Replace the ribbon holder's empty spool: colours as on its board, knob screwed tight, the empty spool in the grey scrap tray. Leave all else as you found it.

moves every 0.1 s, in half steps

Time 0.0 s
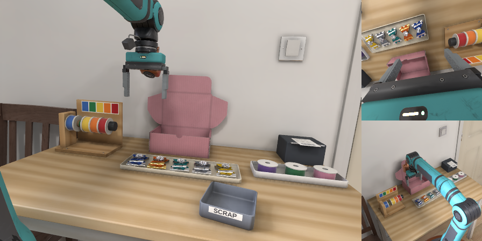C510 R473514414500600500402500518110

R500498498500500500491
R510506500504500499500
R529520505508500499478
R556538508516500497500
R582556514522498496483
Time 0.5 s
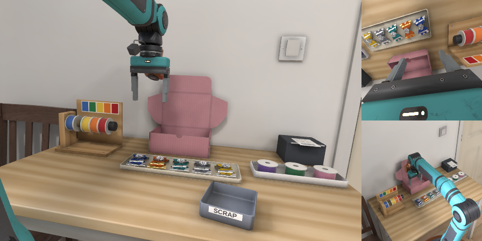C510 R478517415501600505402500518074

R599566517528498495500
R607574520532498495493
R600580518529498493500
R585586513525498494500
R560594508
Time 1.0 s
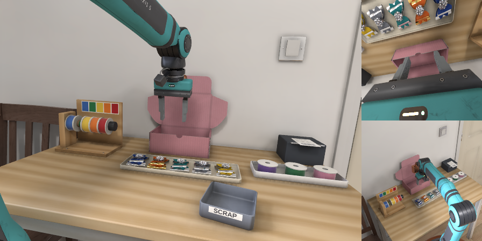C510 R497533419503597523401499516060

R533598504510500497500
R514600500
R504598499
R501582506
R502558516
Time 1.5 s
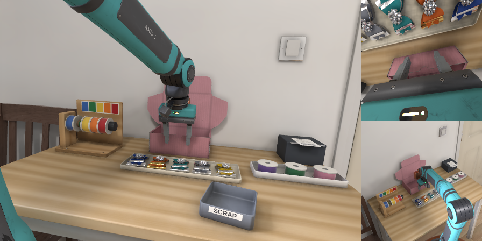C510 R500552420504597525401500517060

R503534526
R504514534
R504504534
R504500534
R505482522
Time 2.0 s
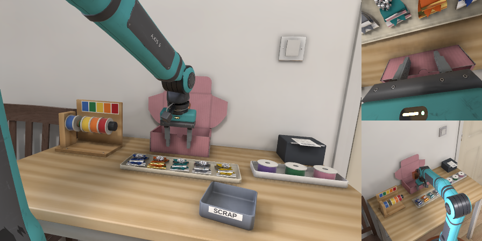C510 R501555425504597525401500516060

R501456506
R499428494
R499410492
R499414494
R500430498
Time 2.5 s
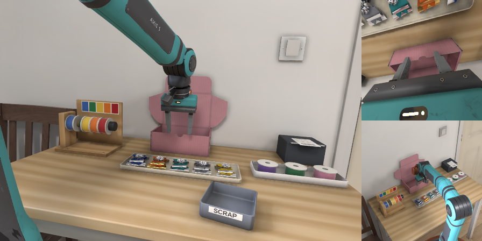C510 R501541426504597525401500517060

R500454498
hold
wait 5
R498496498
hold
hold
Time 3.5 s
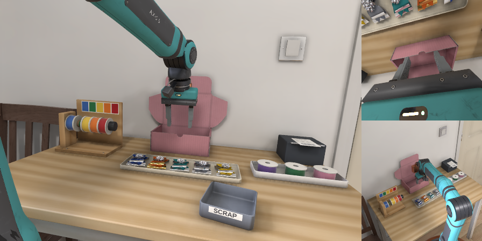C510 R501537426504597525401500517060

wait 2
E508499
E530498
E561495
E595493
E625490
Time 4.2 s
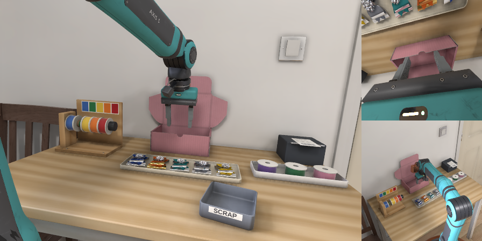C510 R501537426504597525401500517060

E645489
E655488
E653488
E639489
E615491
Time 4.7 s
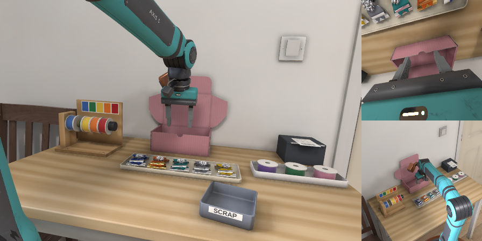C510 R501537426504597525401500517060

E582493
R499498497
hold
hold
hold
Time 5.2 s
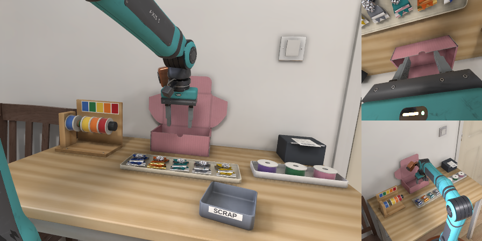C510 R501537426504597525401500517060

hold
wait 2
R489490497500500508500
R477484497500500520497
R463478496499498531500
R452476495500498541500
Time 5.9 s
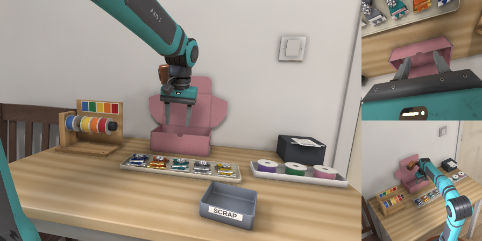C510 R498535426497597525402492517057

R446476494498498546500
R442478494498498550497
R443484495499498550500
R442488494499498551500
R442494494499498552500
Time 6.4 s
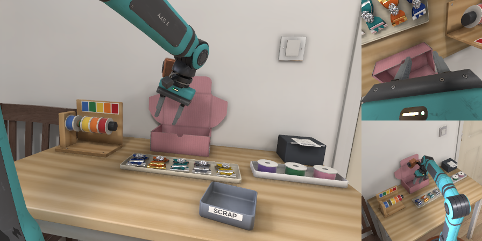C510 R487532425466591524409462515054

R443496493498498551500
R444500495497498552500
R445500496498498552497
R444500493498498551500
R445498494499498551500
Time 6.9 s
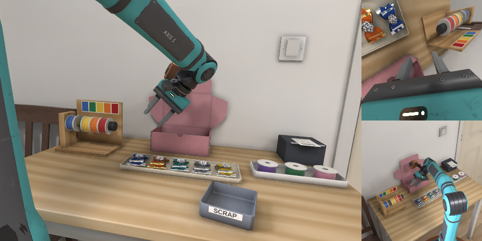C510 R477532424437574522427433515051

R446498493498498550500
R447498495498498551500
R448496493499498551500
R448498493499498550500
R449502494499498552500
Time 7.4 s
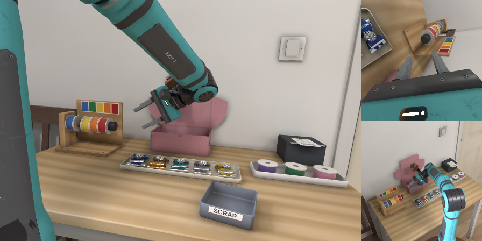C510 R466532423415549521454413515051

R449508493498498552500
R450514495499498551500
R452518493498498549500
R454524494499498547500
R458526493498498543500
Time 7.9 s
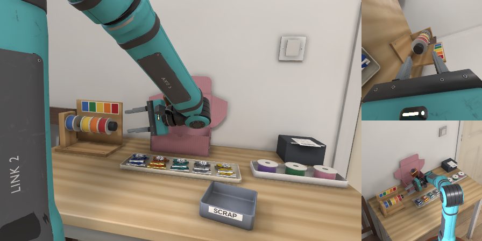C510 R456535422403517519486402516051

R467524496500498535500
R477518496500498526500
hold
R493504497499500508500
hold
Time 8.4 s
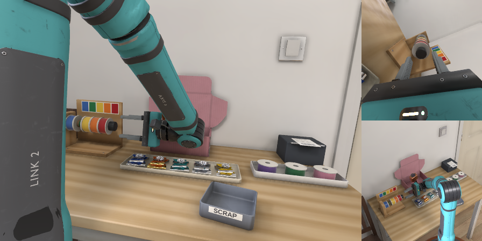C510 R452539422402501518502401516051

hold
hold
R484498502
R470500505
R459500507
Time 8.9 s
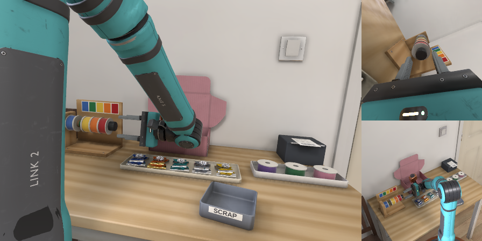C510 R450539422402500518503401517051

R457500507
R460500506
R468500505
R480500501
hold
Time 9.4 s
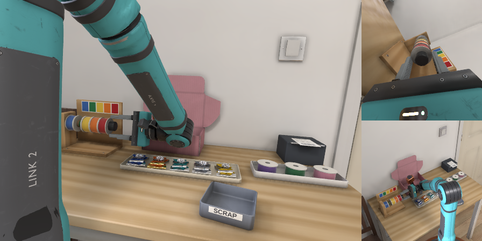C510 R443539424402501518502401517051

hold
hold
R498498500500500502460
R498498498500500502460
R498498498500500502460
R498498498498498502469
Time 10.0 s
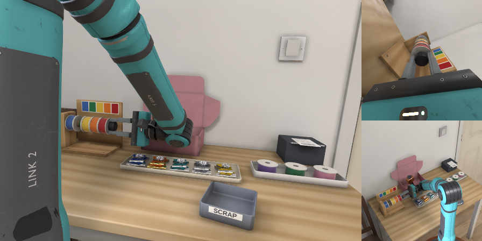C510 R443539424402501519502401516031

hold
hold
R498498498524500496500
R500498498567500490500
R500498498608500481500
R500498498636498476500
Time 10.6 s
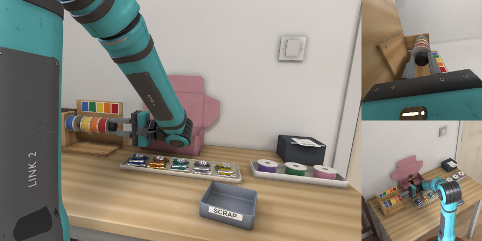C510 R443539424402501519496402481031

R500498498622498479500
R500498498581498486500
R499498498542498493500
hold
hold
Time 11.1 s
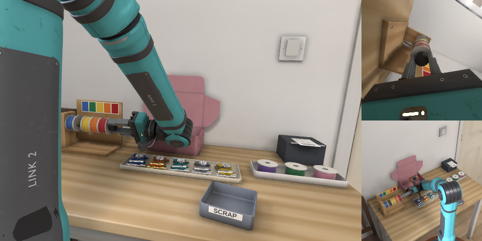C510 R443539424402501519488421440031

hold
hold
R499498498455500510510
R499498498410500519500
R499498498372500526500
R499498498366500526500
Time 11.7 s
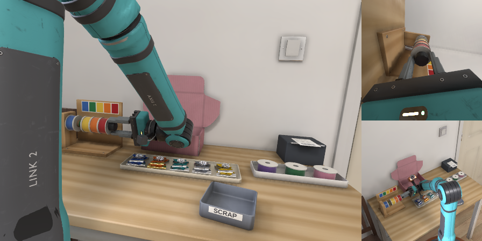C510 R443539424402500518495404472041

R500498498397500518500
R500498498447500509460
R502498498519500495500
R502498498581500485500
R504498497622500478500
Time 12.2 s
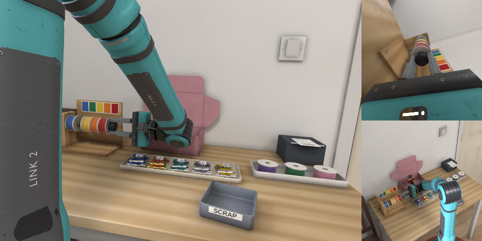C510 R443539424402500518500400499031

R504498497634500475500
R503498497604500481500
R503498497555500490510
R503498497482500503500
R501498498421500515500
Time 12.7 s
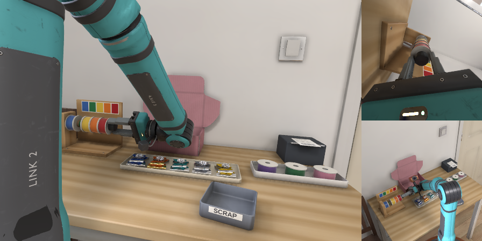C510 R444539424402500518490417445041

R496498499380500523500
R494498500368500525500
R496498499397500518500
R498498498447500509460
R500498498520500497500
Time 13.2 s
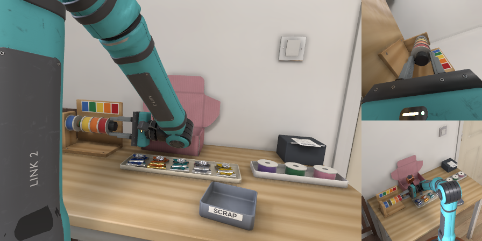C510 R443539424402500518502401513037

R502498498581500485500
R504498497622500478500
R504498497634500475500
R503498497602500482500
R503498497553500491510
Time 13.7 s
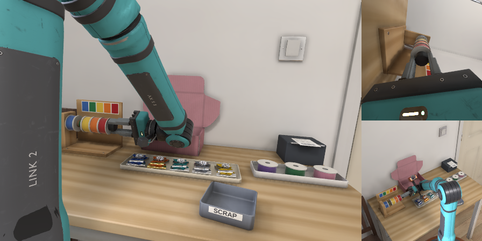C510 R443539424402500518490414449031

R501498498482500503500
R501498498421500515500
R496498499380500523500
R496498499368500525500
R496498499397500518500
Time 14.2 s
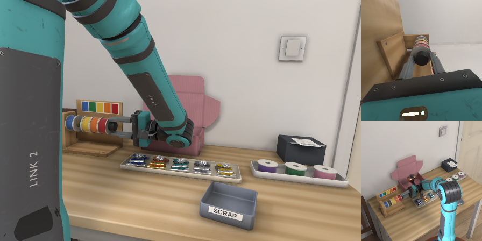C510 R443539424402500518498401490041

R498498498447500509460
R500498498520500497500
R502498498581500485500
R504498497622500478500
R504498497634500475500
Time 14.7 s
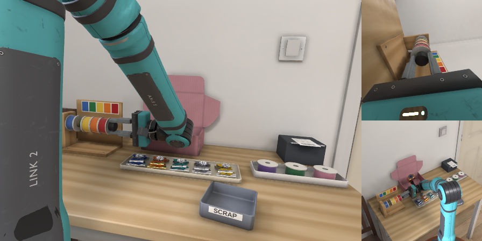C510 R443539424402500518496402481031

R503498497602500482500
R503498497553500491510
R503498497482500503509
R499498498421500515500
R496498499379500523500
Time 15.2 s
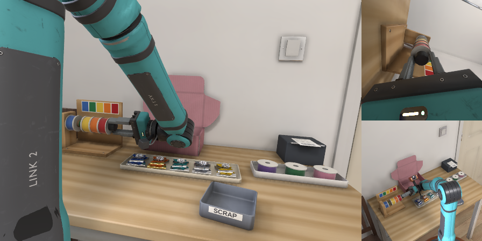C510 R444539423402500518490414449040

R494498500368500525500
R496498499398500520500
R498498498447500511460
R500498498520500497500
R502498498580500483500
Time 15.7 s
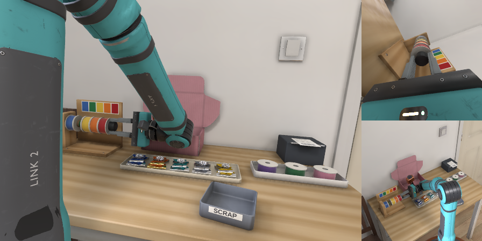C510 R443539424402500518503401513031

R504498497622500476500
R504498497634500475500
R503498497602500482500
R503498497553500491510
R503498497482500503509
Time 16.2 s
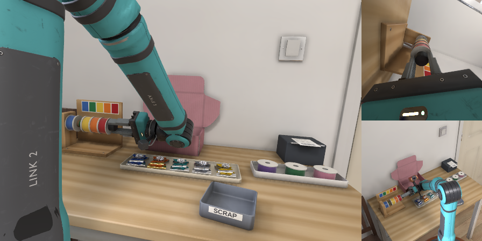C510 R443539424402500518490418443032

R501498498421500515500
R498498499379500522500
R494498500368500525500
R496498499397500518500
R498498498447500509460
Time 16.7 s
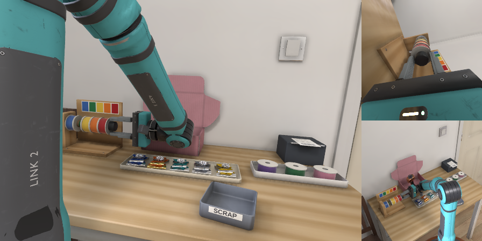C510 R443539424402500518501400505040

R500498498520500497500
R502498498581500485500
R504498497622500478500
R504498497634500475500
R503498497602500482500
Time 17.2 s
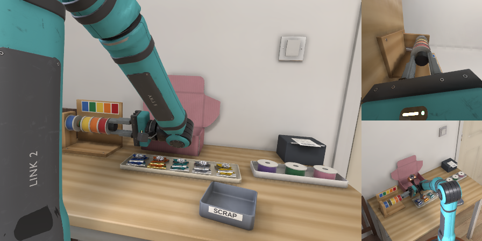C510 R443539424402500518493407463031

R503498497553500491510
R501498498482500503500
R499498498421500515500
R496498499379500522500
R496498499368500525500
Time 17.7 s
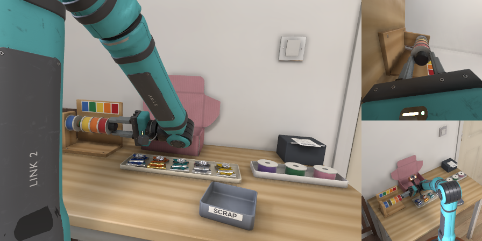C510 R444539423402500518495404471041

R496498499397500518500
R498498498447500509460
R500498498520502497500
R502498498581502485500
R504498497622500478500
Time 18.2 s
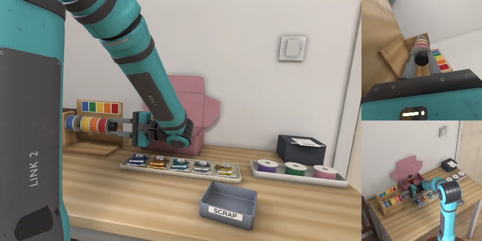C510 R443539424402500518500400498031

R504498497632500475500
R503498497602500481500
R503498497561500489500
hold
hold
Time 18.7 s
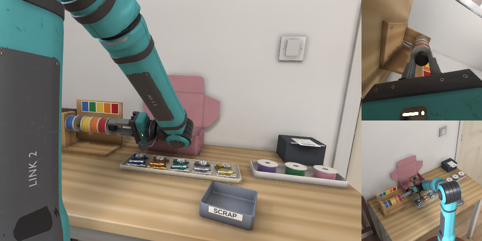C510 R443539424402500518489420441031

hold
hold
hold
R503498497457500509510
R501498498411500516500
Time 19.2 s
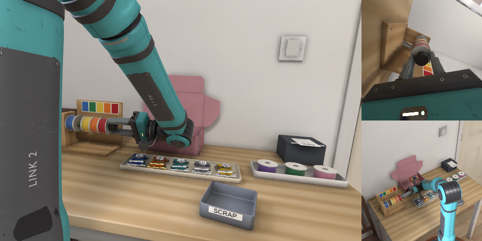C510 R444539423402500518489419443041

R498498499374500525500
R496498499366500524500
R496498499397500518500
R498498498447500509460
R500498498520500497500
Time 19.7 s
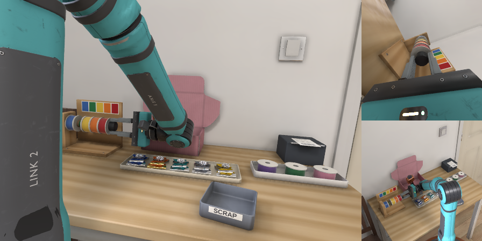C510 R443539424402500518502401513031

R502498498581500485500
R502498498622500478500
R504498497632500476500
R503498497602500482500
R503498497553500491510
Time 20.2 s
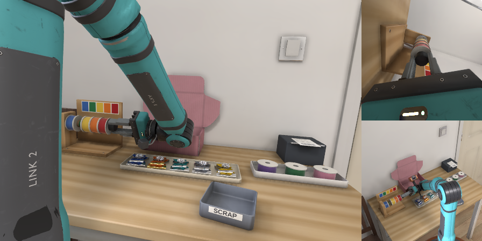C510 R444539424402500518490417445031

R501498498481500505500
R499498498419500515500
R496498499378500523500
R496498499368500523500
R496498499399500518500
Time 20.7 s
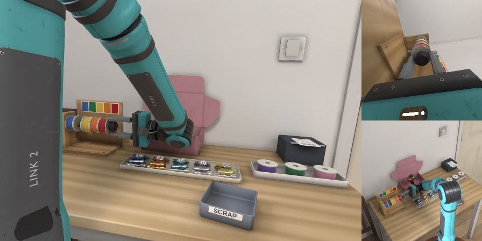C510 R444539424402500518498400490041

R498498498447500509460
R500498498520500497500
R502498498581500485500
R504498497622500478500
R504498497634500475500
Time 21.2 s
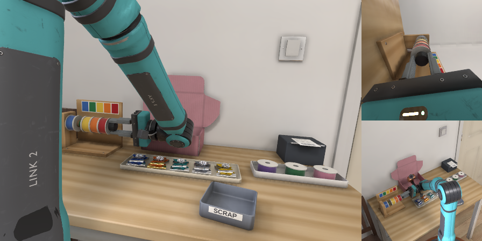C510 R443539424402500518494404472030

R503498497602500482500
R503498497555500490510
R503498497483500505500
R501498498421500515500
R498498499379500522500
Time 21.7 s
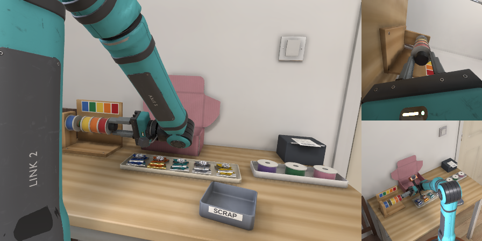C510 R444539423402500518493407463040

R496498499368500525500
R496498499398500520500
R498498498447500511460
R500498498518500497500
R502498498580500483500
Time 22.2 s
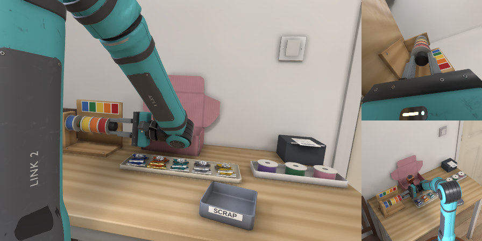C510 R444539424402500518501400506031

R502498498622500476500
R504498497634500475500
R503498497602500482500
R503498497555500490510
R501498498482500503500
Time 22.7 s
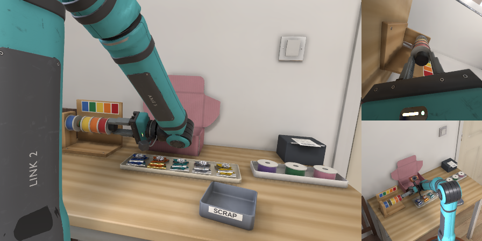C510 R444539423402500518489419443040

R499498498421500515500
R496498499379500522500
R496498499368500525500
R496498499397500518500
R498498498447500509460
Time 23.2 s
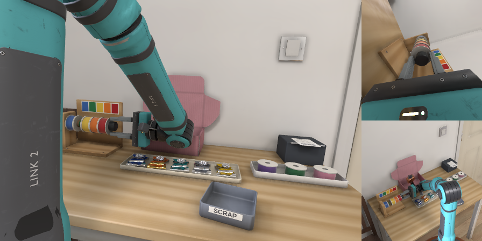C510 R444539424402500518501400505040

R500498498517500495500
R502498498581500485500
R504498497622500478500
R504498497634500475500
R503498497602500482500
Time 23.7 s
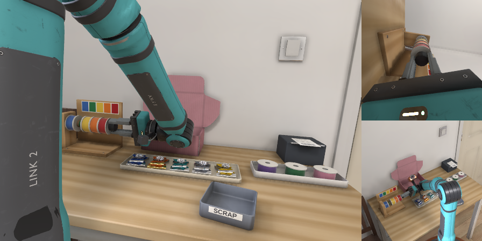C510 R443539424402500518491411455030

R503498497555500490510
R503498497482500503500
R501498498421500515500
R496498499379500522500
R494498500368500525500
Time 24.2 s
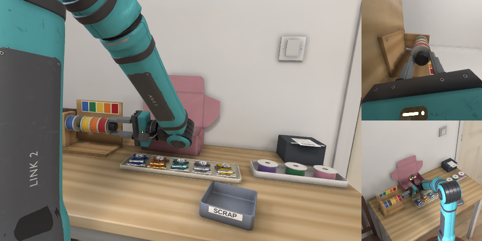C510 R444539423402500518496402481040

R496498499397500518500
R498498498447500509460
R500498498520500497500
R502498498581502485500
R504498497622500478500
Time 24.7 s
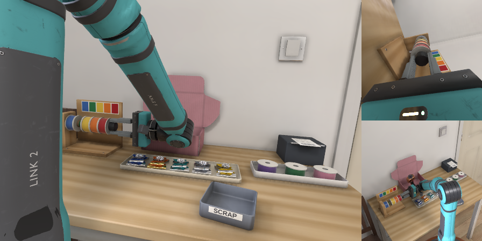C510 R444539424402500518500400498030

R504498497634500475500
R503498497602500482500
R503498497555500490510
R501498498483500505500
R501498498421500515500
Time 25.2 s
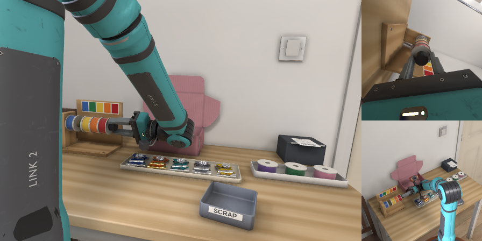C510 R444539423402500518490414449040

R498498499379500522500
R496498499368500525500
R496498499397500518500
R498498498447500509460
R500498498520500497500
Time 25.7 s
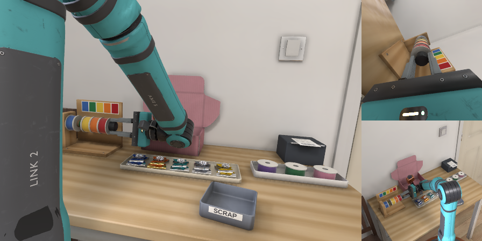C510 R444539424402500518502401513031

R502498498581500485500
R502498498622500478500
R504498497634500475500
R503498497602500482500
R503498497561500489500
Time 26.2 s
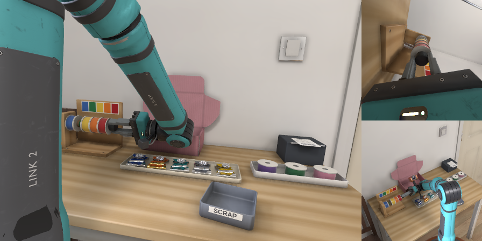C510 R444539424402500518490417445030

hold
R503498497510500499500
hold
hold
hold
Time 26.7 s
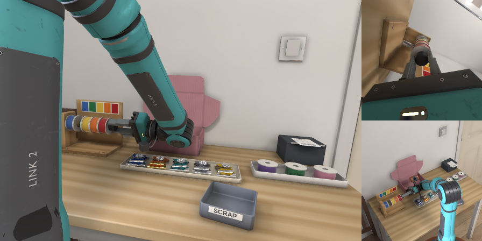C510 R444539424402500518488421439030

R501498498455500509510
R501498498409500517500
R498498499371500523500
R496498499366500524500
R496498499398500520500
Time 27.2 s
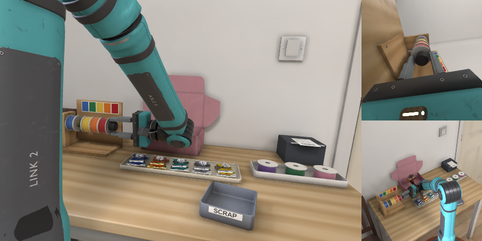C510 R444539423402500518498400490040

R498498498447500511460
R500498498520500497500
R502498498581500485500
R502498498622500476500
R504498497634500475500
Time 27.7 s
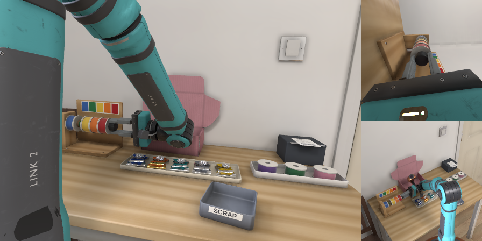C510 R444539423402500518495404472030

R503498497602500482500
R503498497553500491510
R501498498480500503500
R499498498421500515500
R496498499379500522500
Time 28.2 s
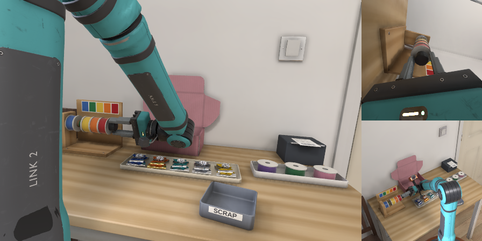C510 R444539423402500518492411455040

R496498499368500525500
R496498499397500518500
R498498498447500509460
R500498498520500497500
R502498498581500485500
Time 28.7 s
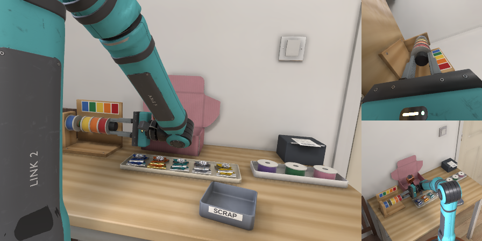C510 R444539424402500518502401510030

R504498497622500478500
R504498497634500475500
R503498497602500482500
R503498497555500490510
R503498497483500505500
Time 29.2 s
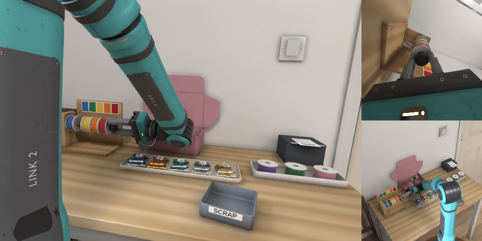C510 R444539423402500518489419443040

R501498498421500515500
R498498499379500522500
R494498500368500525500
R496498499398500520500
R498498498447500509460
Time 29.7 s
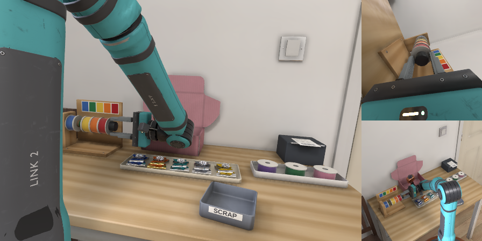C510 R444539423402500518501400505040

R500498498519500495500
R502498498580500483500
R502498498622500478500
R504498497634500475500
R503498497602500482500
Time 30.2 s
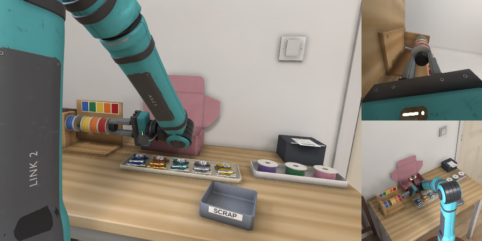C510 R444539424402500518492411455030

R503498497553500491510
R501498498480500503500
R499498498421500515500
R496498499379500522500
R496498499368500525500
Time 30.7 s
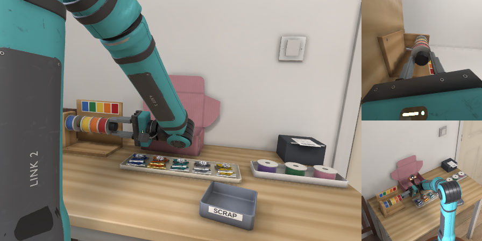C510 R444539423402500518495404471040

R496498499397500518500
R498498498447500509460
R500498498519500495500
R502498498581502485500
R504498497622500478500
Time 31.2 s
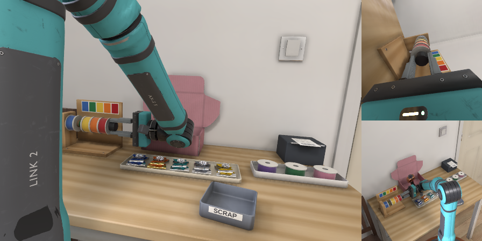C510 R444539424402500518499400498031

R504498497634500475500
R503498497602500482500
R503498497555500490510
R503498497483500505500
R501498498421500515500
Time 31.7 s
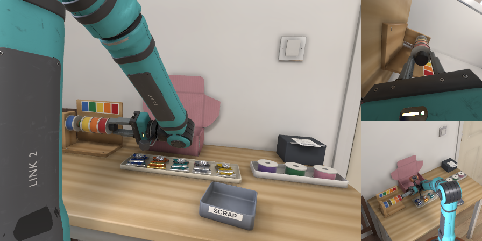C510 R444539423402500518490417445041

R498498499379500522500
R494498500368500523500
R496498499397500518500
R498498498447500509460
R500498498520500497500
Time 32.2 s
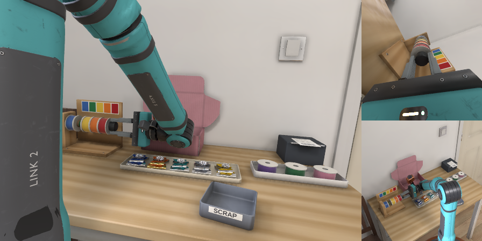C510 R444539423402500518502401513031

R502498498581500485500
R504498497622500478500
R504498497634500475500
R503498497602500482500
R503498497553500491510
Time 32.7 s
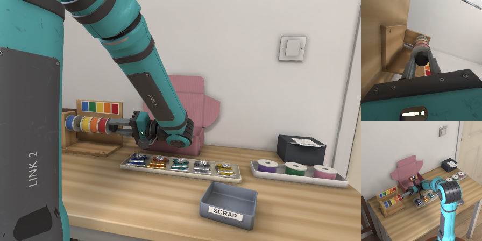C510 R444539423402500518490417445031

R501498498483500505500
R499498498421500515500
R496498499380500523500
R496498499368500525500
R498498499397500518500
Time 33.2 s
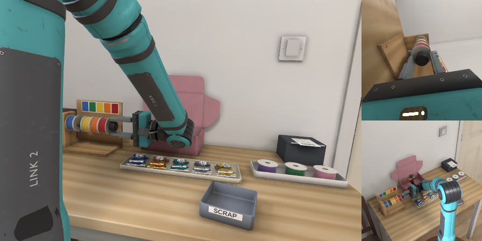C510 R444539423402500518500400499041

R498498498447500509460
R500498498520500497500
R502498498581500485500
R502498498622500478500
R504498497634500475500
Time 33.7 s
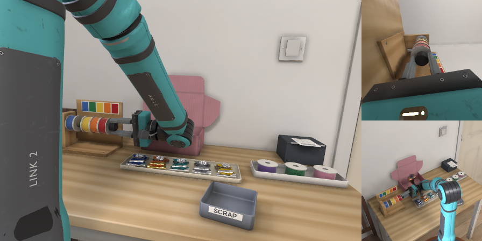C510 R444539423402500518495404472031

R503498497602500482500
R503498497561500489500
hold
R503498497510500499500
hold
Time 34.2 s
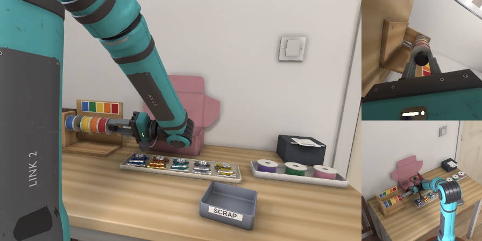C510 R444539423402500518489421440031

hold
hold
R501498498455500509510
R501498498409500517509
R499498498372500525500
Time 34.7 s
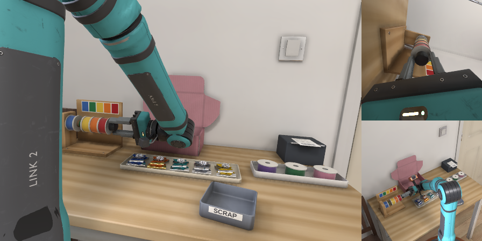C510 R444539423402500518491411454041

R496498499366500526500
R496498499397500518500
R498498498447500509460
R500496498519500495500
R502498498581500485500
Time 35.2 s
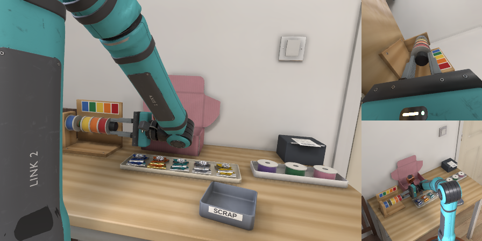C510 R444539423402500518502401511031

R502498498622500478500
R504498497634500475500
R503498497602500482500
R503498497553500491510
R501498498480500503509
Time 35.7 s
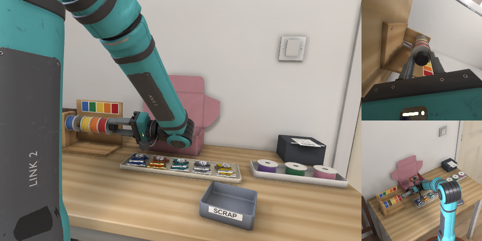C510 R444539423402500518489419443041

R499498498421500515500
R496498499379500522500
R496498499368500525500
R496498499397500518500
R498498498447500509460
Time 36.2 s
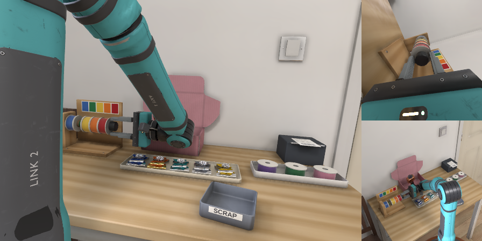C510 R444539423402500518502401510032

R500498498520500497500
R502498498581500485500
R502498498622500478500
R504498497632500476500
R503498497602500482500
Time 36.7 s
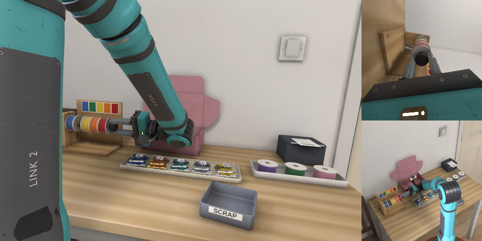C510 R444539423402500518492411455031

R503498497553500491510
R501498498482500503509
R501498498421500515500
R498498499379500522500
R496498499368500525500
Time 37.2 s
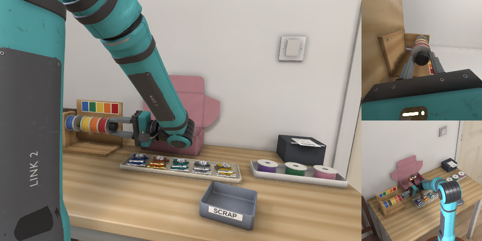C510 R444539423402500518496402481040

R496498499397500518500
R496498499447500509460
R500498498518500497500
R502498498581502485500
R502498498622500478500
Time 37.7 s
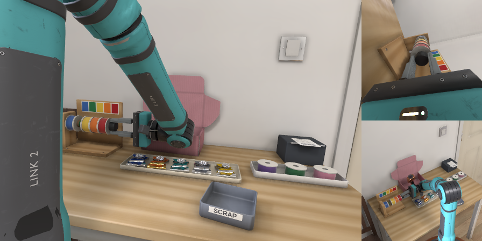C510 R444539423402500518498401490031

R504498497634500475500
R503498497602500482500
R503498497553500491510
R501498498480500503500
R499498498421500515500
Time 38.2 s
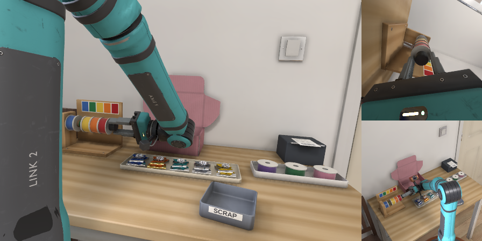C510 R444539423402500518490417445041

R496498499379500522500
R496498499368500525500
R496498499397500518500
R498498498447500509460
R500498498520500497500
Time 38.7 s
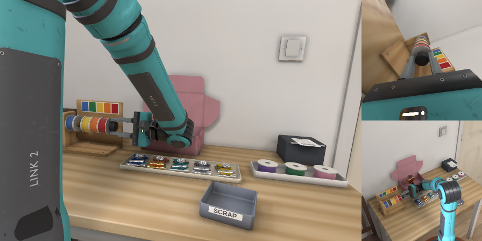C510 R444539423402500518502401513031

R502498498581500485500
R502498498622500478500
R504498497634500475500
R503498497602500482500
R503498497555500490510
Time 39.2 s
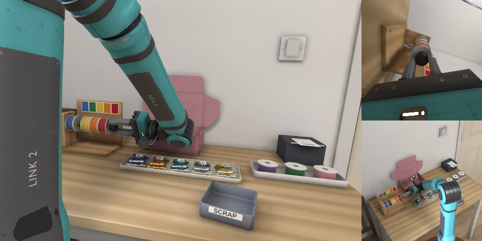C510 R444539423402500518489417445030

R501498498483500505500
R501498498421500515500
R498498499378500523500
R496498499368500525500
R496498499397500518500
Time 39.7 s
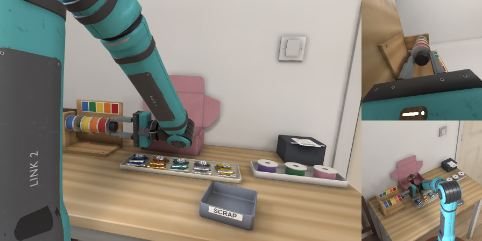C510 R444539423402500518500400499041

R498498498447500509460
R500498498520500497500
R502498498581500485500
R502498498622500478500
R504498497634500475500
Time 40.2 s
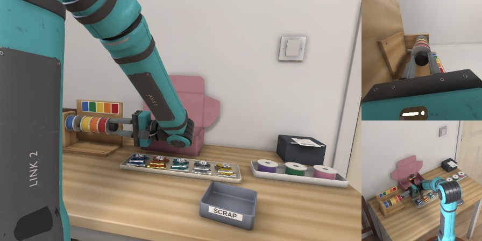C510 R444539423402500518496402481030

R503498497602500482500
R503498497561500489500
hold
R503498497510500499500
hold
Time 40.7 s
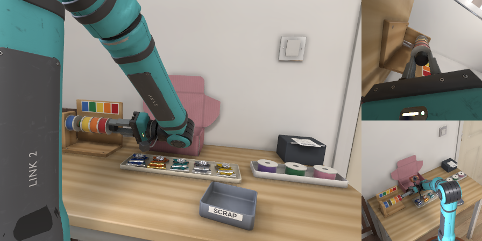C510 R444539423402500518489421440030

hold
hold
R501498498455500509510
R501498498409500517500
R499498498371500523500
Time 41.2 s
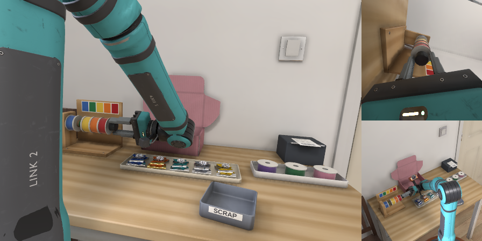C510 R444539423402500518493408463040

R496498499366500524500
R496498499397500518500
R498498498447500511460
R500498498520500497500
R502498498581500485500
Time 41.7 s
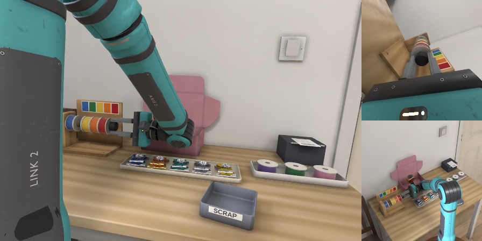C510 R444539423402500518502401511031

R502498498622500478500
R504498497634500475500
R503498497602500482500
R503498497561500489500
hold
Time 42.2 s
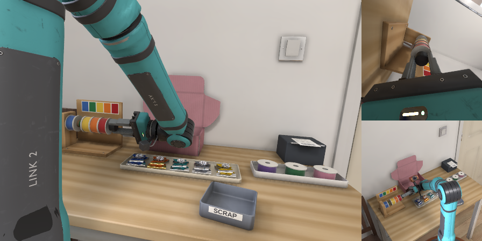C510 R444539423402500518489420441030

hold
hold
hold
hold
R501498498455500509510
R499498498410500519500
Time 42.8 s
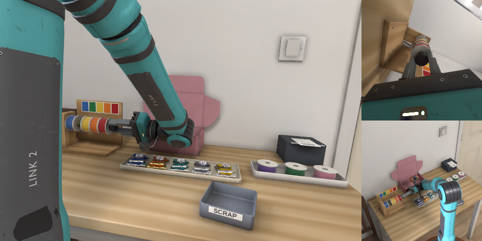C510 R444539423402500518489419442032

R499498498372500525500
R496498499366500526500
R496498499397500518500
R498498498447500509460
R500498498519500495500
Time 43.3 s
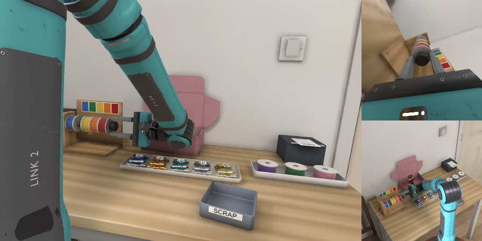C510 R444540423402500518503401513034

R502496498581500485500
R504498497622500478500
R504498497634500475500
R503498497602500482500
R503498497561500489500
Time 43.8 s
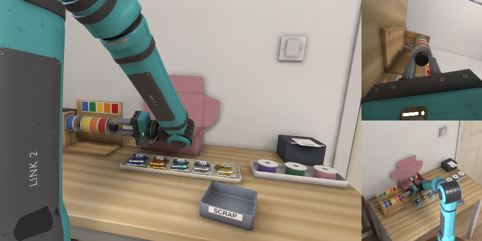C510 R444539423402500518490415449030

R499498498
hold
hold
hold
hold
R519498494
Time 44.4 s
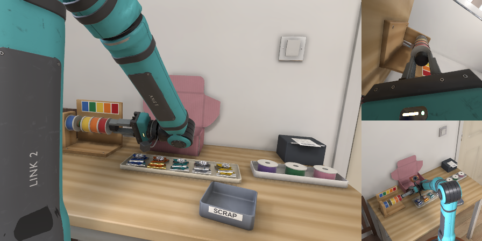C510 R444539423402500518489421440030

R538498489499500498500
R544504481498502486500
R534508475495502475500
R514512469490502461500
R498516467489504455500
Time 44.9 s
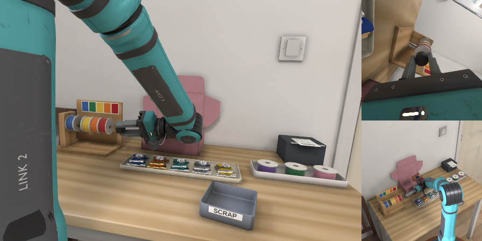C510 R451541419403514519478421443030

R488518466487504452500
R485518465488504449500
R485518465487504447500
R486516464487504447500
R486516465487504449500
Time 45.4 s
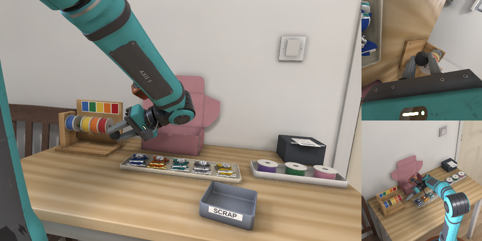C510 R448545413414547518450429450030

R488516464489504449500
R490514465488504449500
R490514465488504449500
R491512465487504449500
R490512463488504449500
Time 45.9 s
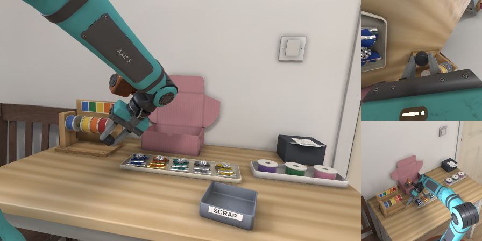C510 R446548407433573515429444457030

R491512463488504449500
R492512462488504448500
R492510464488504451500
R492508463488504450500
R492508463489504449500
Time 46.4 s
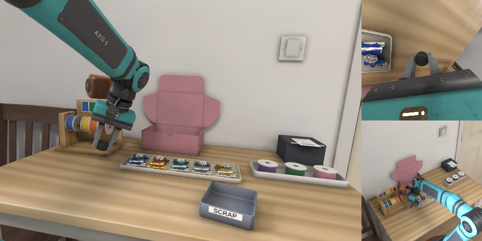C510 R444551400462592509413468463030

R494508463488504450500
R494508463489502451500
R494512465487502454500
R495530473490502463500
R496550482494502475500
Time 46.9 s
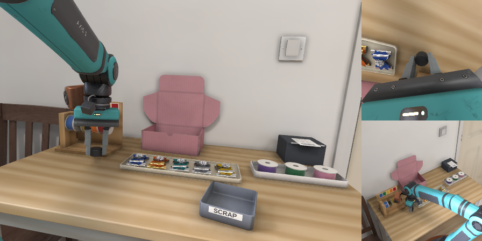C510 R443555393496600501406497466030

R498556489
R498550495
R501532496501500498500
R501516498
hold
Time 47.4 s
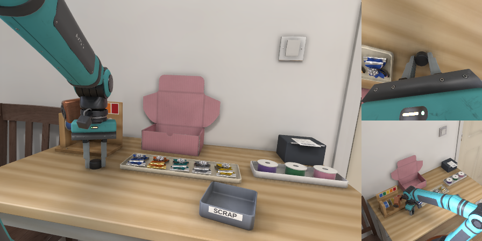C510 R443563392500600500406500467030

hold
hold
R498498499500500500520
hold
hold
hold
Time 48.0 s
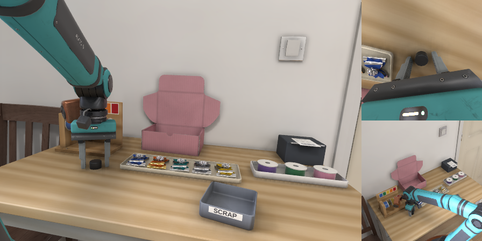C510 R443563392500600500406500467050

R501484498
R501460498
R501434503500500506503
R501416509500502517500
R502416518502504530507
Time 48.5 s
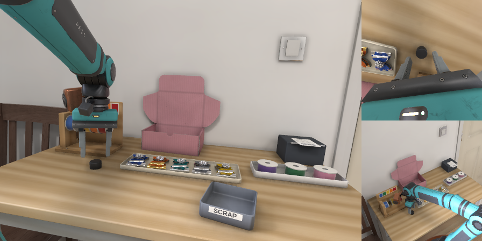C510 R443553393495600500406496467057

R503426523502506540500
R504442528502506546503
R504456533503506547500
R504468534503506548500
R505476534502506550500
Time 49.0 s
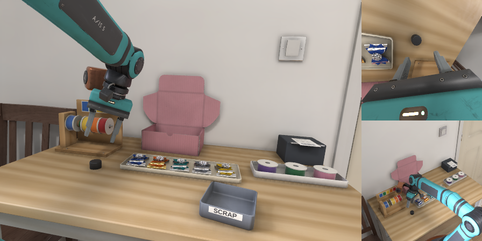C510 R443543399465594502410467471060

R506480532504508551503
R507484533503508552500
R507484531504508551500
R506486533503506551500
R507486531504506551503
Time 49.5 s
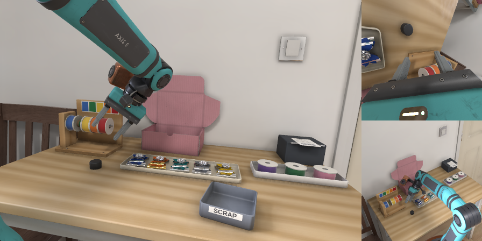C510 R445540405435576507426439474066

R507484533503506551500
R509484533502506551500
R509482533502506551500
R511482533502506551503
R512482532504508550500
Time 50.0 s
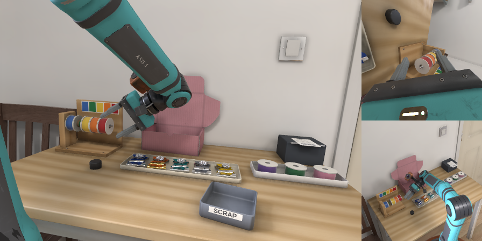C510 R446537412414549511450417475069

R512486532504508550500
R512492532504508550500
R513500532502506551500
R515510534502506551500
R503516532502506547500
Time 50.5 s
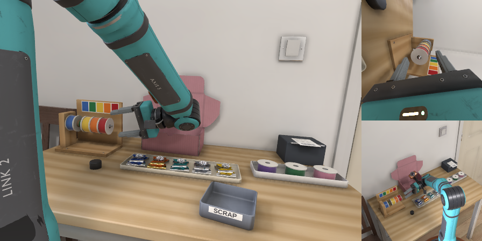C510 R449537419403517516479405475069

R479518533503506542500
R447514530503504532500
R416508527
R398504522
R393500519
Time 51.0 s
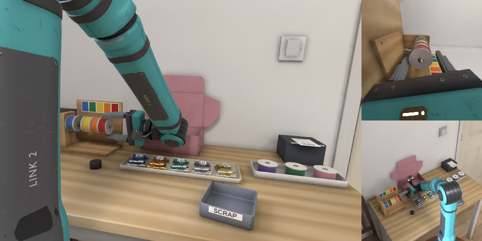C510 R437539425402500518495404474069

R407498513
R427498511
R452498507
hold
hold
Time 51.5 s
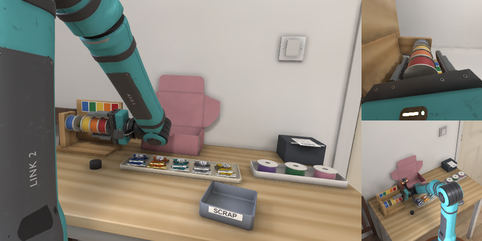C510 R425539427402500518495404474069

hold
hold
R500498498500500500460
R500498498500500500460
R500498498500500500460
R500498498500500500490
R500498498500500500490
R500498498500500500490
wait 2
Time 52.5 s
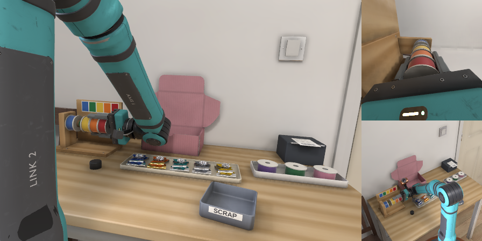C510 R425539427402500518495403474054

hold
hold
R525498494
R553498488
R584498482
R602496480
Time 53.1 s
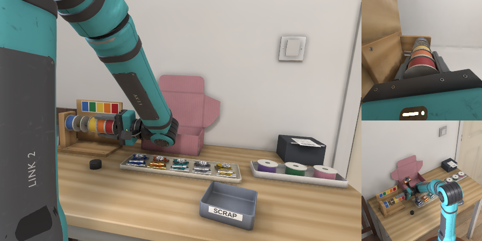C510 R433540425402500519495403474054

R614498477
R614494477500498498500
R594480473504494491500
R566460468508488480500
R527440465511482469500
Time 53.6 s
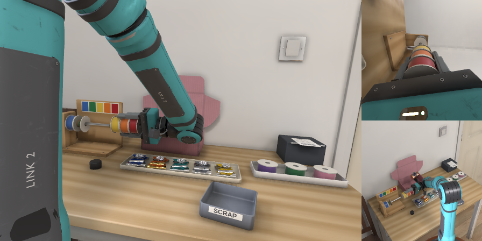C510 R451537421401503516492404473054

R494430464512480463500
R473436469514478458500
R464446470515478457500
R463466469516476457500
R464482471517476457500
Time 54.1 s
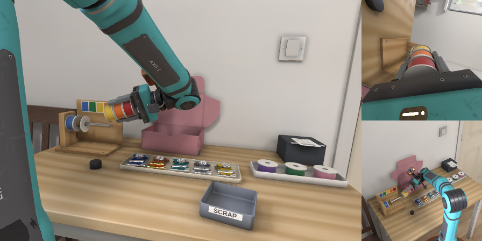C510 R448526415405530503471412462054

R466496470517476456500
R467502471516478456500
R468506470517478457500
R468508470515478457500
R468508472516476455500
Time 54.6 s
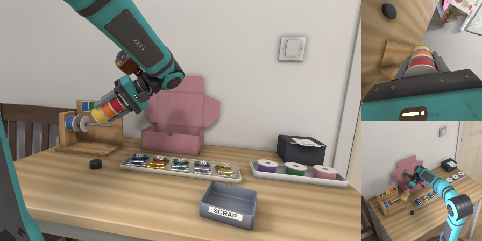C510 R441527409420559493454430445054

R469508471516476455500
R471508473517476455500
R471508473517478458500
R471506475517478456500
R471506475517478456500
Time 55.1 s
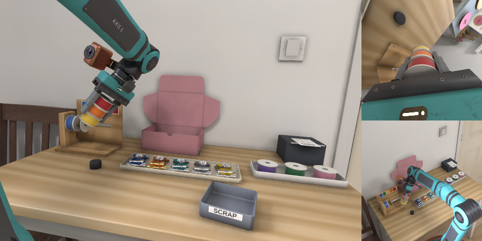C510 R435529404443581490445453431054

R471506475517476455500
R473508475516476457500
R472518476515476457500
R473530475516478458500
R474548476516478457500
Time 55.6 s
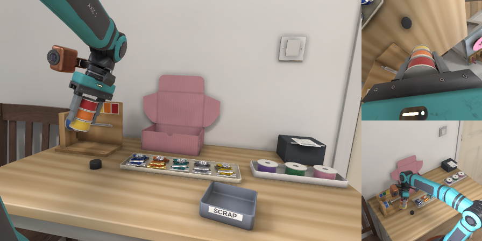C510 R429533399471595492447477418054

R473564476516478457500
R473580477517478458500
R475590479515478462500
R481590483512484473500
R488584490507490484500
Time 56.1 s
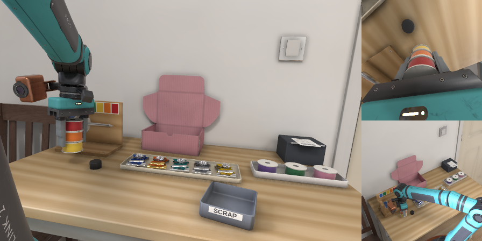C510 R425548396496600499455497411054

R494570495
R498554496501498497500
R499532498
hold
R499504498
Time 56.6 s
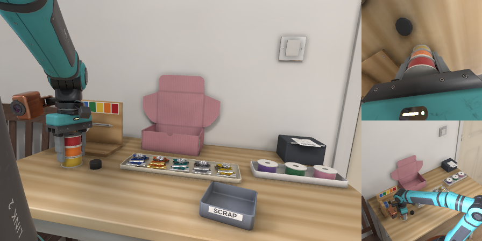C510 R424558395500600500457500410054

hold
hold
R499500498500500500516
hold
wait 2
R501484497
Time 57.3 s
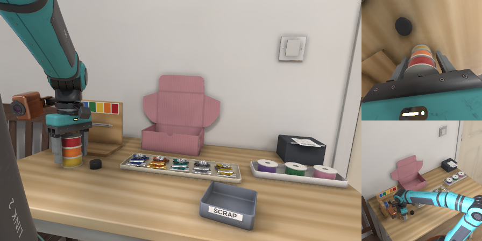C510 R424559395500600500457500410070

R501460497
R501430497
R499406498
R500390500503498501500
R500382504504498505500
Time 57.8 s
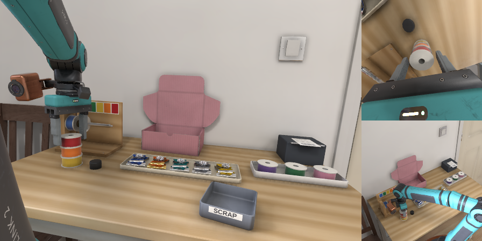C510 R424544396499600501457500410070

R502392514508494512500
R504412526513490523500
R506440538519486532500
R507464546523484538500
R508484548525484541500
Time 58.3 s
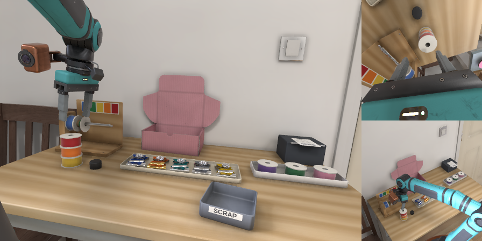C510 R425530401484598508463502407070

R509498549525484540500
R509504549525484540500
R509508549525484540500
R509508547526484541500
R511508547525484541500
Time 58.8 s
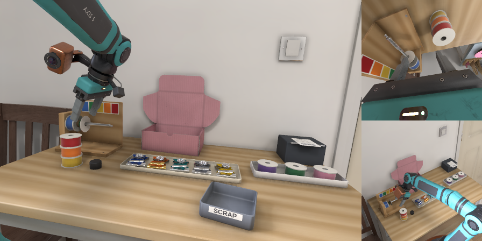C510 R427531411453586521473509404070

R510508546527484541500
R509508547527484540500
R509514547525486541500
R511522544526486541500
R505534545523486540500
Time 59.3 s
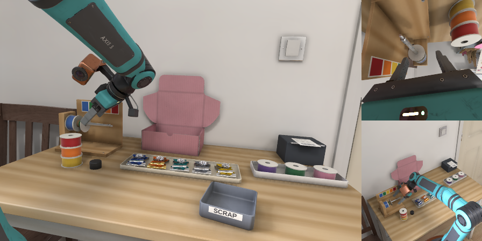C510 R428534421429565528480519404070

R496546544524484539500
R474542541521488532500
R447530532513492520500
R432514522
R435504512
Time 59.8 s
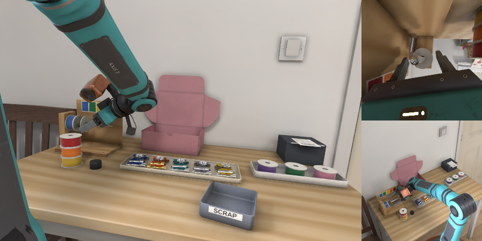C510 R421541428417549528483526405070

R453500506
hold
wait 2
R499498498
hold
hold
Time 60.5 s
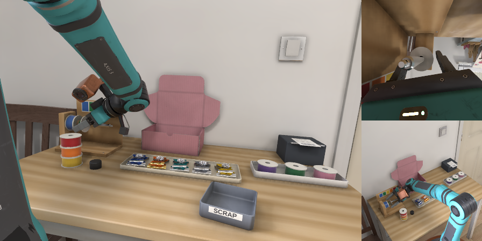C510 R417541429417549528482526405070

R499498498500500500497
hold
R499498498500500500497
hold
R501498497500500500497
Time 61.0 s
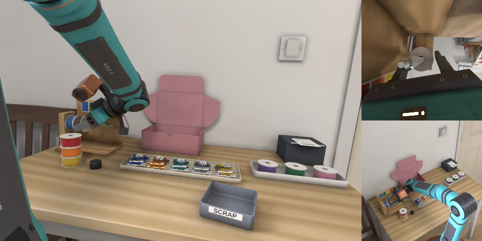C510 R416541429417549528482525405065

hold
R502498499500500500497
hold
R500498500503500501497
R499498498
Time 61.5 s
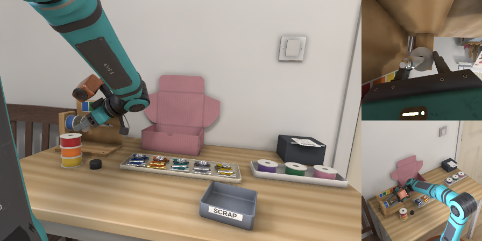C510 R417541429417548528482526405056

R499498498500500500497
R499498498500500500500
R499498498500500500497
hold
R513498495
R539498492
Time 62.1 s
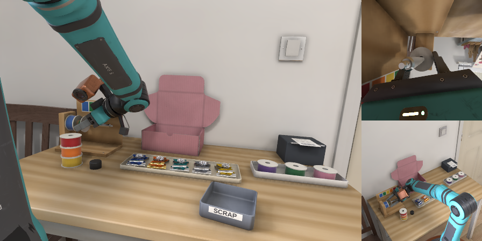C510 R417541429417548529482526405054

R570498486
R596498482
R612498478
R620498476
R621498475
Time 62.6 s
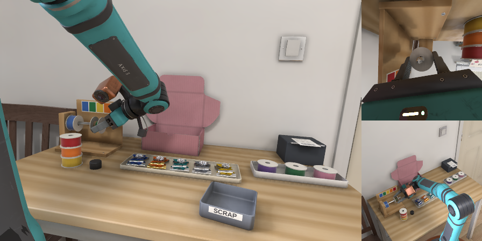C510 R432541426417548529482526405053

R623498474499500498500
R620494464497500490500
R615486451493502479500
R606478435490504466500
R597474424487506457500
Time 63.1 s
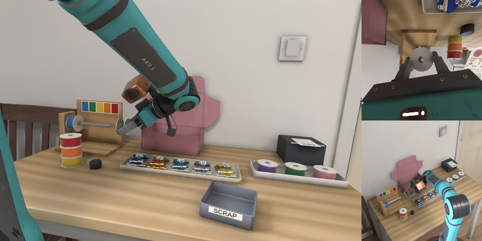C510 R457539418421555528484525405053

R588478418485508451500
R586484414483508449500
R585494414482508447500
R587500414481508448500
R588506414482506449500
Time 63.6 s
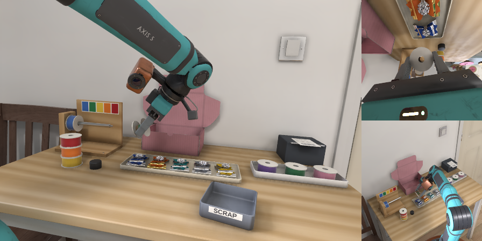C510 R475537402445580524486520403053

R589508413482506448500
R588508412483506446500
R588506413484508447500
R589506410483508448500
R590504410483508448500
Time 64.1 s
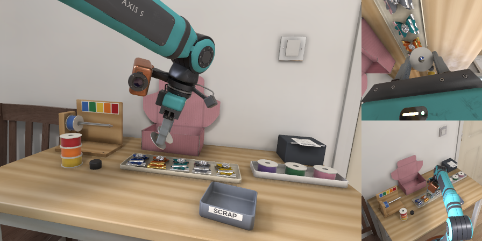C510 R492539386476596516487514402053

R589504410482506448500
R589504412481506447500
R590506411482506447500
R591510411483508447500
R589514411484508446500
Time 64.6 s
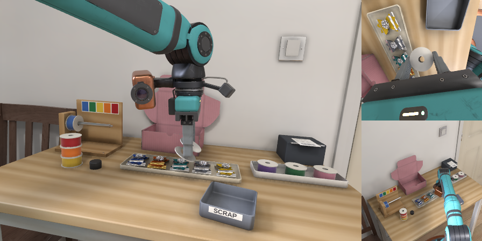C510 R509541368510599505486507401053

R589520413485508447500
R586524416484506449500
R581528422484506453500
R568526433486506460500
R550520450490504469500
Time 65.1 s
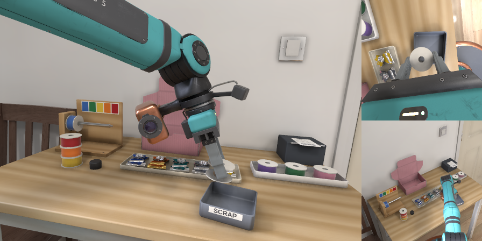C510 R524545354539592496483502401053

R532512467493502480500
hold
R508502491
hold
hold
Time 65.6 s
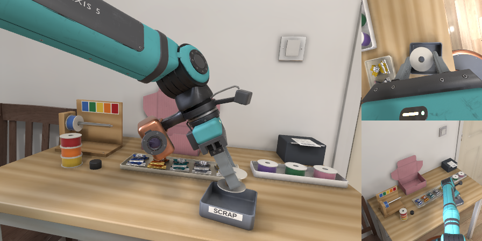C510 R529547349549587492482500402053

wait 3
R502500500
hold
hold
R499516494
R496534489
R496550489
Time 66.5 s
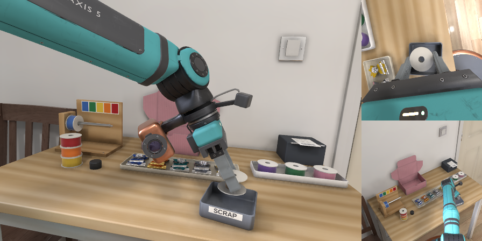C510 R529549348549587491482500402053

R497554493
R498550498
R498538498
R498524500
hold
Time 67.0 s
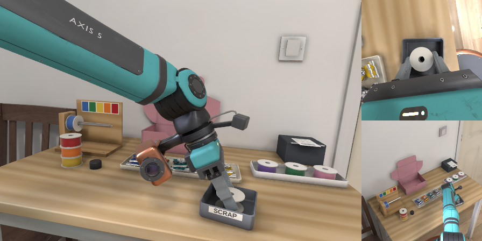C510 R529559347549587491482500402053

R500502500
hold
hold
R500502500500500500510
hold
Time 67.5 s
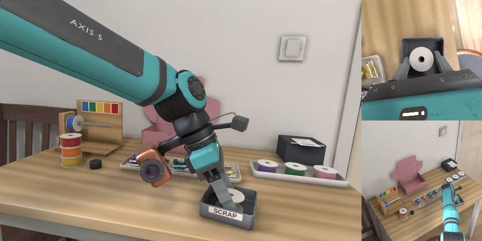C510 R529559347549587491482500402063

hold
hold
R500484498
R500460498
R511438506500506500500
R529426521500514500500
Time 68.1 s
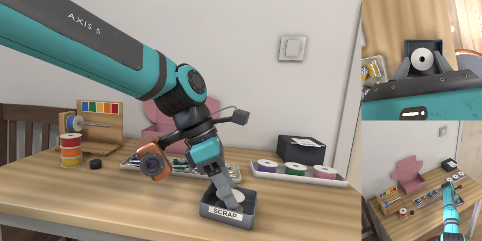C510 R529556347549587491482500402063

R556438541500524500500
R581460560500534500500
R599484575500542500500
R607498582500546500500
R610502586500548498500
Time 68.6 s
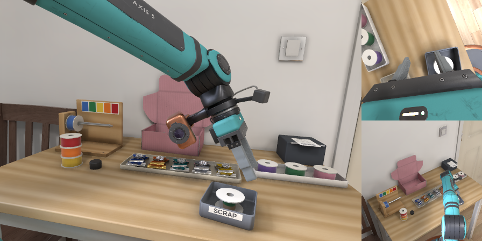C510 R544547359545587480460500408063

R610502585500548498500
R608502584500548498500
R607502584500548500500
R606502585500548500500
R606502585500550500500
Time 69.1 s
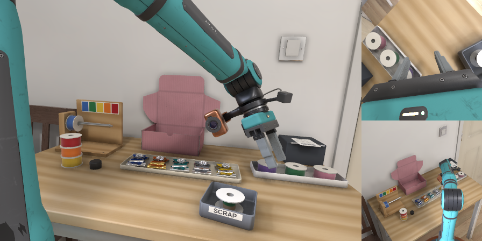C510 R565548376536587466432500426063

R602502580499546498503
R592502574501542497500
R574500560501534497500
R552500544502526499500
R533498527
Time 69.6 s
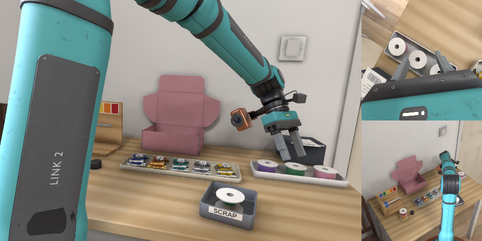C510 R582548389527587458416500446066

R516498513500508500500
hold
hold
hold
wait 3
R496494498
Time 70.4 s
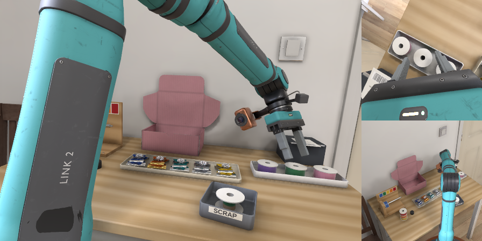C510 R585548392524587457413500451066

hold
hold
hold
hold
R499514498
R499530498
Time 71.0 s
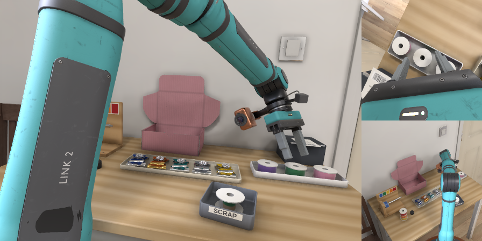C510 R585549392524587457413500451066

R500544497
R500546497
R500538497
R497530497
hold
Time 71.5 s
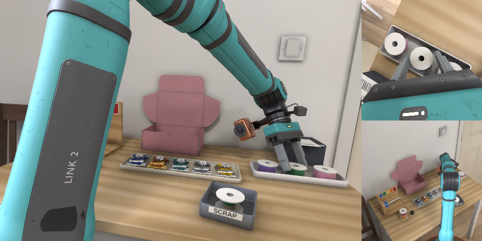C510 R585557391524587456413500451066

R499508499
hold
hold
R499498498500500500460
R499496498500500500460
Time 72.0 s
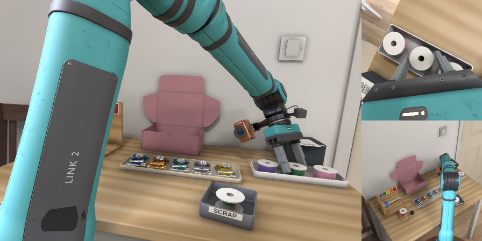C510 R585558391524587456413500451066

R497496500500500500460
R497496500500500500490
R497498500500500500490
R499498499501500499490
hold
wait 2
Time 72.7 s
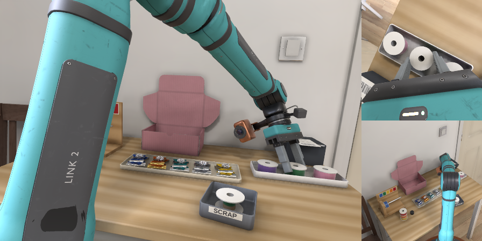C510 R585558391525587457413500451054

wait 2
R497474497
R494448500500498500500
R481420503504496505500
R462406509508494509500
R434404515514488517500
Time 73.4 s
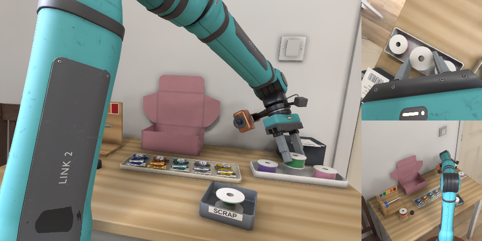C510 R583549392524588459414499449054

R409406522522484523500
R388414527525478528500
R379424529529478531500
R373440532530476533500
R372454532533476534500
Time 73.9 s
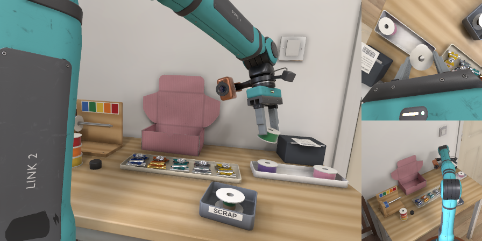C510 R563533397512596476422494438054

R370470531532476535500
R368482531533476535500
R369490530531476535500
R368492529530476534500
R367494531532476534500
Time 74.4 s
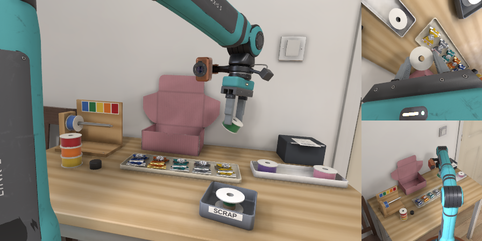C510 R538529403492600497435492424054

R367492531532476534500
R368492529532476534500
R368492529532476535500
R369492530532476535500
R369492529532476535500
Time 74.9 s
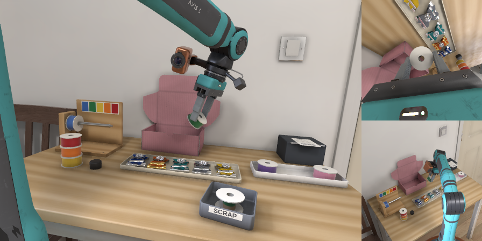C510 R512528410469594514450497414054

R368492529531476536500
R369490528531476534500
R369494526531476534500
R368500526531476534500
R370510525531476534500
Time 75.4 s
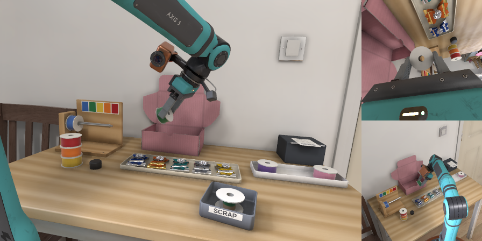C510 R487527415446580525465506407054

R371522525530476535500
R373536524532476536500
R374548524530476535500
R382554521529478533500
R393554518525480529500
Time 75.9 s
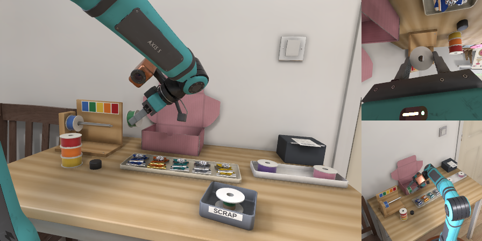C510 R462533420425560529478519404054

R418546513520486523500
R441534508514490515500
R467522503508494509500
hold
R495504499
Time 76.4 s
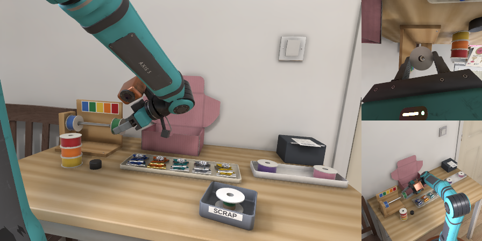C510 R450540422417549529482526405054

hold
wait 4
R500500500
hold
hold
hold
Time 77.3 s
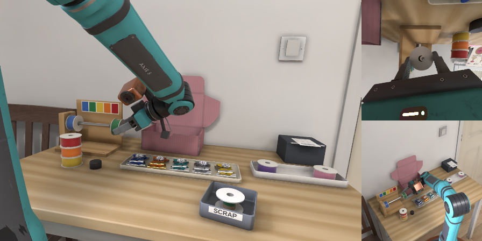C510 R450541423417548528483526405054

hold
R488496500
R473496501
R459496505
R448496506
R434496510
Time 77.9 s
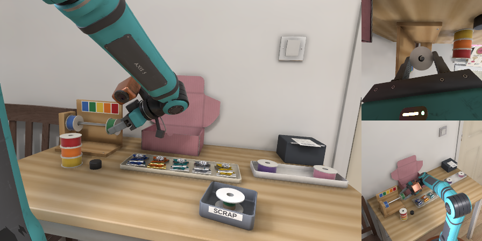C510 R446540423417548528483526405054

R417496512
R403498516
R397498517
R399498516
R409496514
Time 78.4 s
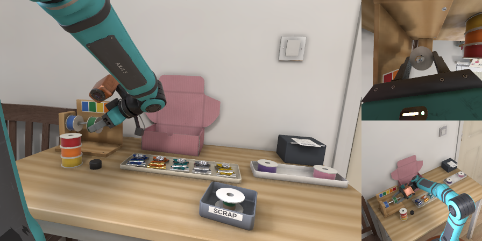C510 R427540427417549528483526405054

R428496511
R448498506
R470498503
hold
hold
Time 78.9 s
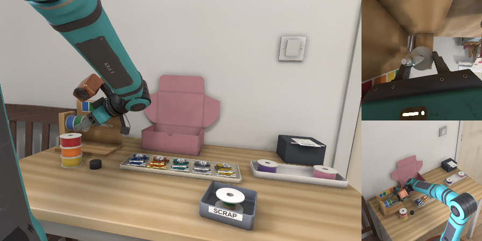C510 R417540429417548528483526405054

hold
hold
R499498498500500500516
hold
hold
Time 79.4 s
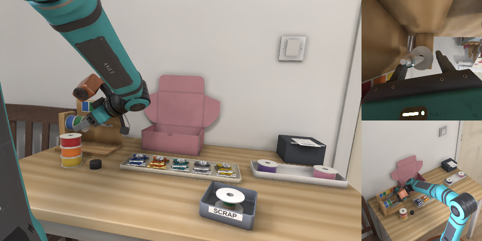C510 R417540429417548528482526405070

hold
R513498495
R536498491
R560490484499502498500
R576476476495504491500
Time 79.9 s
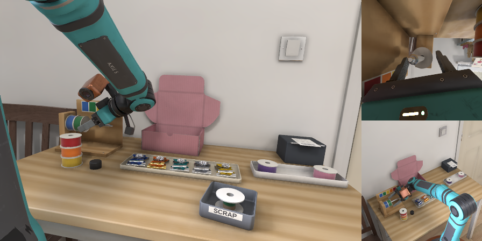C510 R423540427417549528482525405070

R566456467490506483500
R540438461484510472500
R514436457480514465500
R496452454479516461500
R492474453477516460500
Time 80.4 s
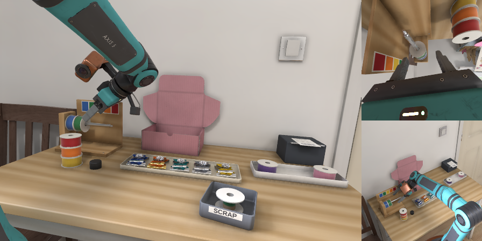C510 R429530420431567527479518404070

R491496453478516459500
R492508454477516460500
R490514453477516459500
R490514452476516460500
R490514451476516460500
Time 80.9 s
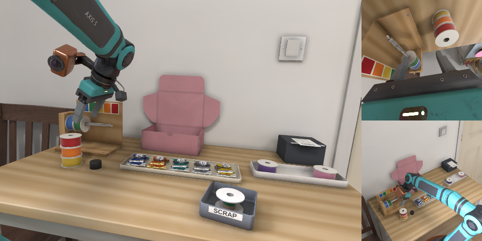C510 R427532411455587521472509404070

R491514451476516459500
R493514450478516460500
R493514451477516460500
R493514451477516461500
R493512452478516461500
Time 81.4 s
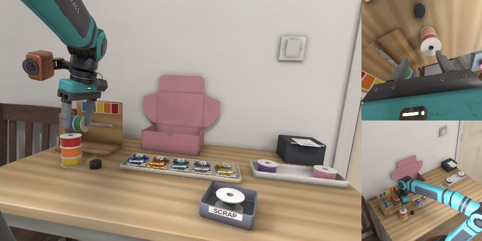C510 R425535401482598510463503407070

R493510456480514465500
R495506465484512471500
R495504473488508480500
R497502482491506487500
hold
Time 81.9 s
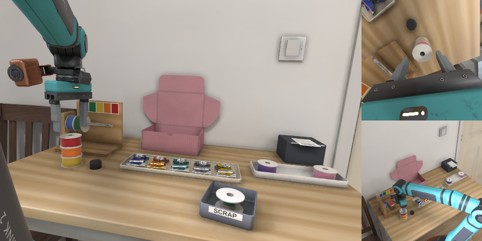C510 R424537396499600501457501410070

hold
hold
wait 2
R499520498
R499542498
R499568498
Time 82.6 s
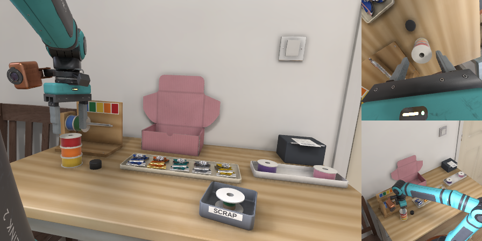C510 R424538395500600500457500410070

R499580498
R499586498
R499582498
R501566497
R500548496
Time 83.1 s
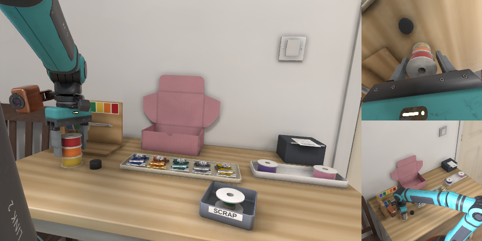C510 R424554395500600500457500410070

R501526497
hold
hold
hold
R499498498500500500460
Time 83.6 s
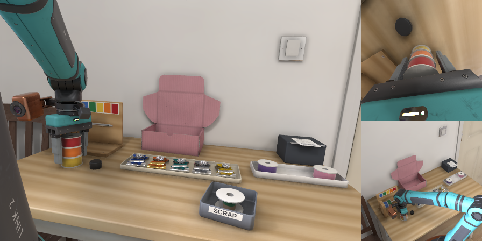C510 R424559395500600500457500410070

R499498498500500500460
R499498498500500500460
R499498498500500500490
R499498498500500500490
R499498498500500500490
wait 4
R499474498
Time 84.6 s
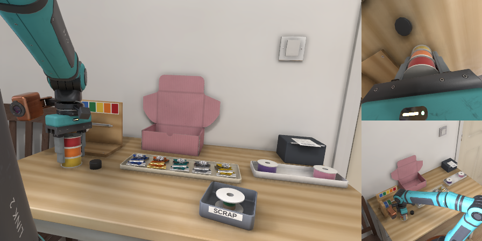C510 R424559395500600500457500410054

R499446498
R501412497
R504394498501502502500
R510394506497506513500
R515410513492512524500
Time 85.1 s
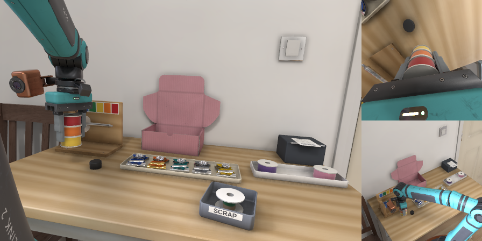C510 R425542396497600499455498411054

R523434521487518533500
R527452523485520540500
R529462526486522542500
R530466528485522543500
R530466528485524543500
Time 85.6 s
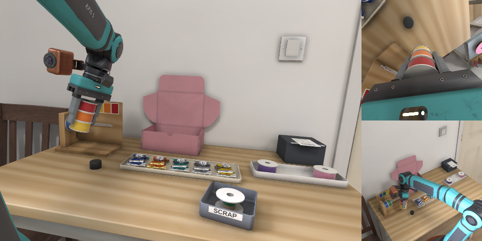C510 R430533401469595492447476419054

R531468527486524542500
R531468528485524542500
R530466528486522542500
R531466529484522544500
R532464528485522543500
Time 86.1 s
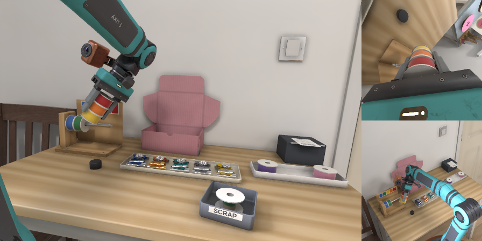C510 R436527407441580490446452431054

R533464529484522543500
R533462529485522542500
R533464531485524542500
R533462531485524544500
R533462531485524544500
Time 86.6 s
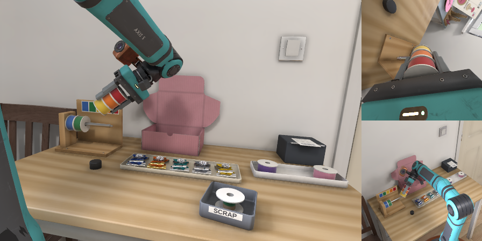C510 R443520413419559494453430446054

R533464531486522545500
R534470530484522543500
R532482530485522543500
R528502526485522543500
R522526524485524543500
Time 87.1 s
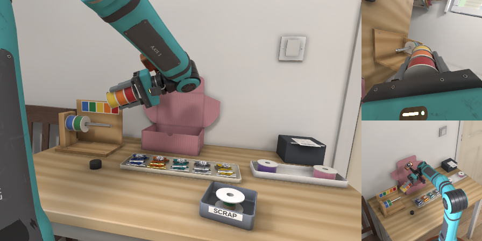C510 R449517419405532502470414460054

R518554518484524544500
R512580515485522544500
R507596509485520540500
R503602506487518534500
R500584502490514526500
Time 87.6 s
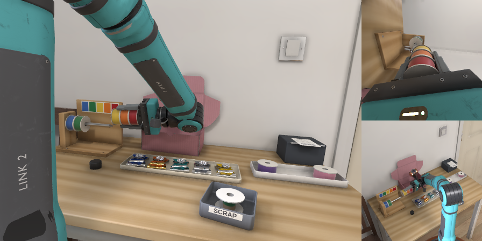C510 R451533422401505515491404472054

R500564500493510518500
hold
R498516498
R498504498
hold
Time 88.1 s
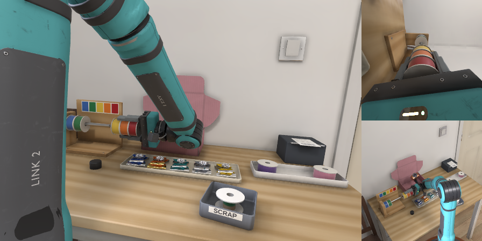C510 R451539422402500518495403474054

hold
hold
R486498501
R470498503
R452498505
R442498507500502500500
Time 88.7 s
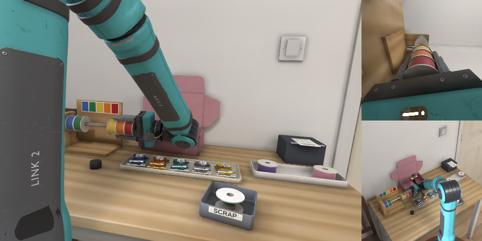C510 R448539423402500518495403474054

R429498512
R419498514
R413498514
R413498514
R427498511
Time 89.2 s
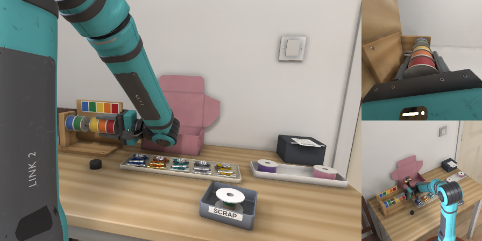C510 R431539426402500518495403474054

R445498509
R466498504
hold
hold
hold
hold
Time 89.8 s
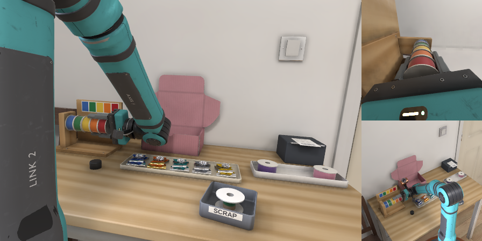C510 R425540427402500519495403474054

R500498498500500500516
hold
hold
hold
R513498495
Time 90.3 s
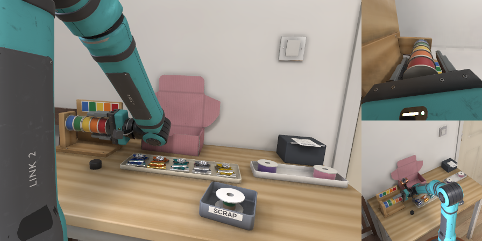C510 R425540427402500519495403475070

R537498491
R567498486
R592498482
R608496479500498498500
R615496475501498496500
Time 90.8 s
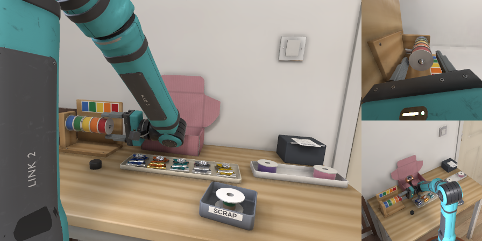C510 R440539424402500518495403475070

R595490469499498486495
R558484466499496471500
R520480462499494459497
R495480462497492451500
R488488464497494449497
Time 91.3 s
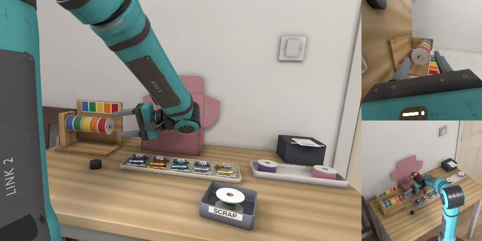C510 R449537418404522515475406475059

R487496466497494449500
R486506464498494449500
R488512464497494447500
R489514464498494447497
R491516463498494447500
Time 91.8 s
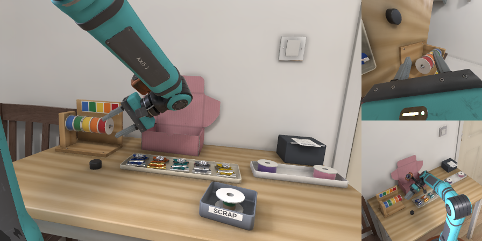C510 R446538412415551511448418475056

R491516465498492449500
R491516465498492449500
R493514465498492449497
R493514465498494447500
R493512465498494447500
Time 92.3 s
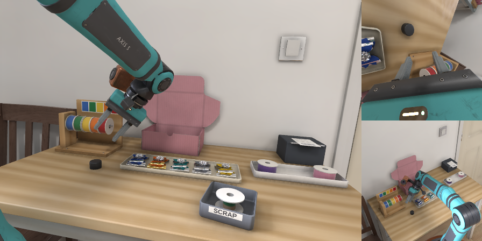C510 R445542405437577506425440474053

R493512465500494449500
R494516464499494449500
R495520464498494449500
R497526466498494449497
R495530466497494448500
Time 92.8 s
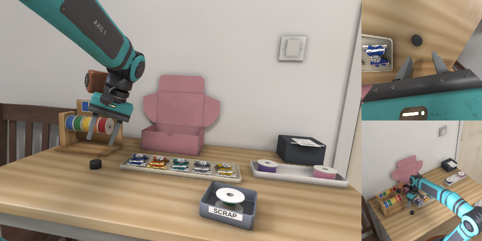C510 R443546398471596502409472470050

R496534467498494451500
R496536469498494455500
R496532474498494462500
R498526480500496472500
R499516487499498483500
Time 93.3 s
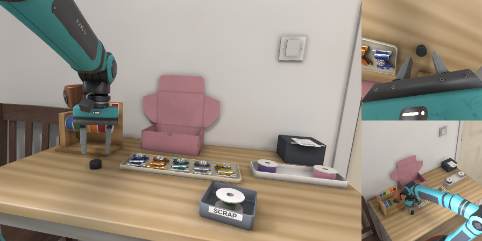C510 R443553393498600500406498467050

R500508491500498491500
hold
hold
hold
hold
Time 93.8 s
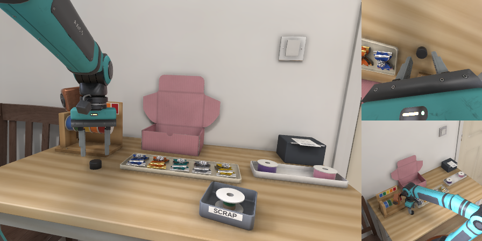C510 R443554392500600500406500466050

hold
hold
hold
hold
hold
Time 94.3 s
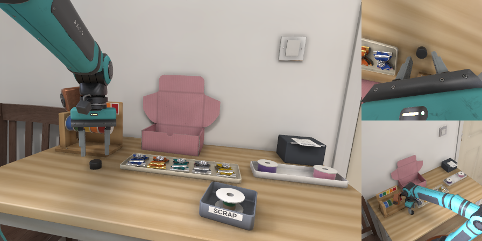C510 R443554392500600500406500466050

hold
hold
R501520498
R501540498
R499550497
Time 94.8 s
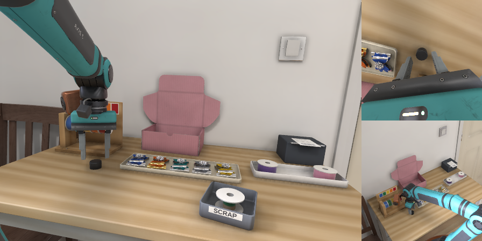C510 R443556392500600500406500466050

R499548497
R499530497
hold
hold
R501500498
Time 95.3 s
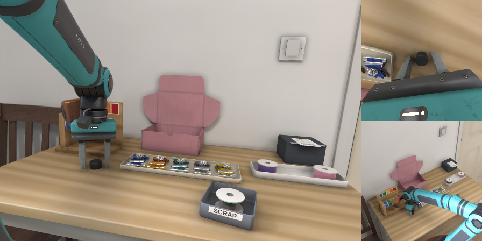C510 R443563392500600500406500466050

R501500498500500500460
R501498498500500500460
R501498498500500500460
R499498497502500501469
hold
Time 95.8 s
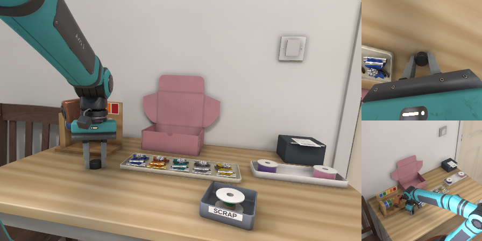C510 R443563392500600500406500466030

hold
hold
hold
hold
hold
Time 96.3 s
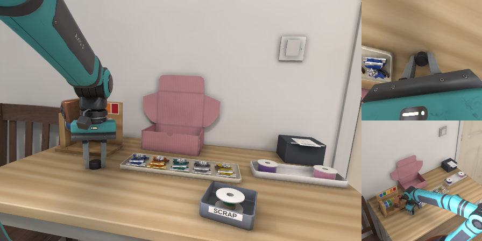C510 R443563392500600500406500466030

R500472500
R500450500499500502500
R500436504504500512500
R500442511505498526500
R501458518510498537500
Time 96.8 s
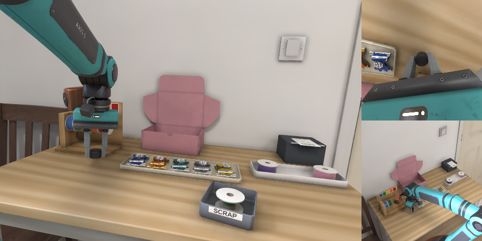C510 R443554393492600502406493466030

R501476523511496544500
R502486525514498548500
R502492524514496549500
R503492525514498552500
R504490527513496551500
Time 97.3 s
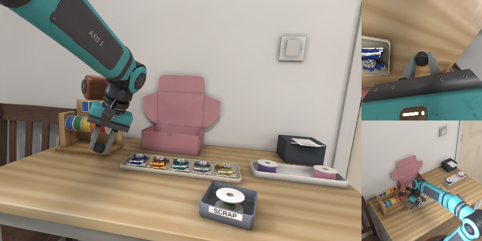C510 R443551397460591510414466462030

R507488530512496551500
R507484531514496550500
R510482533514496552500
R513480536513498551500
R515476539514498551500
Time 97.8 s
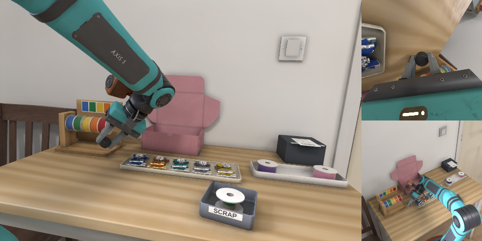C510 R445549404431571516431442456030

R517474541513496551500
R519472542514496550500
R518472542513496551500
R514474544512496551500
R509474543514496552500
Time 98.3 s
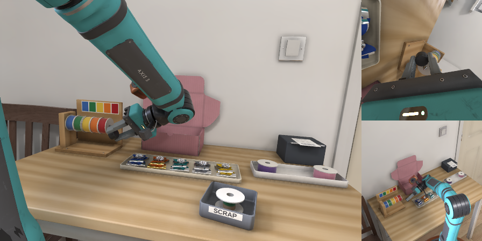C510 R448544412413545519452428450030

R504476543514496552500
R501478542513496552500
R498482539512498549500
R494486535511498543500
R494488527509498535500
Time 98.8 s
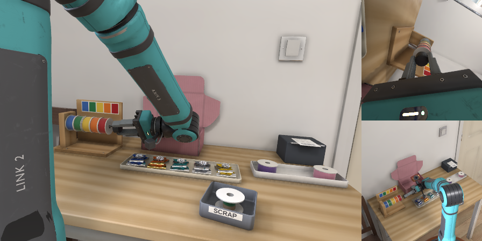C510 R448540421402509519482421442030

R493490519508498525500
hold
R497496503
R498498501501500502500
hold
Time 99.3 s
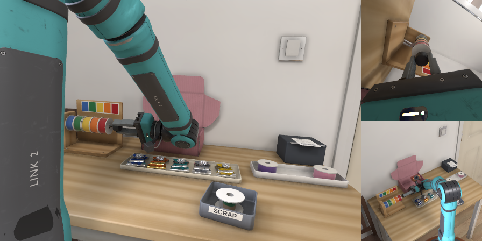C510 R447539423402500518489421439030

hold
hold
hold
hold
R491498498
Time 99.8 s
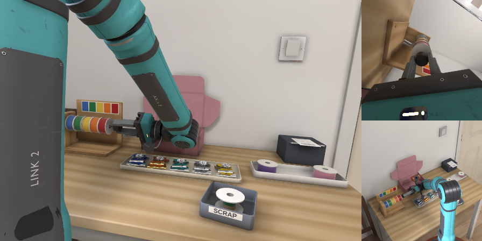C510 R447540423402500518489421440030

R483498499
R477498501
R475498501
hold
hold
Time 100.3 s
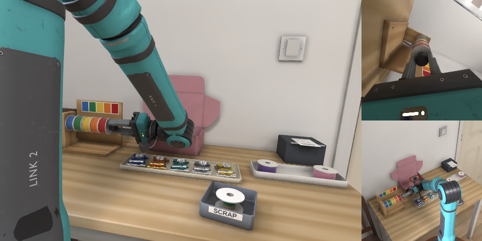C510 R444540423402500518489421440030

R496498499
hold
hold
hold
hold
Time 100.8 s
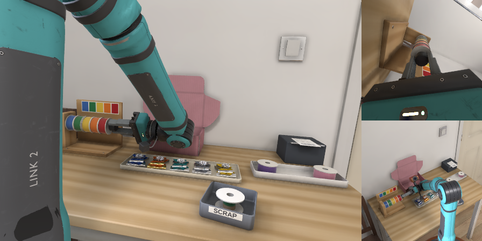C510 R444540423402500518489421440030

R496498499455500509500
R496498499409500517500
R496498499371500523500
R498498499364500524500
R500498498397500518500
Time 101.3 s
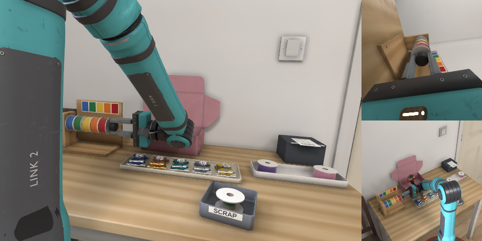C510 R444539423402500518500400499030

R504498497439500510500
hold
R504498497
hold
hold
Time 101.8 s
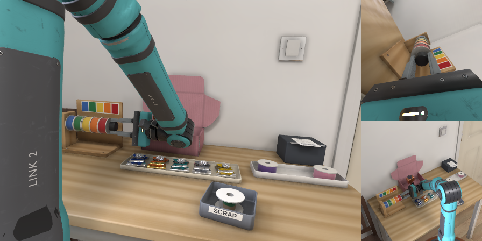C510 R444539423402500518503401516030

hold
R502498498543500493510
R502498498589500484500
R500498500628500478500
R496498501634500475500
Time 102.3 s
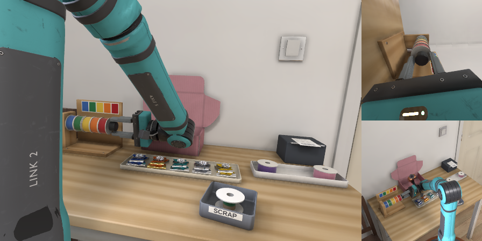C510 R444539423402500518495404471040

R496498501602500482500
R498498499553500491460
R498498499482500503500
R499498498421500515500
R498498499380500523500
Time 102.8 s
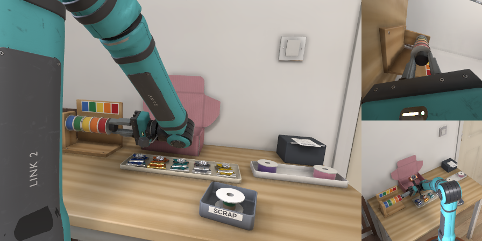C510 R444539424402500518493408463030

R498498499366500526500
R498498499397500518500
R498498498447500509510
R498498498520500497500
R500498498581500485500
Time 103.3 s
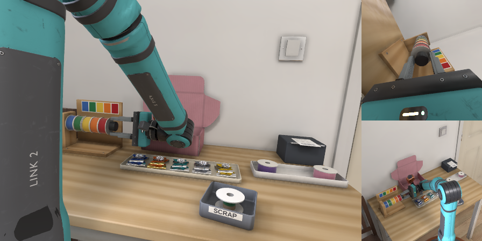C510 R444539424402500518501400505040

R500498498622500478500
R500498498632500475500
R500498498602500481500
R500498498553500490460
R499498498482500503500
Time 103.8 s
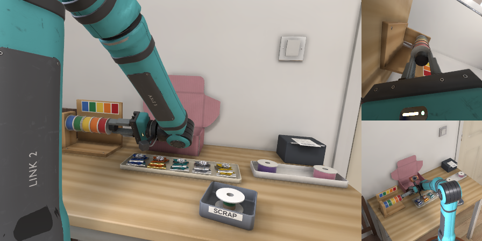C510 R444539423402500518489419443031

R498498499421500515500
R498498499380500523500
R498498499366500526500
R500498498397500518500
R500498498447500509510
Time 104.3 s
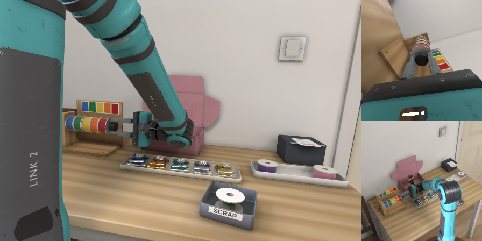C510 R444539424402500518501400506031

R500498498520500497500
R500498498581500485500
R498498498622500478500
R498498498634500475500
R498498498602500481500
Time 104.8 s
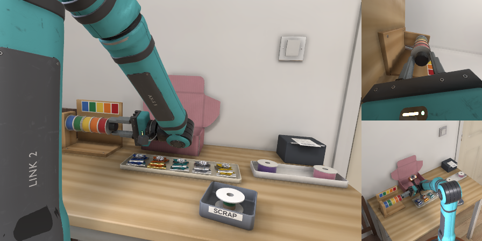C510 R444539423402500518493408463041

R500498498553500490460
R500498500480500504500
R499498498419500516500
R499498498380500523500
R499498498368500525500
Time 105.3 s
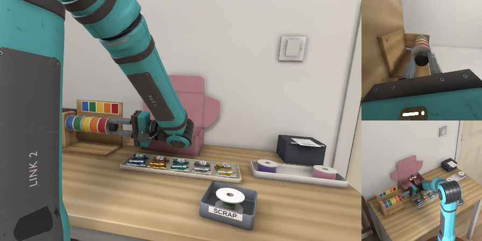C510 R444539423402500518496402481031

R500498498397500518500
R500498498447500511510
R500498498520500497500
R500498500581500485500
R500498498622500478500
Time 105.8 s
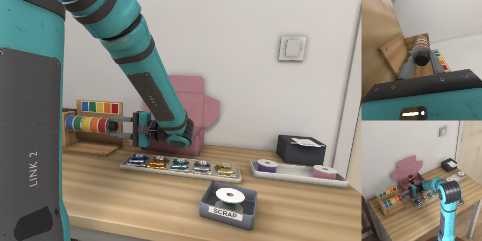C510 R444539424402500518498401490041

R500498498634500475500
R500498498602500481500
R498498499553500490460
R498498499480498504500
R498498499421498515500
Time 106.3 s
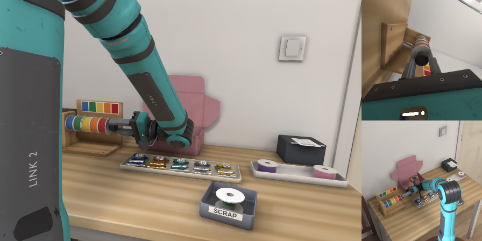C510 R444539423402500518490414449031

R498498499380500523500
R498498499368500525500
R498498499398500520500
R498498498447500511510
R498498498518500497509
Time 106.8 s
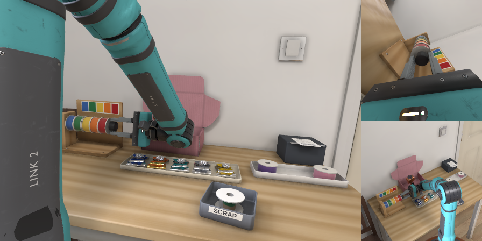C510 R444539423402500518502401512035

R500498498581500485500
R500498498622500478500
R500498498634500475500
R500498498602500482500
R500498498553500491460
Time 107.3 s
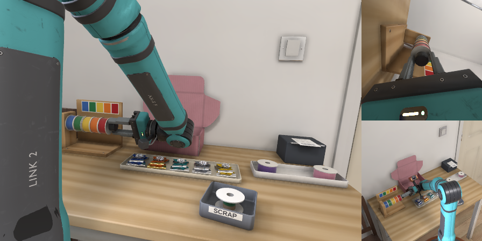C510 R444539423402500518490415449040

R500498500480500504500
R499498498421500515500
R499498498380500523500
R499498498368500525500
R500498500397500518500
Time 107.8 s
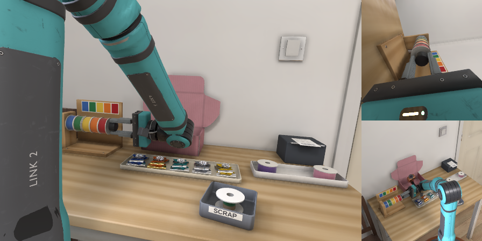C510 R444539423402500518498401490031

R500498500447500509510
R500498500520500497509
R500498498581500485500
R498498498622500478500
R498498498632500475500
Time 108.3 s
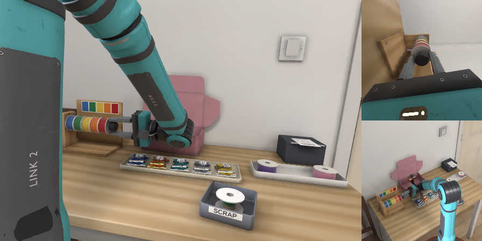C510 R444539424402500518495404471040

R498498498602500481500
R500498498553500490460
R499498498482500503500
R499498498421500515500
R499498498380500523500
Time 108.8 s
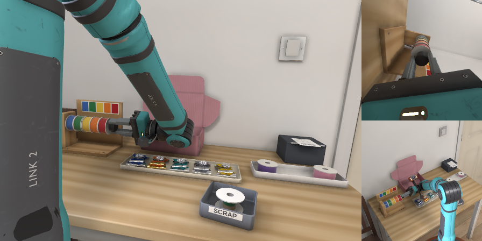C510 R444539424402500518493408463031

R499498498366500526500
R500498498397500518500
R500498498439500512500
hold
hold
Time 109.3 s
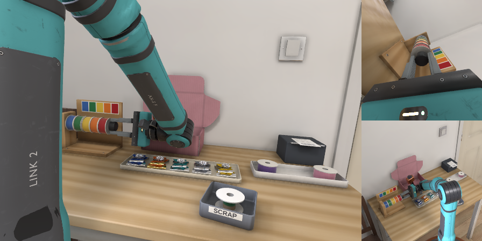C510 R444539424402500518503401516031

hold
hold
hold
hold
hold
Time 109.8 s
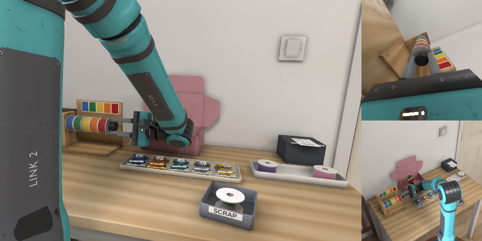C510 R444539424402500518503401516031

R500498498543500493510
R500498498589500484509
R500498498626500477500
R500498498634500475500
R500498498602500481500
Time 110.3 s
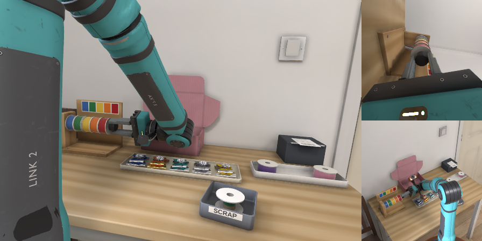C510 R444539424402500519491411455031

R500498498555500490490
R499498498483500505490
R499498498421500515490
R499498498378500524490
R499498498366500526490
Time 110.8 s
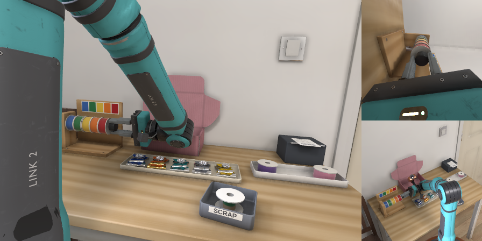C510 R444539424402500519494404471031

R500498498398500519500
R500498498447500511510
R500498498520500497509
R500498498581500485500
R500498498622500477500
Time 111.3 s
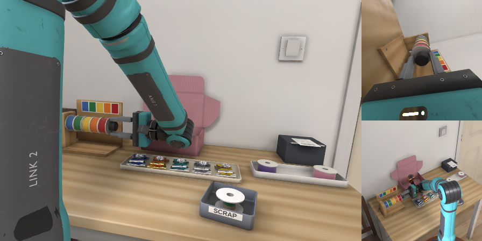C510 R444539424402500519498401490040

R500498498634500475500
R500498498602500481500
R498498499553500490460
R498498499482498503500
R498498499421498515500
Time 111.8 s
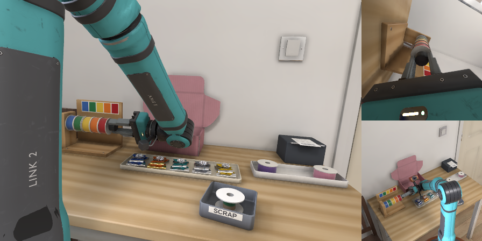C510 R444539423402500519489417445031

R498498499380500523500
R498498499366500526500
R498498499398500520500
R498498498447500511510
R498498498520500497500
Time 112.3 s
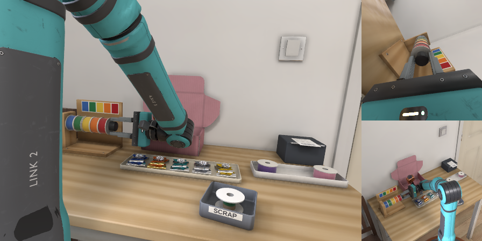C510 R444539424402500518502401513041

R498498498581500485500
R500498498622500478500
R500498498634500475500
R500498500602500481500
R500498500553500490460
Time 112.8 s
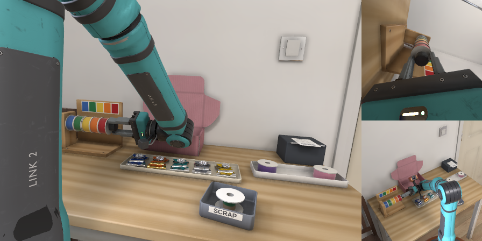C510 R444539424402500518489417445041

R499498498480500504500
R499498498421500515500
R499498498380500523500
R499498498368500526500
R500498498397500518500
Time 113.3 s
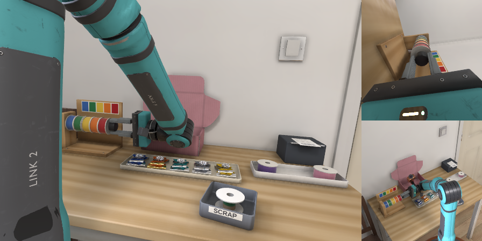C510 R444539424402500518498401490031

R500498498445500511510
R500498498518500497500
R500498498581500485500
R498498498622500478500
R498498498634500475500
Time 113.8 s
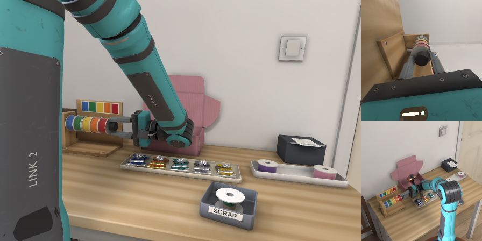C510 R444539424402500518494404472041

R498498498602500481500
R500498498553500490460
R499498498483500505500
R499498498421500515500
R499498498380500523500
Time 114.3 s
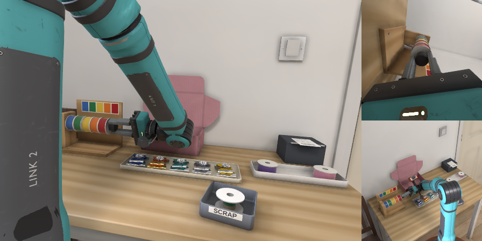C510 R444539424402500519493408463030

R499498498366500524500
R500498498398500519500
R500498498447500511510
R500498498520500496500
R500498498581500485500
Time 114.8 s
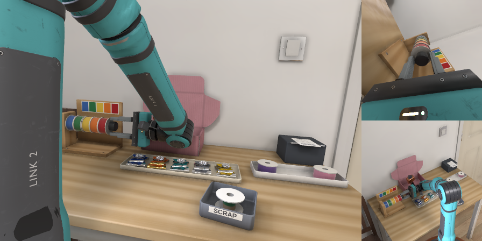C510 R444539424402500518502401510040

R500498498622500477500
R500498498634500474500
R500498500602500481500
R498498499553500490460
R498498499480498504500
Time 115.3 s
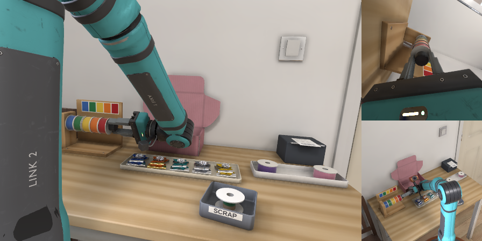C510 R444539424402500519489419443031

R498498499419498516500
R498498499378500523500
R499498498368500525500
R500498498399500518500
R500498498447500511510
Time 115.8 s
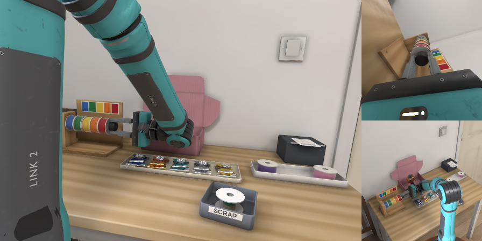C510 R444539424402500518502401510031

R498498498520500497500
R498498498581500485500
R498498498622500478500
R500498498634500475500
R500498498602500481500
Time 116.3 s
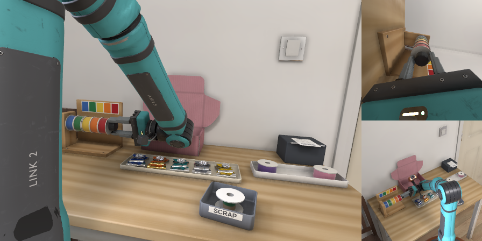C510 R443539424402500518493408463040

R500498498553500490460
R499498498480500504500
R499498498419500516500
R499498498380500523500
R499498498368500525500
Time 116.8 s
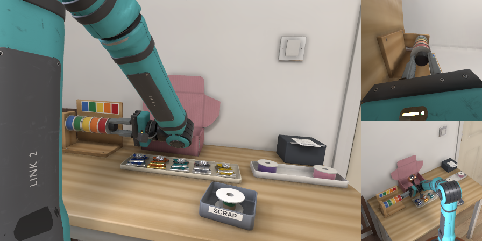C510 R444539424402500518495404472030

R500498498397500518500
R500498498439500511500
hold
hold
hold
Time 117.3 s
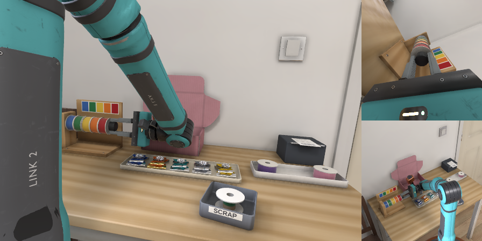C510 R444539424402500518503401516030

hold
hold
hold
hold
R500498498543500493510
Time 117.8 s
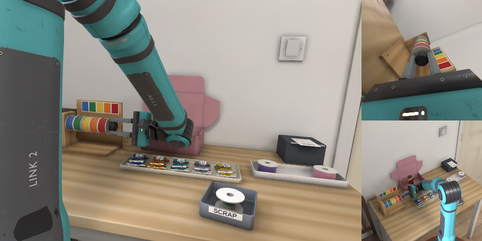C510 R444539424402500518503401515030

R500498498589500484500
R500498498626500477500
R498498498634500475500
R498498498602500481500
R498498501553500490460
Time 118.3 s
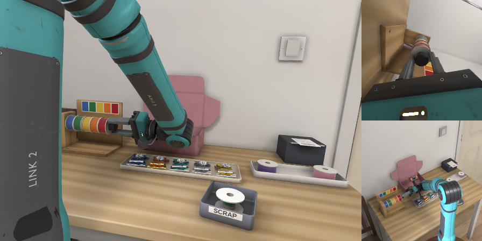C510 R443539423402500519490417445040

R500498500480500504500
R500498500421500515500
R499498498380500523500
R499498498368500526500
R500498498398500519500
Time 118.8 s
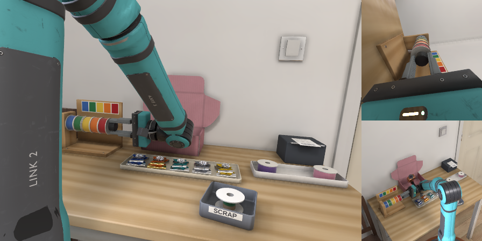C510 R443539424402500518500400498030

R500498498445500509510
R500498498518500497500
R500498498581500485500
R500498498622500478500
R500498498634500475500
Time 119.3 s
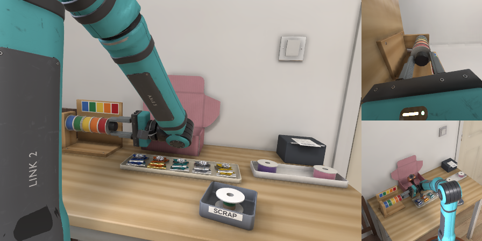C510 R444539424402500519496402481040

R500498498602500481500
R499498498553500490460
R498498499480498504500
R498498499421498515500
R498498499380500523500
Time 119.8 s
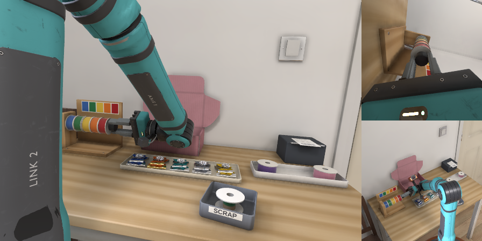C510 R444539423402500518492411455030

R498498499368500525500
R498498499397500518500
R498498500447500511510
R498498500520500497500
R498498498581500485500
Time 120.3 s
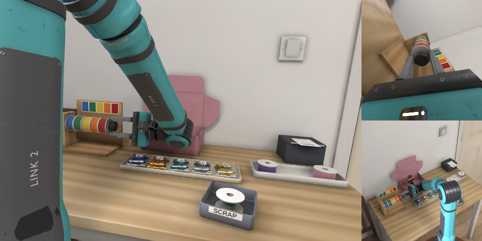C510 R443539424402500518502401510040

R500498498622500478500
R500498498632500475500
R500498498602500482500
R500498498553500491460
R499498498482500503500
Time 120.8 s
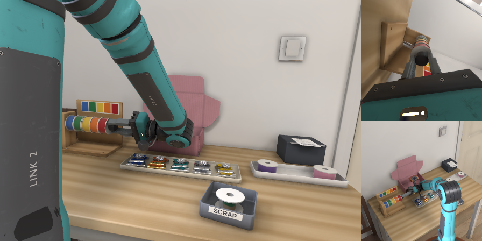C510 R443539424402500518489418443031

R499498498421500515500
R499498498379500522500
R499498498366500526500
R500498498397500518500
R500498498447500509510
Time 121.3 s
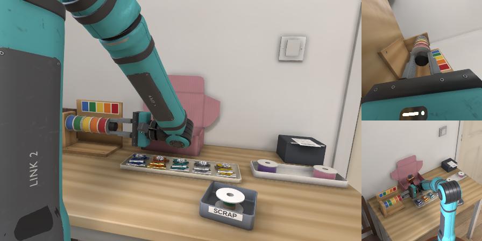C510 R443539424402500518501400506030

R500498498520500497500
R500498498581500485500
R500498498622500478500
R500498498634500475500
R498498498602500481500
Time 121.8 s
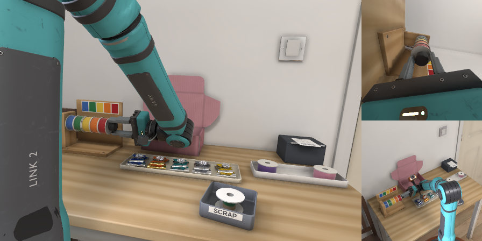C510 R444539424402500518493408463040

R498498499553500490460
R498498499480500504500
R500498500419500516500
R499498498380500523500
R499498498368500525500
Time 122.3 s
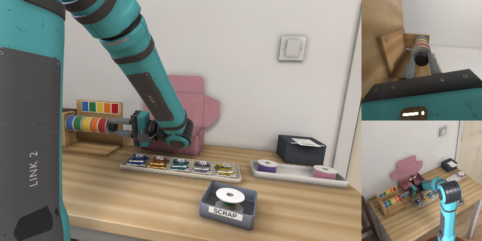C510 R443539424402500518497402481030

R500498498397500518500
R500498498447500509510
R500498498520500497500
R500498498581500485500
R500498498622500478500
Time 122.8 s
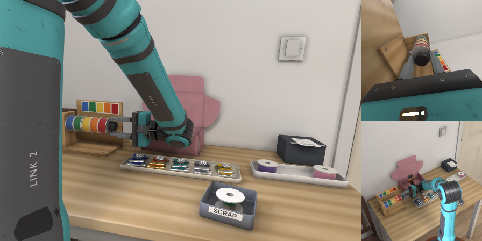C510 R443539424402500518498401490040

R498498498634500475500
R498498498602500481500
R498498500553500490460
R500498500480500504500
R499498498421500515500
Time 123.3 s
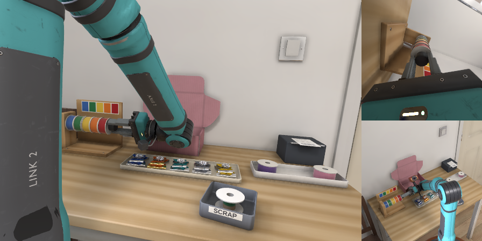C510 R443539424402500518490415449031

R499498498378500523500
R499498498368500525500
R500498498397500518500
R500498498447500509510
R500498498520500497500
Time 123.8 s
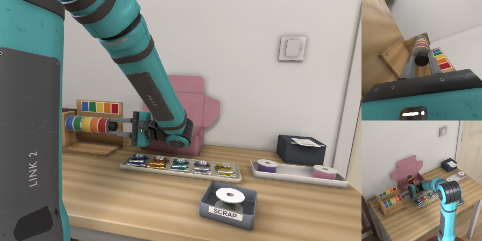C510 R443539424402500518502401513040

R500498498581500485500
R500498500622500478500
R500498498632500475500
R500498498602500481500
R499498498553500490460
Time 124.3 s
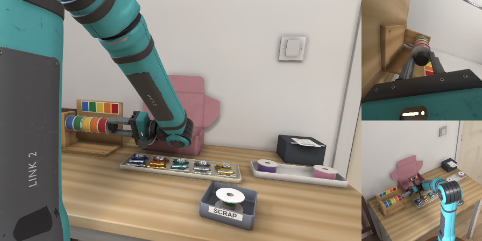C510 R443539424402500519489417445041

R499498498483500505500
R498498501421498515500
R498498499380500523500
R498498499368500526500
R498498499397500518500
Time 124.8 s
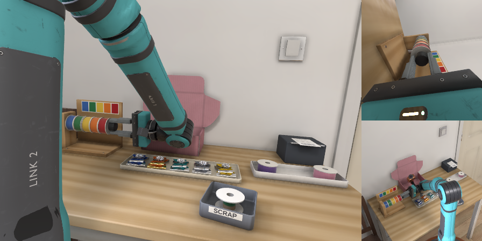C510 R443539424402500518500400498031

R498498498439500511500
hold
R498498498490500502500
hold
hold
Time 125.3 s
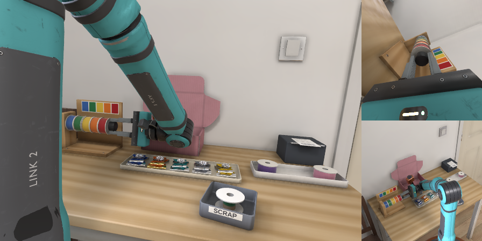C510 R443539424402500518503401516031

hold
hold
hold
hold
R498498498545500493510
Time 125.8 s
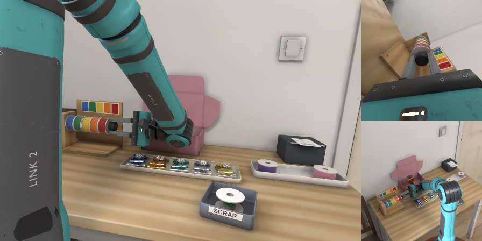C510 R443539424402500518503401516031

R498498498589500484500
R498498498628500477500
R500498500634500475500
R500498500602500481500
R500498500553500490460
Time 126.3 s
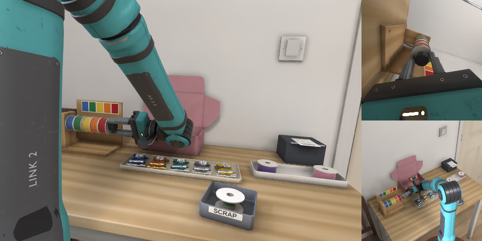C510 R443539424402500519489417445041

R499498498480500504500
R499498498421500515500
R499498498380500523500
R499498498368500526500
R500498498397500519500
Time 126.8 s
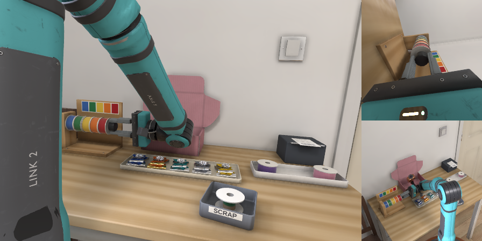C510 R443539424402500518500400499031

R500498498447500511510
R500498498520500497500
R500498498581500485500
R500498498622500477500
R498498498632500475500
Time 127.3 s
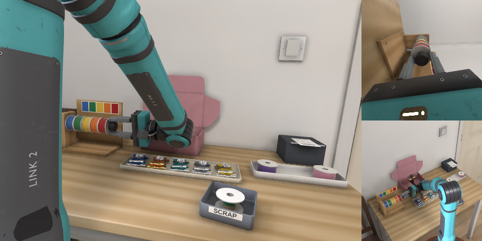C510 R443539424402500518494404471041

R500498498602500481500
R499498498553500490460
R499498498480498504500
R498498499419498516500
R498498499380500523500
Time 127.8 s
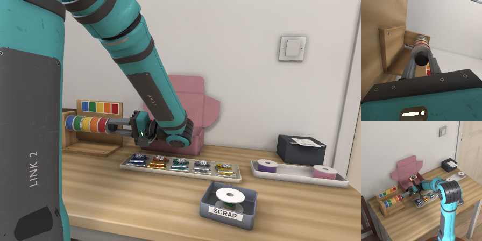C510 R443539424402500518493407463031

R498498499368500525500
R498498499398500520500
R498498498447500511510
R498498498520500497509
R498498498581500485500
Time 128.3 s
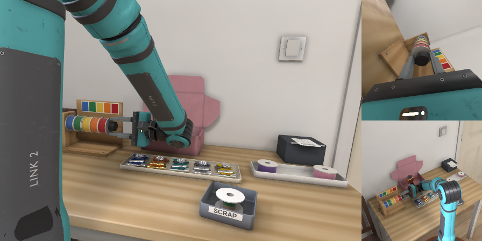C510 R443539424402500518501400505040

R500498498622500478500
R500498498634500475500
R500498498602500482500
R500498498553500491460
R499498498480500504500
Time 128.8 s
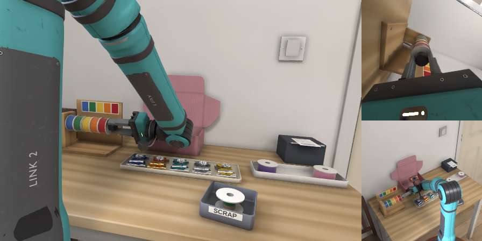C510 R443539424402500518489419443031

R499498498421500515500
R499498498379500523500
R499498498368500525500
R500498498397500518500
R500498498447500509510
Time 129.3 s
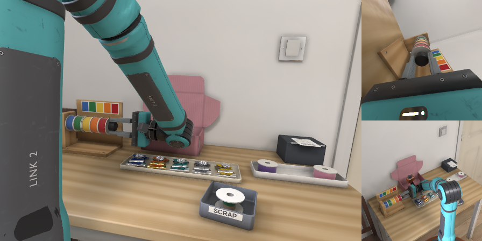C510 R443539424402500518502401510031

R500498498520500497509
R500498498581500485500
R500498500622500478500
R498498500632500475500
R498498498602500481500
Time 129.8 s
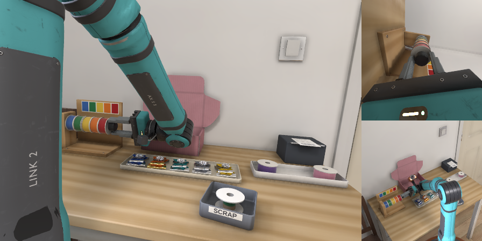C510 R443539424402500518491411455040

R500498498553500490460
R499498498482500503500
R499498498421500515500
R499498498378500523500
R499498498366500526500
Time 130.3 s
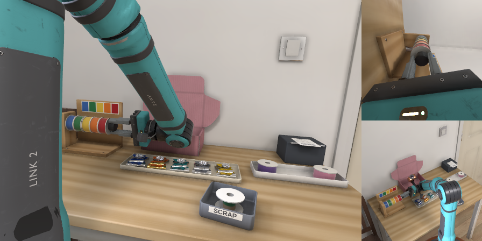C510 R443539424402500518495404471031

R500498498397500518500
R500498498447500511510
R500498498520500497509
R500498498581500485500
R500498498622500478500
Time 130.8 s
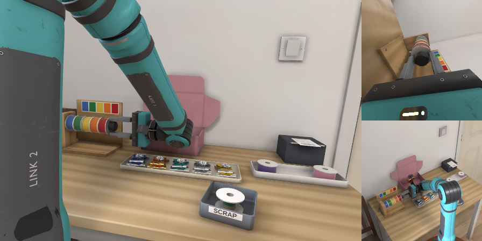C510 R443539424402500518498401490040

R500498498634500475500
R500498498602500481500
R500498498553500490460
R498498499480500504500
R498498499421500515500
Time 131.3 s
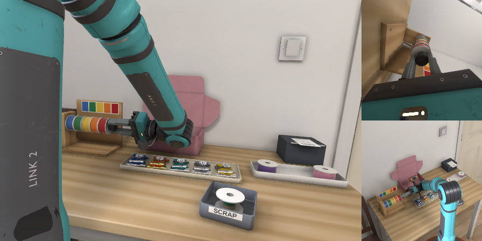C510 R443539424402500519490414449031

R498498499380500523500
R498498499368500526500
R498498499397500519500
R498498498439500511500
hold
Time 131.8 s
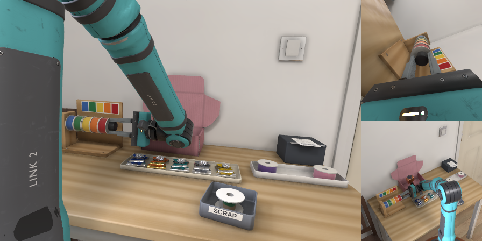C510 R443539424402500518503401515031

hold
hold
hold
hold
hold
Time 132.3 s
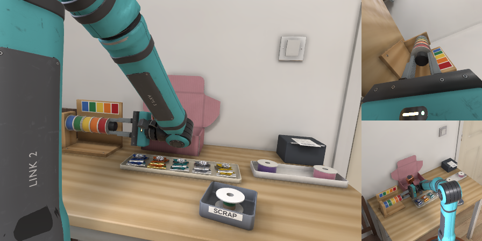C510 R443539424402500518503401516031

hold
R498498498543500493510
R498498498589500484500
R500498498626500477500
R500498498632500475500
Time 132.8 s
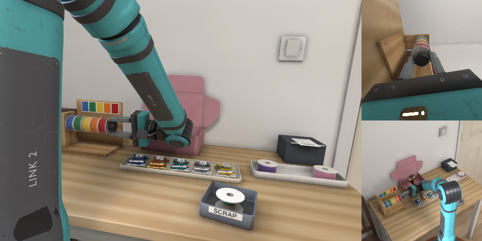C510 R443539424402500518495404472041

R500498500600500482500
R500498500553500490460
R499498498483498505500
R499498498421498515500
R499498498380500523500
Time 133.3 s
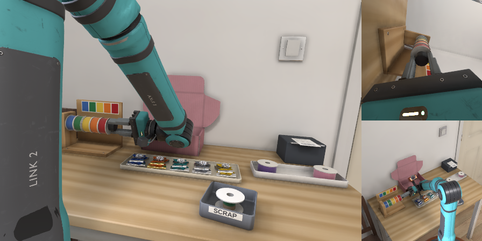C510 R443539424402500518493407463031

R499498498368500525500
R500498498400500520500
R500498498441500512500
hold
R500498498492500501500
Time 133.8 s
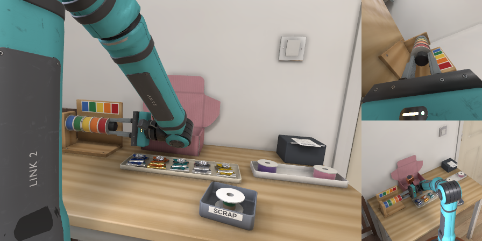C510 R443539424402500518503401516031

hold
hold
hold
hold
hold
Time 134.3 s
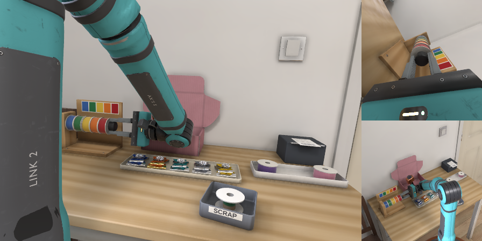C510 R443539424402500518503401516031

R500498498543500493510
R500498498587500485500
R500498498624500478500
R500498498632500475500
R500498498602500481500
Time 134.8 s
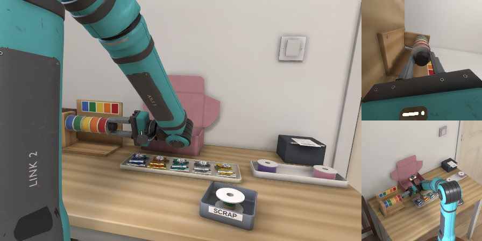C510 R443539424402500518493407464041

R500498498553500491460
R499498498482500503500
R498498499421500515500
R498498499380500523500
R498498499368500525500
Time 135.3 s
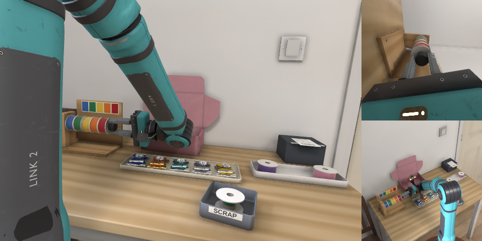C510 R443539424402500518497402481030

R498498499399500518500
R498498498441500510500
hold
R498498498492500501500
hold
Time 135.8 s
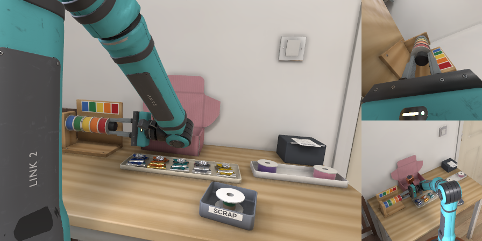C510 R443539424402500518503401516030

hold
hold
hold
hold
R498498498543500493510
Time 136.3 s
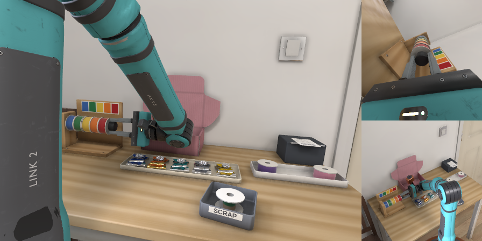C510 R443539424402500518503401516030

R498498498587500484500
R498498498624500478500
R500498498632500475500
R500498500600500482500
R500498500553500490460
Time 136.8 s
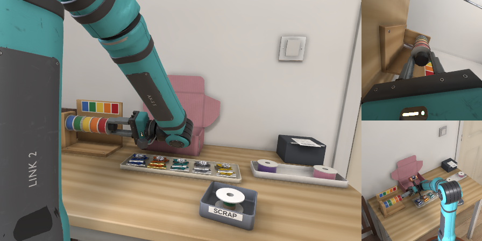C510 R443539424402500519490416446040

R500498500482500503500
R499498498421500515500
R499498498380500523500
R499498498370500525500
R500498498399500518500
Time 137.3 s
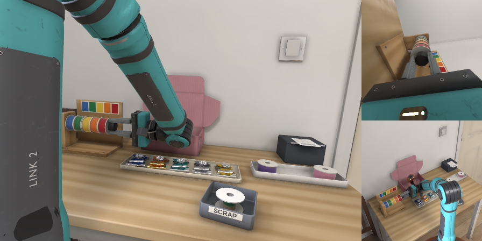C510 R443539424402500518500400499031

R500498498439500511500
R500498498472500505500
hold
hold
hold
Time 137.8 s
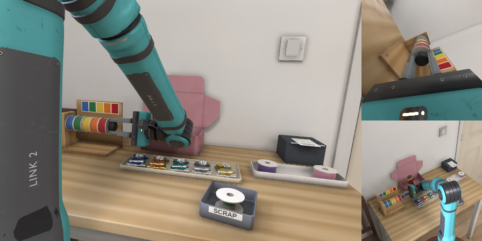C510 R443539424402500518503401515030

hold
hold
hold
hold
hold
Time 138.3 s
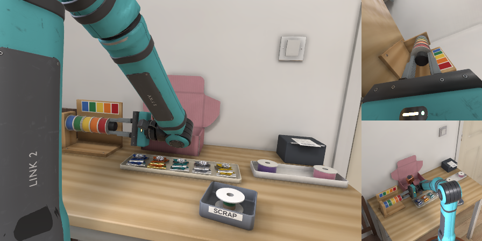C510 R443539424402500518503401515030

hold
R500498498496500501520
hold
hold
hold
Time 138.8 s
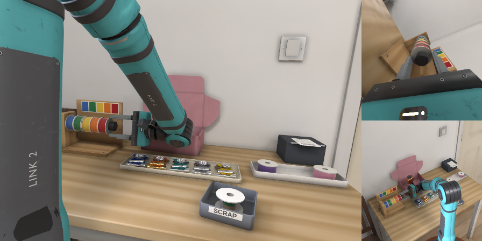C510 R443539424402501518503401517050

R502498498
R517498495
R541496490500500500508
R556476481499500494500
R559448473498500486516
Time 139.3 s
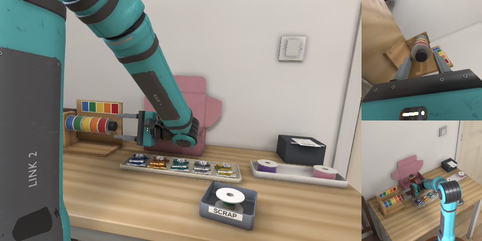C510 R449538422402502518501401517068

R543416465497500478500
R526396462496500472507
R513392464495500470500
R505400467496500472503
R502422475495500479500
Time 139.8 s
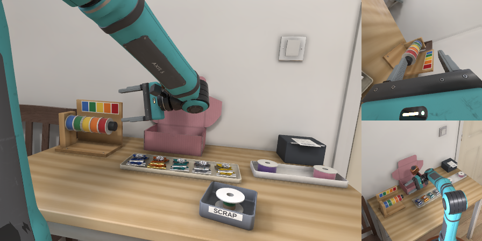C510 R454521416403519518485403520080

R501444482496500484500
R500466490498500490500
hold
R499492496
hold
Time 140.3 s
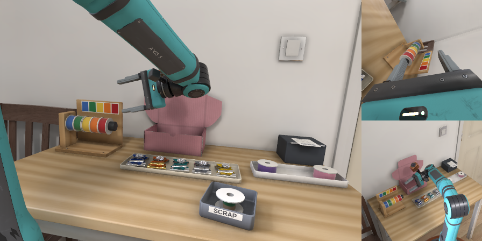C510 R454514414405526518478405521080

hold
hold
R500498498
hold
hold
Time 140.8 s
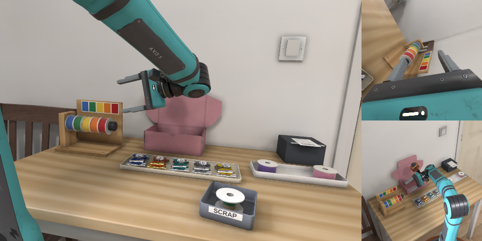C510 R454514414405526518478405521080

hold
hold
hold
hold
hold
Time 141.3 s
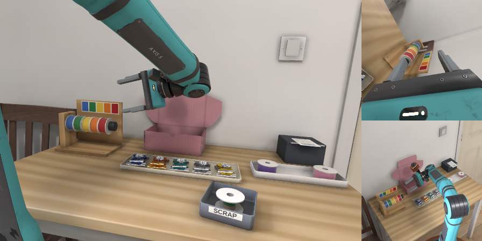C510 R454514414405526518478405521080

hold
hold
hold
hold
hold
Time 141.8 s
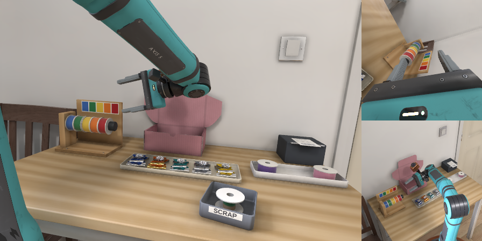C510 R454514414405526518478405521080

hold
hold
hold
hold
hold
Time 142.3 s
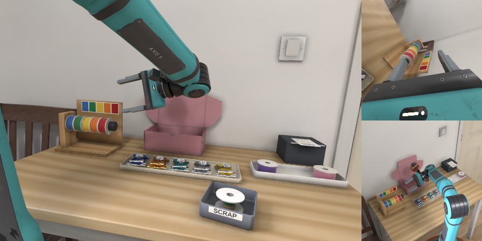C510 R454514414405526518478405521080

done
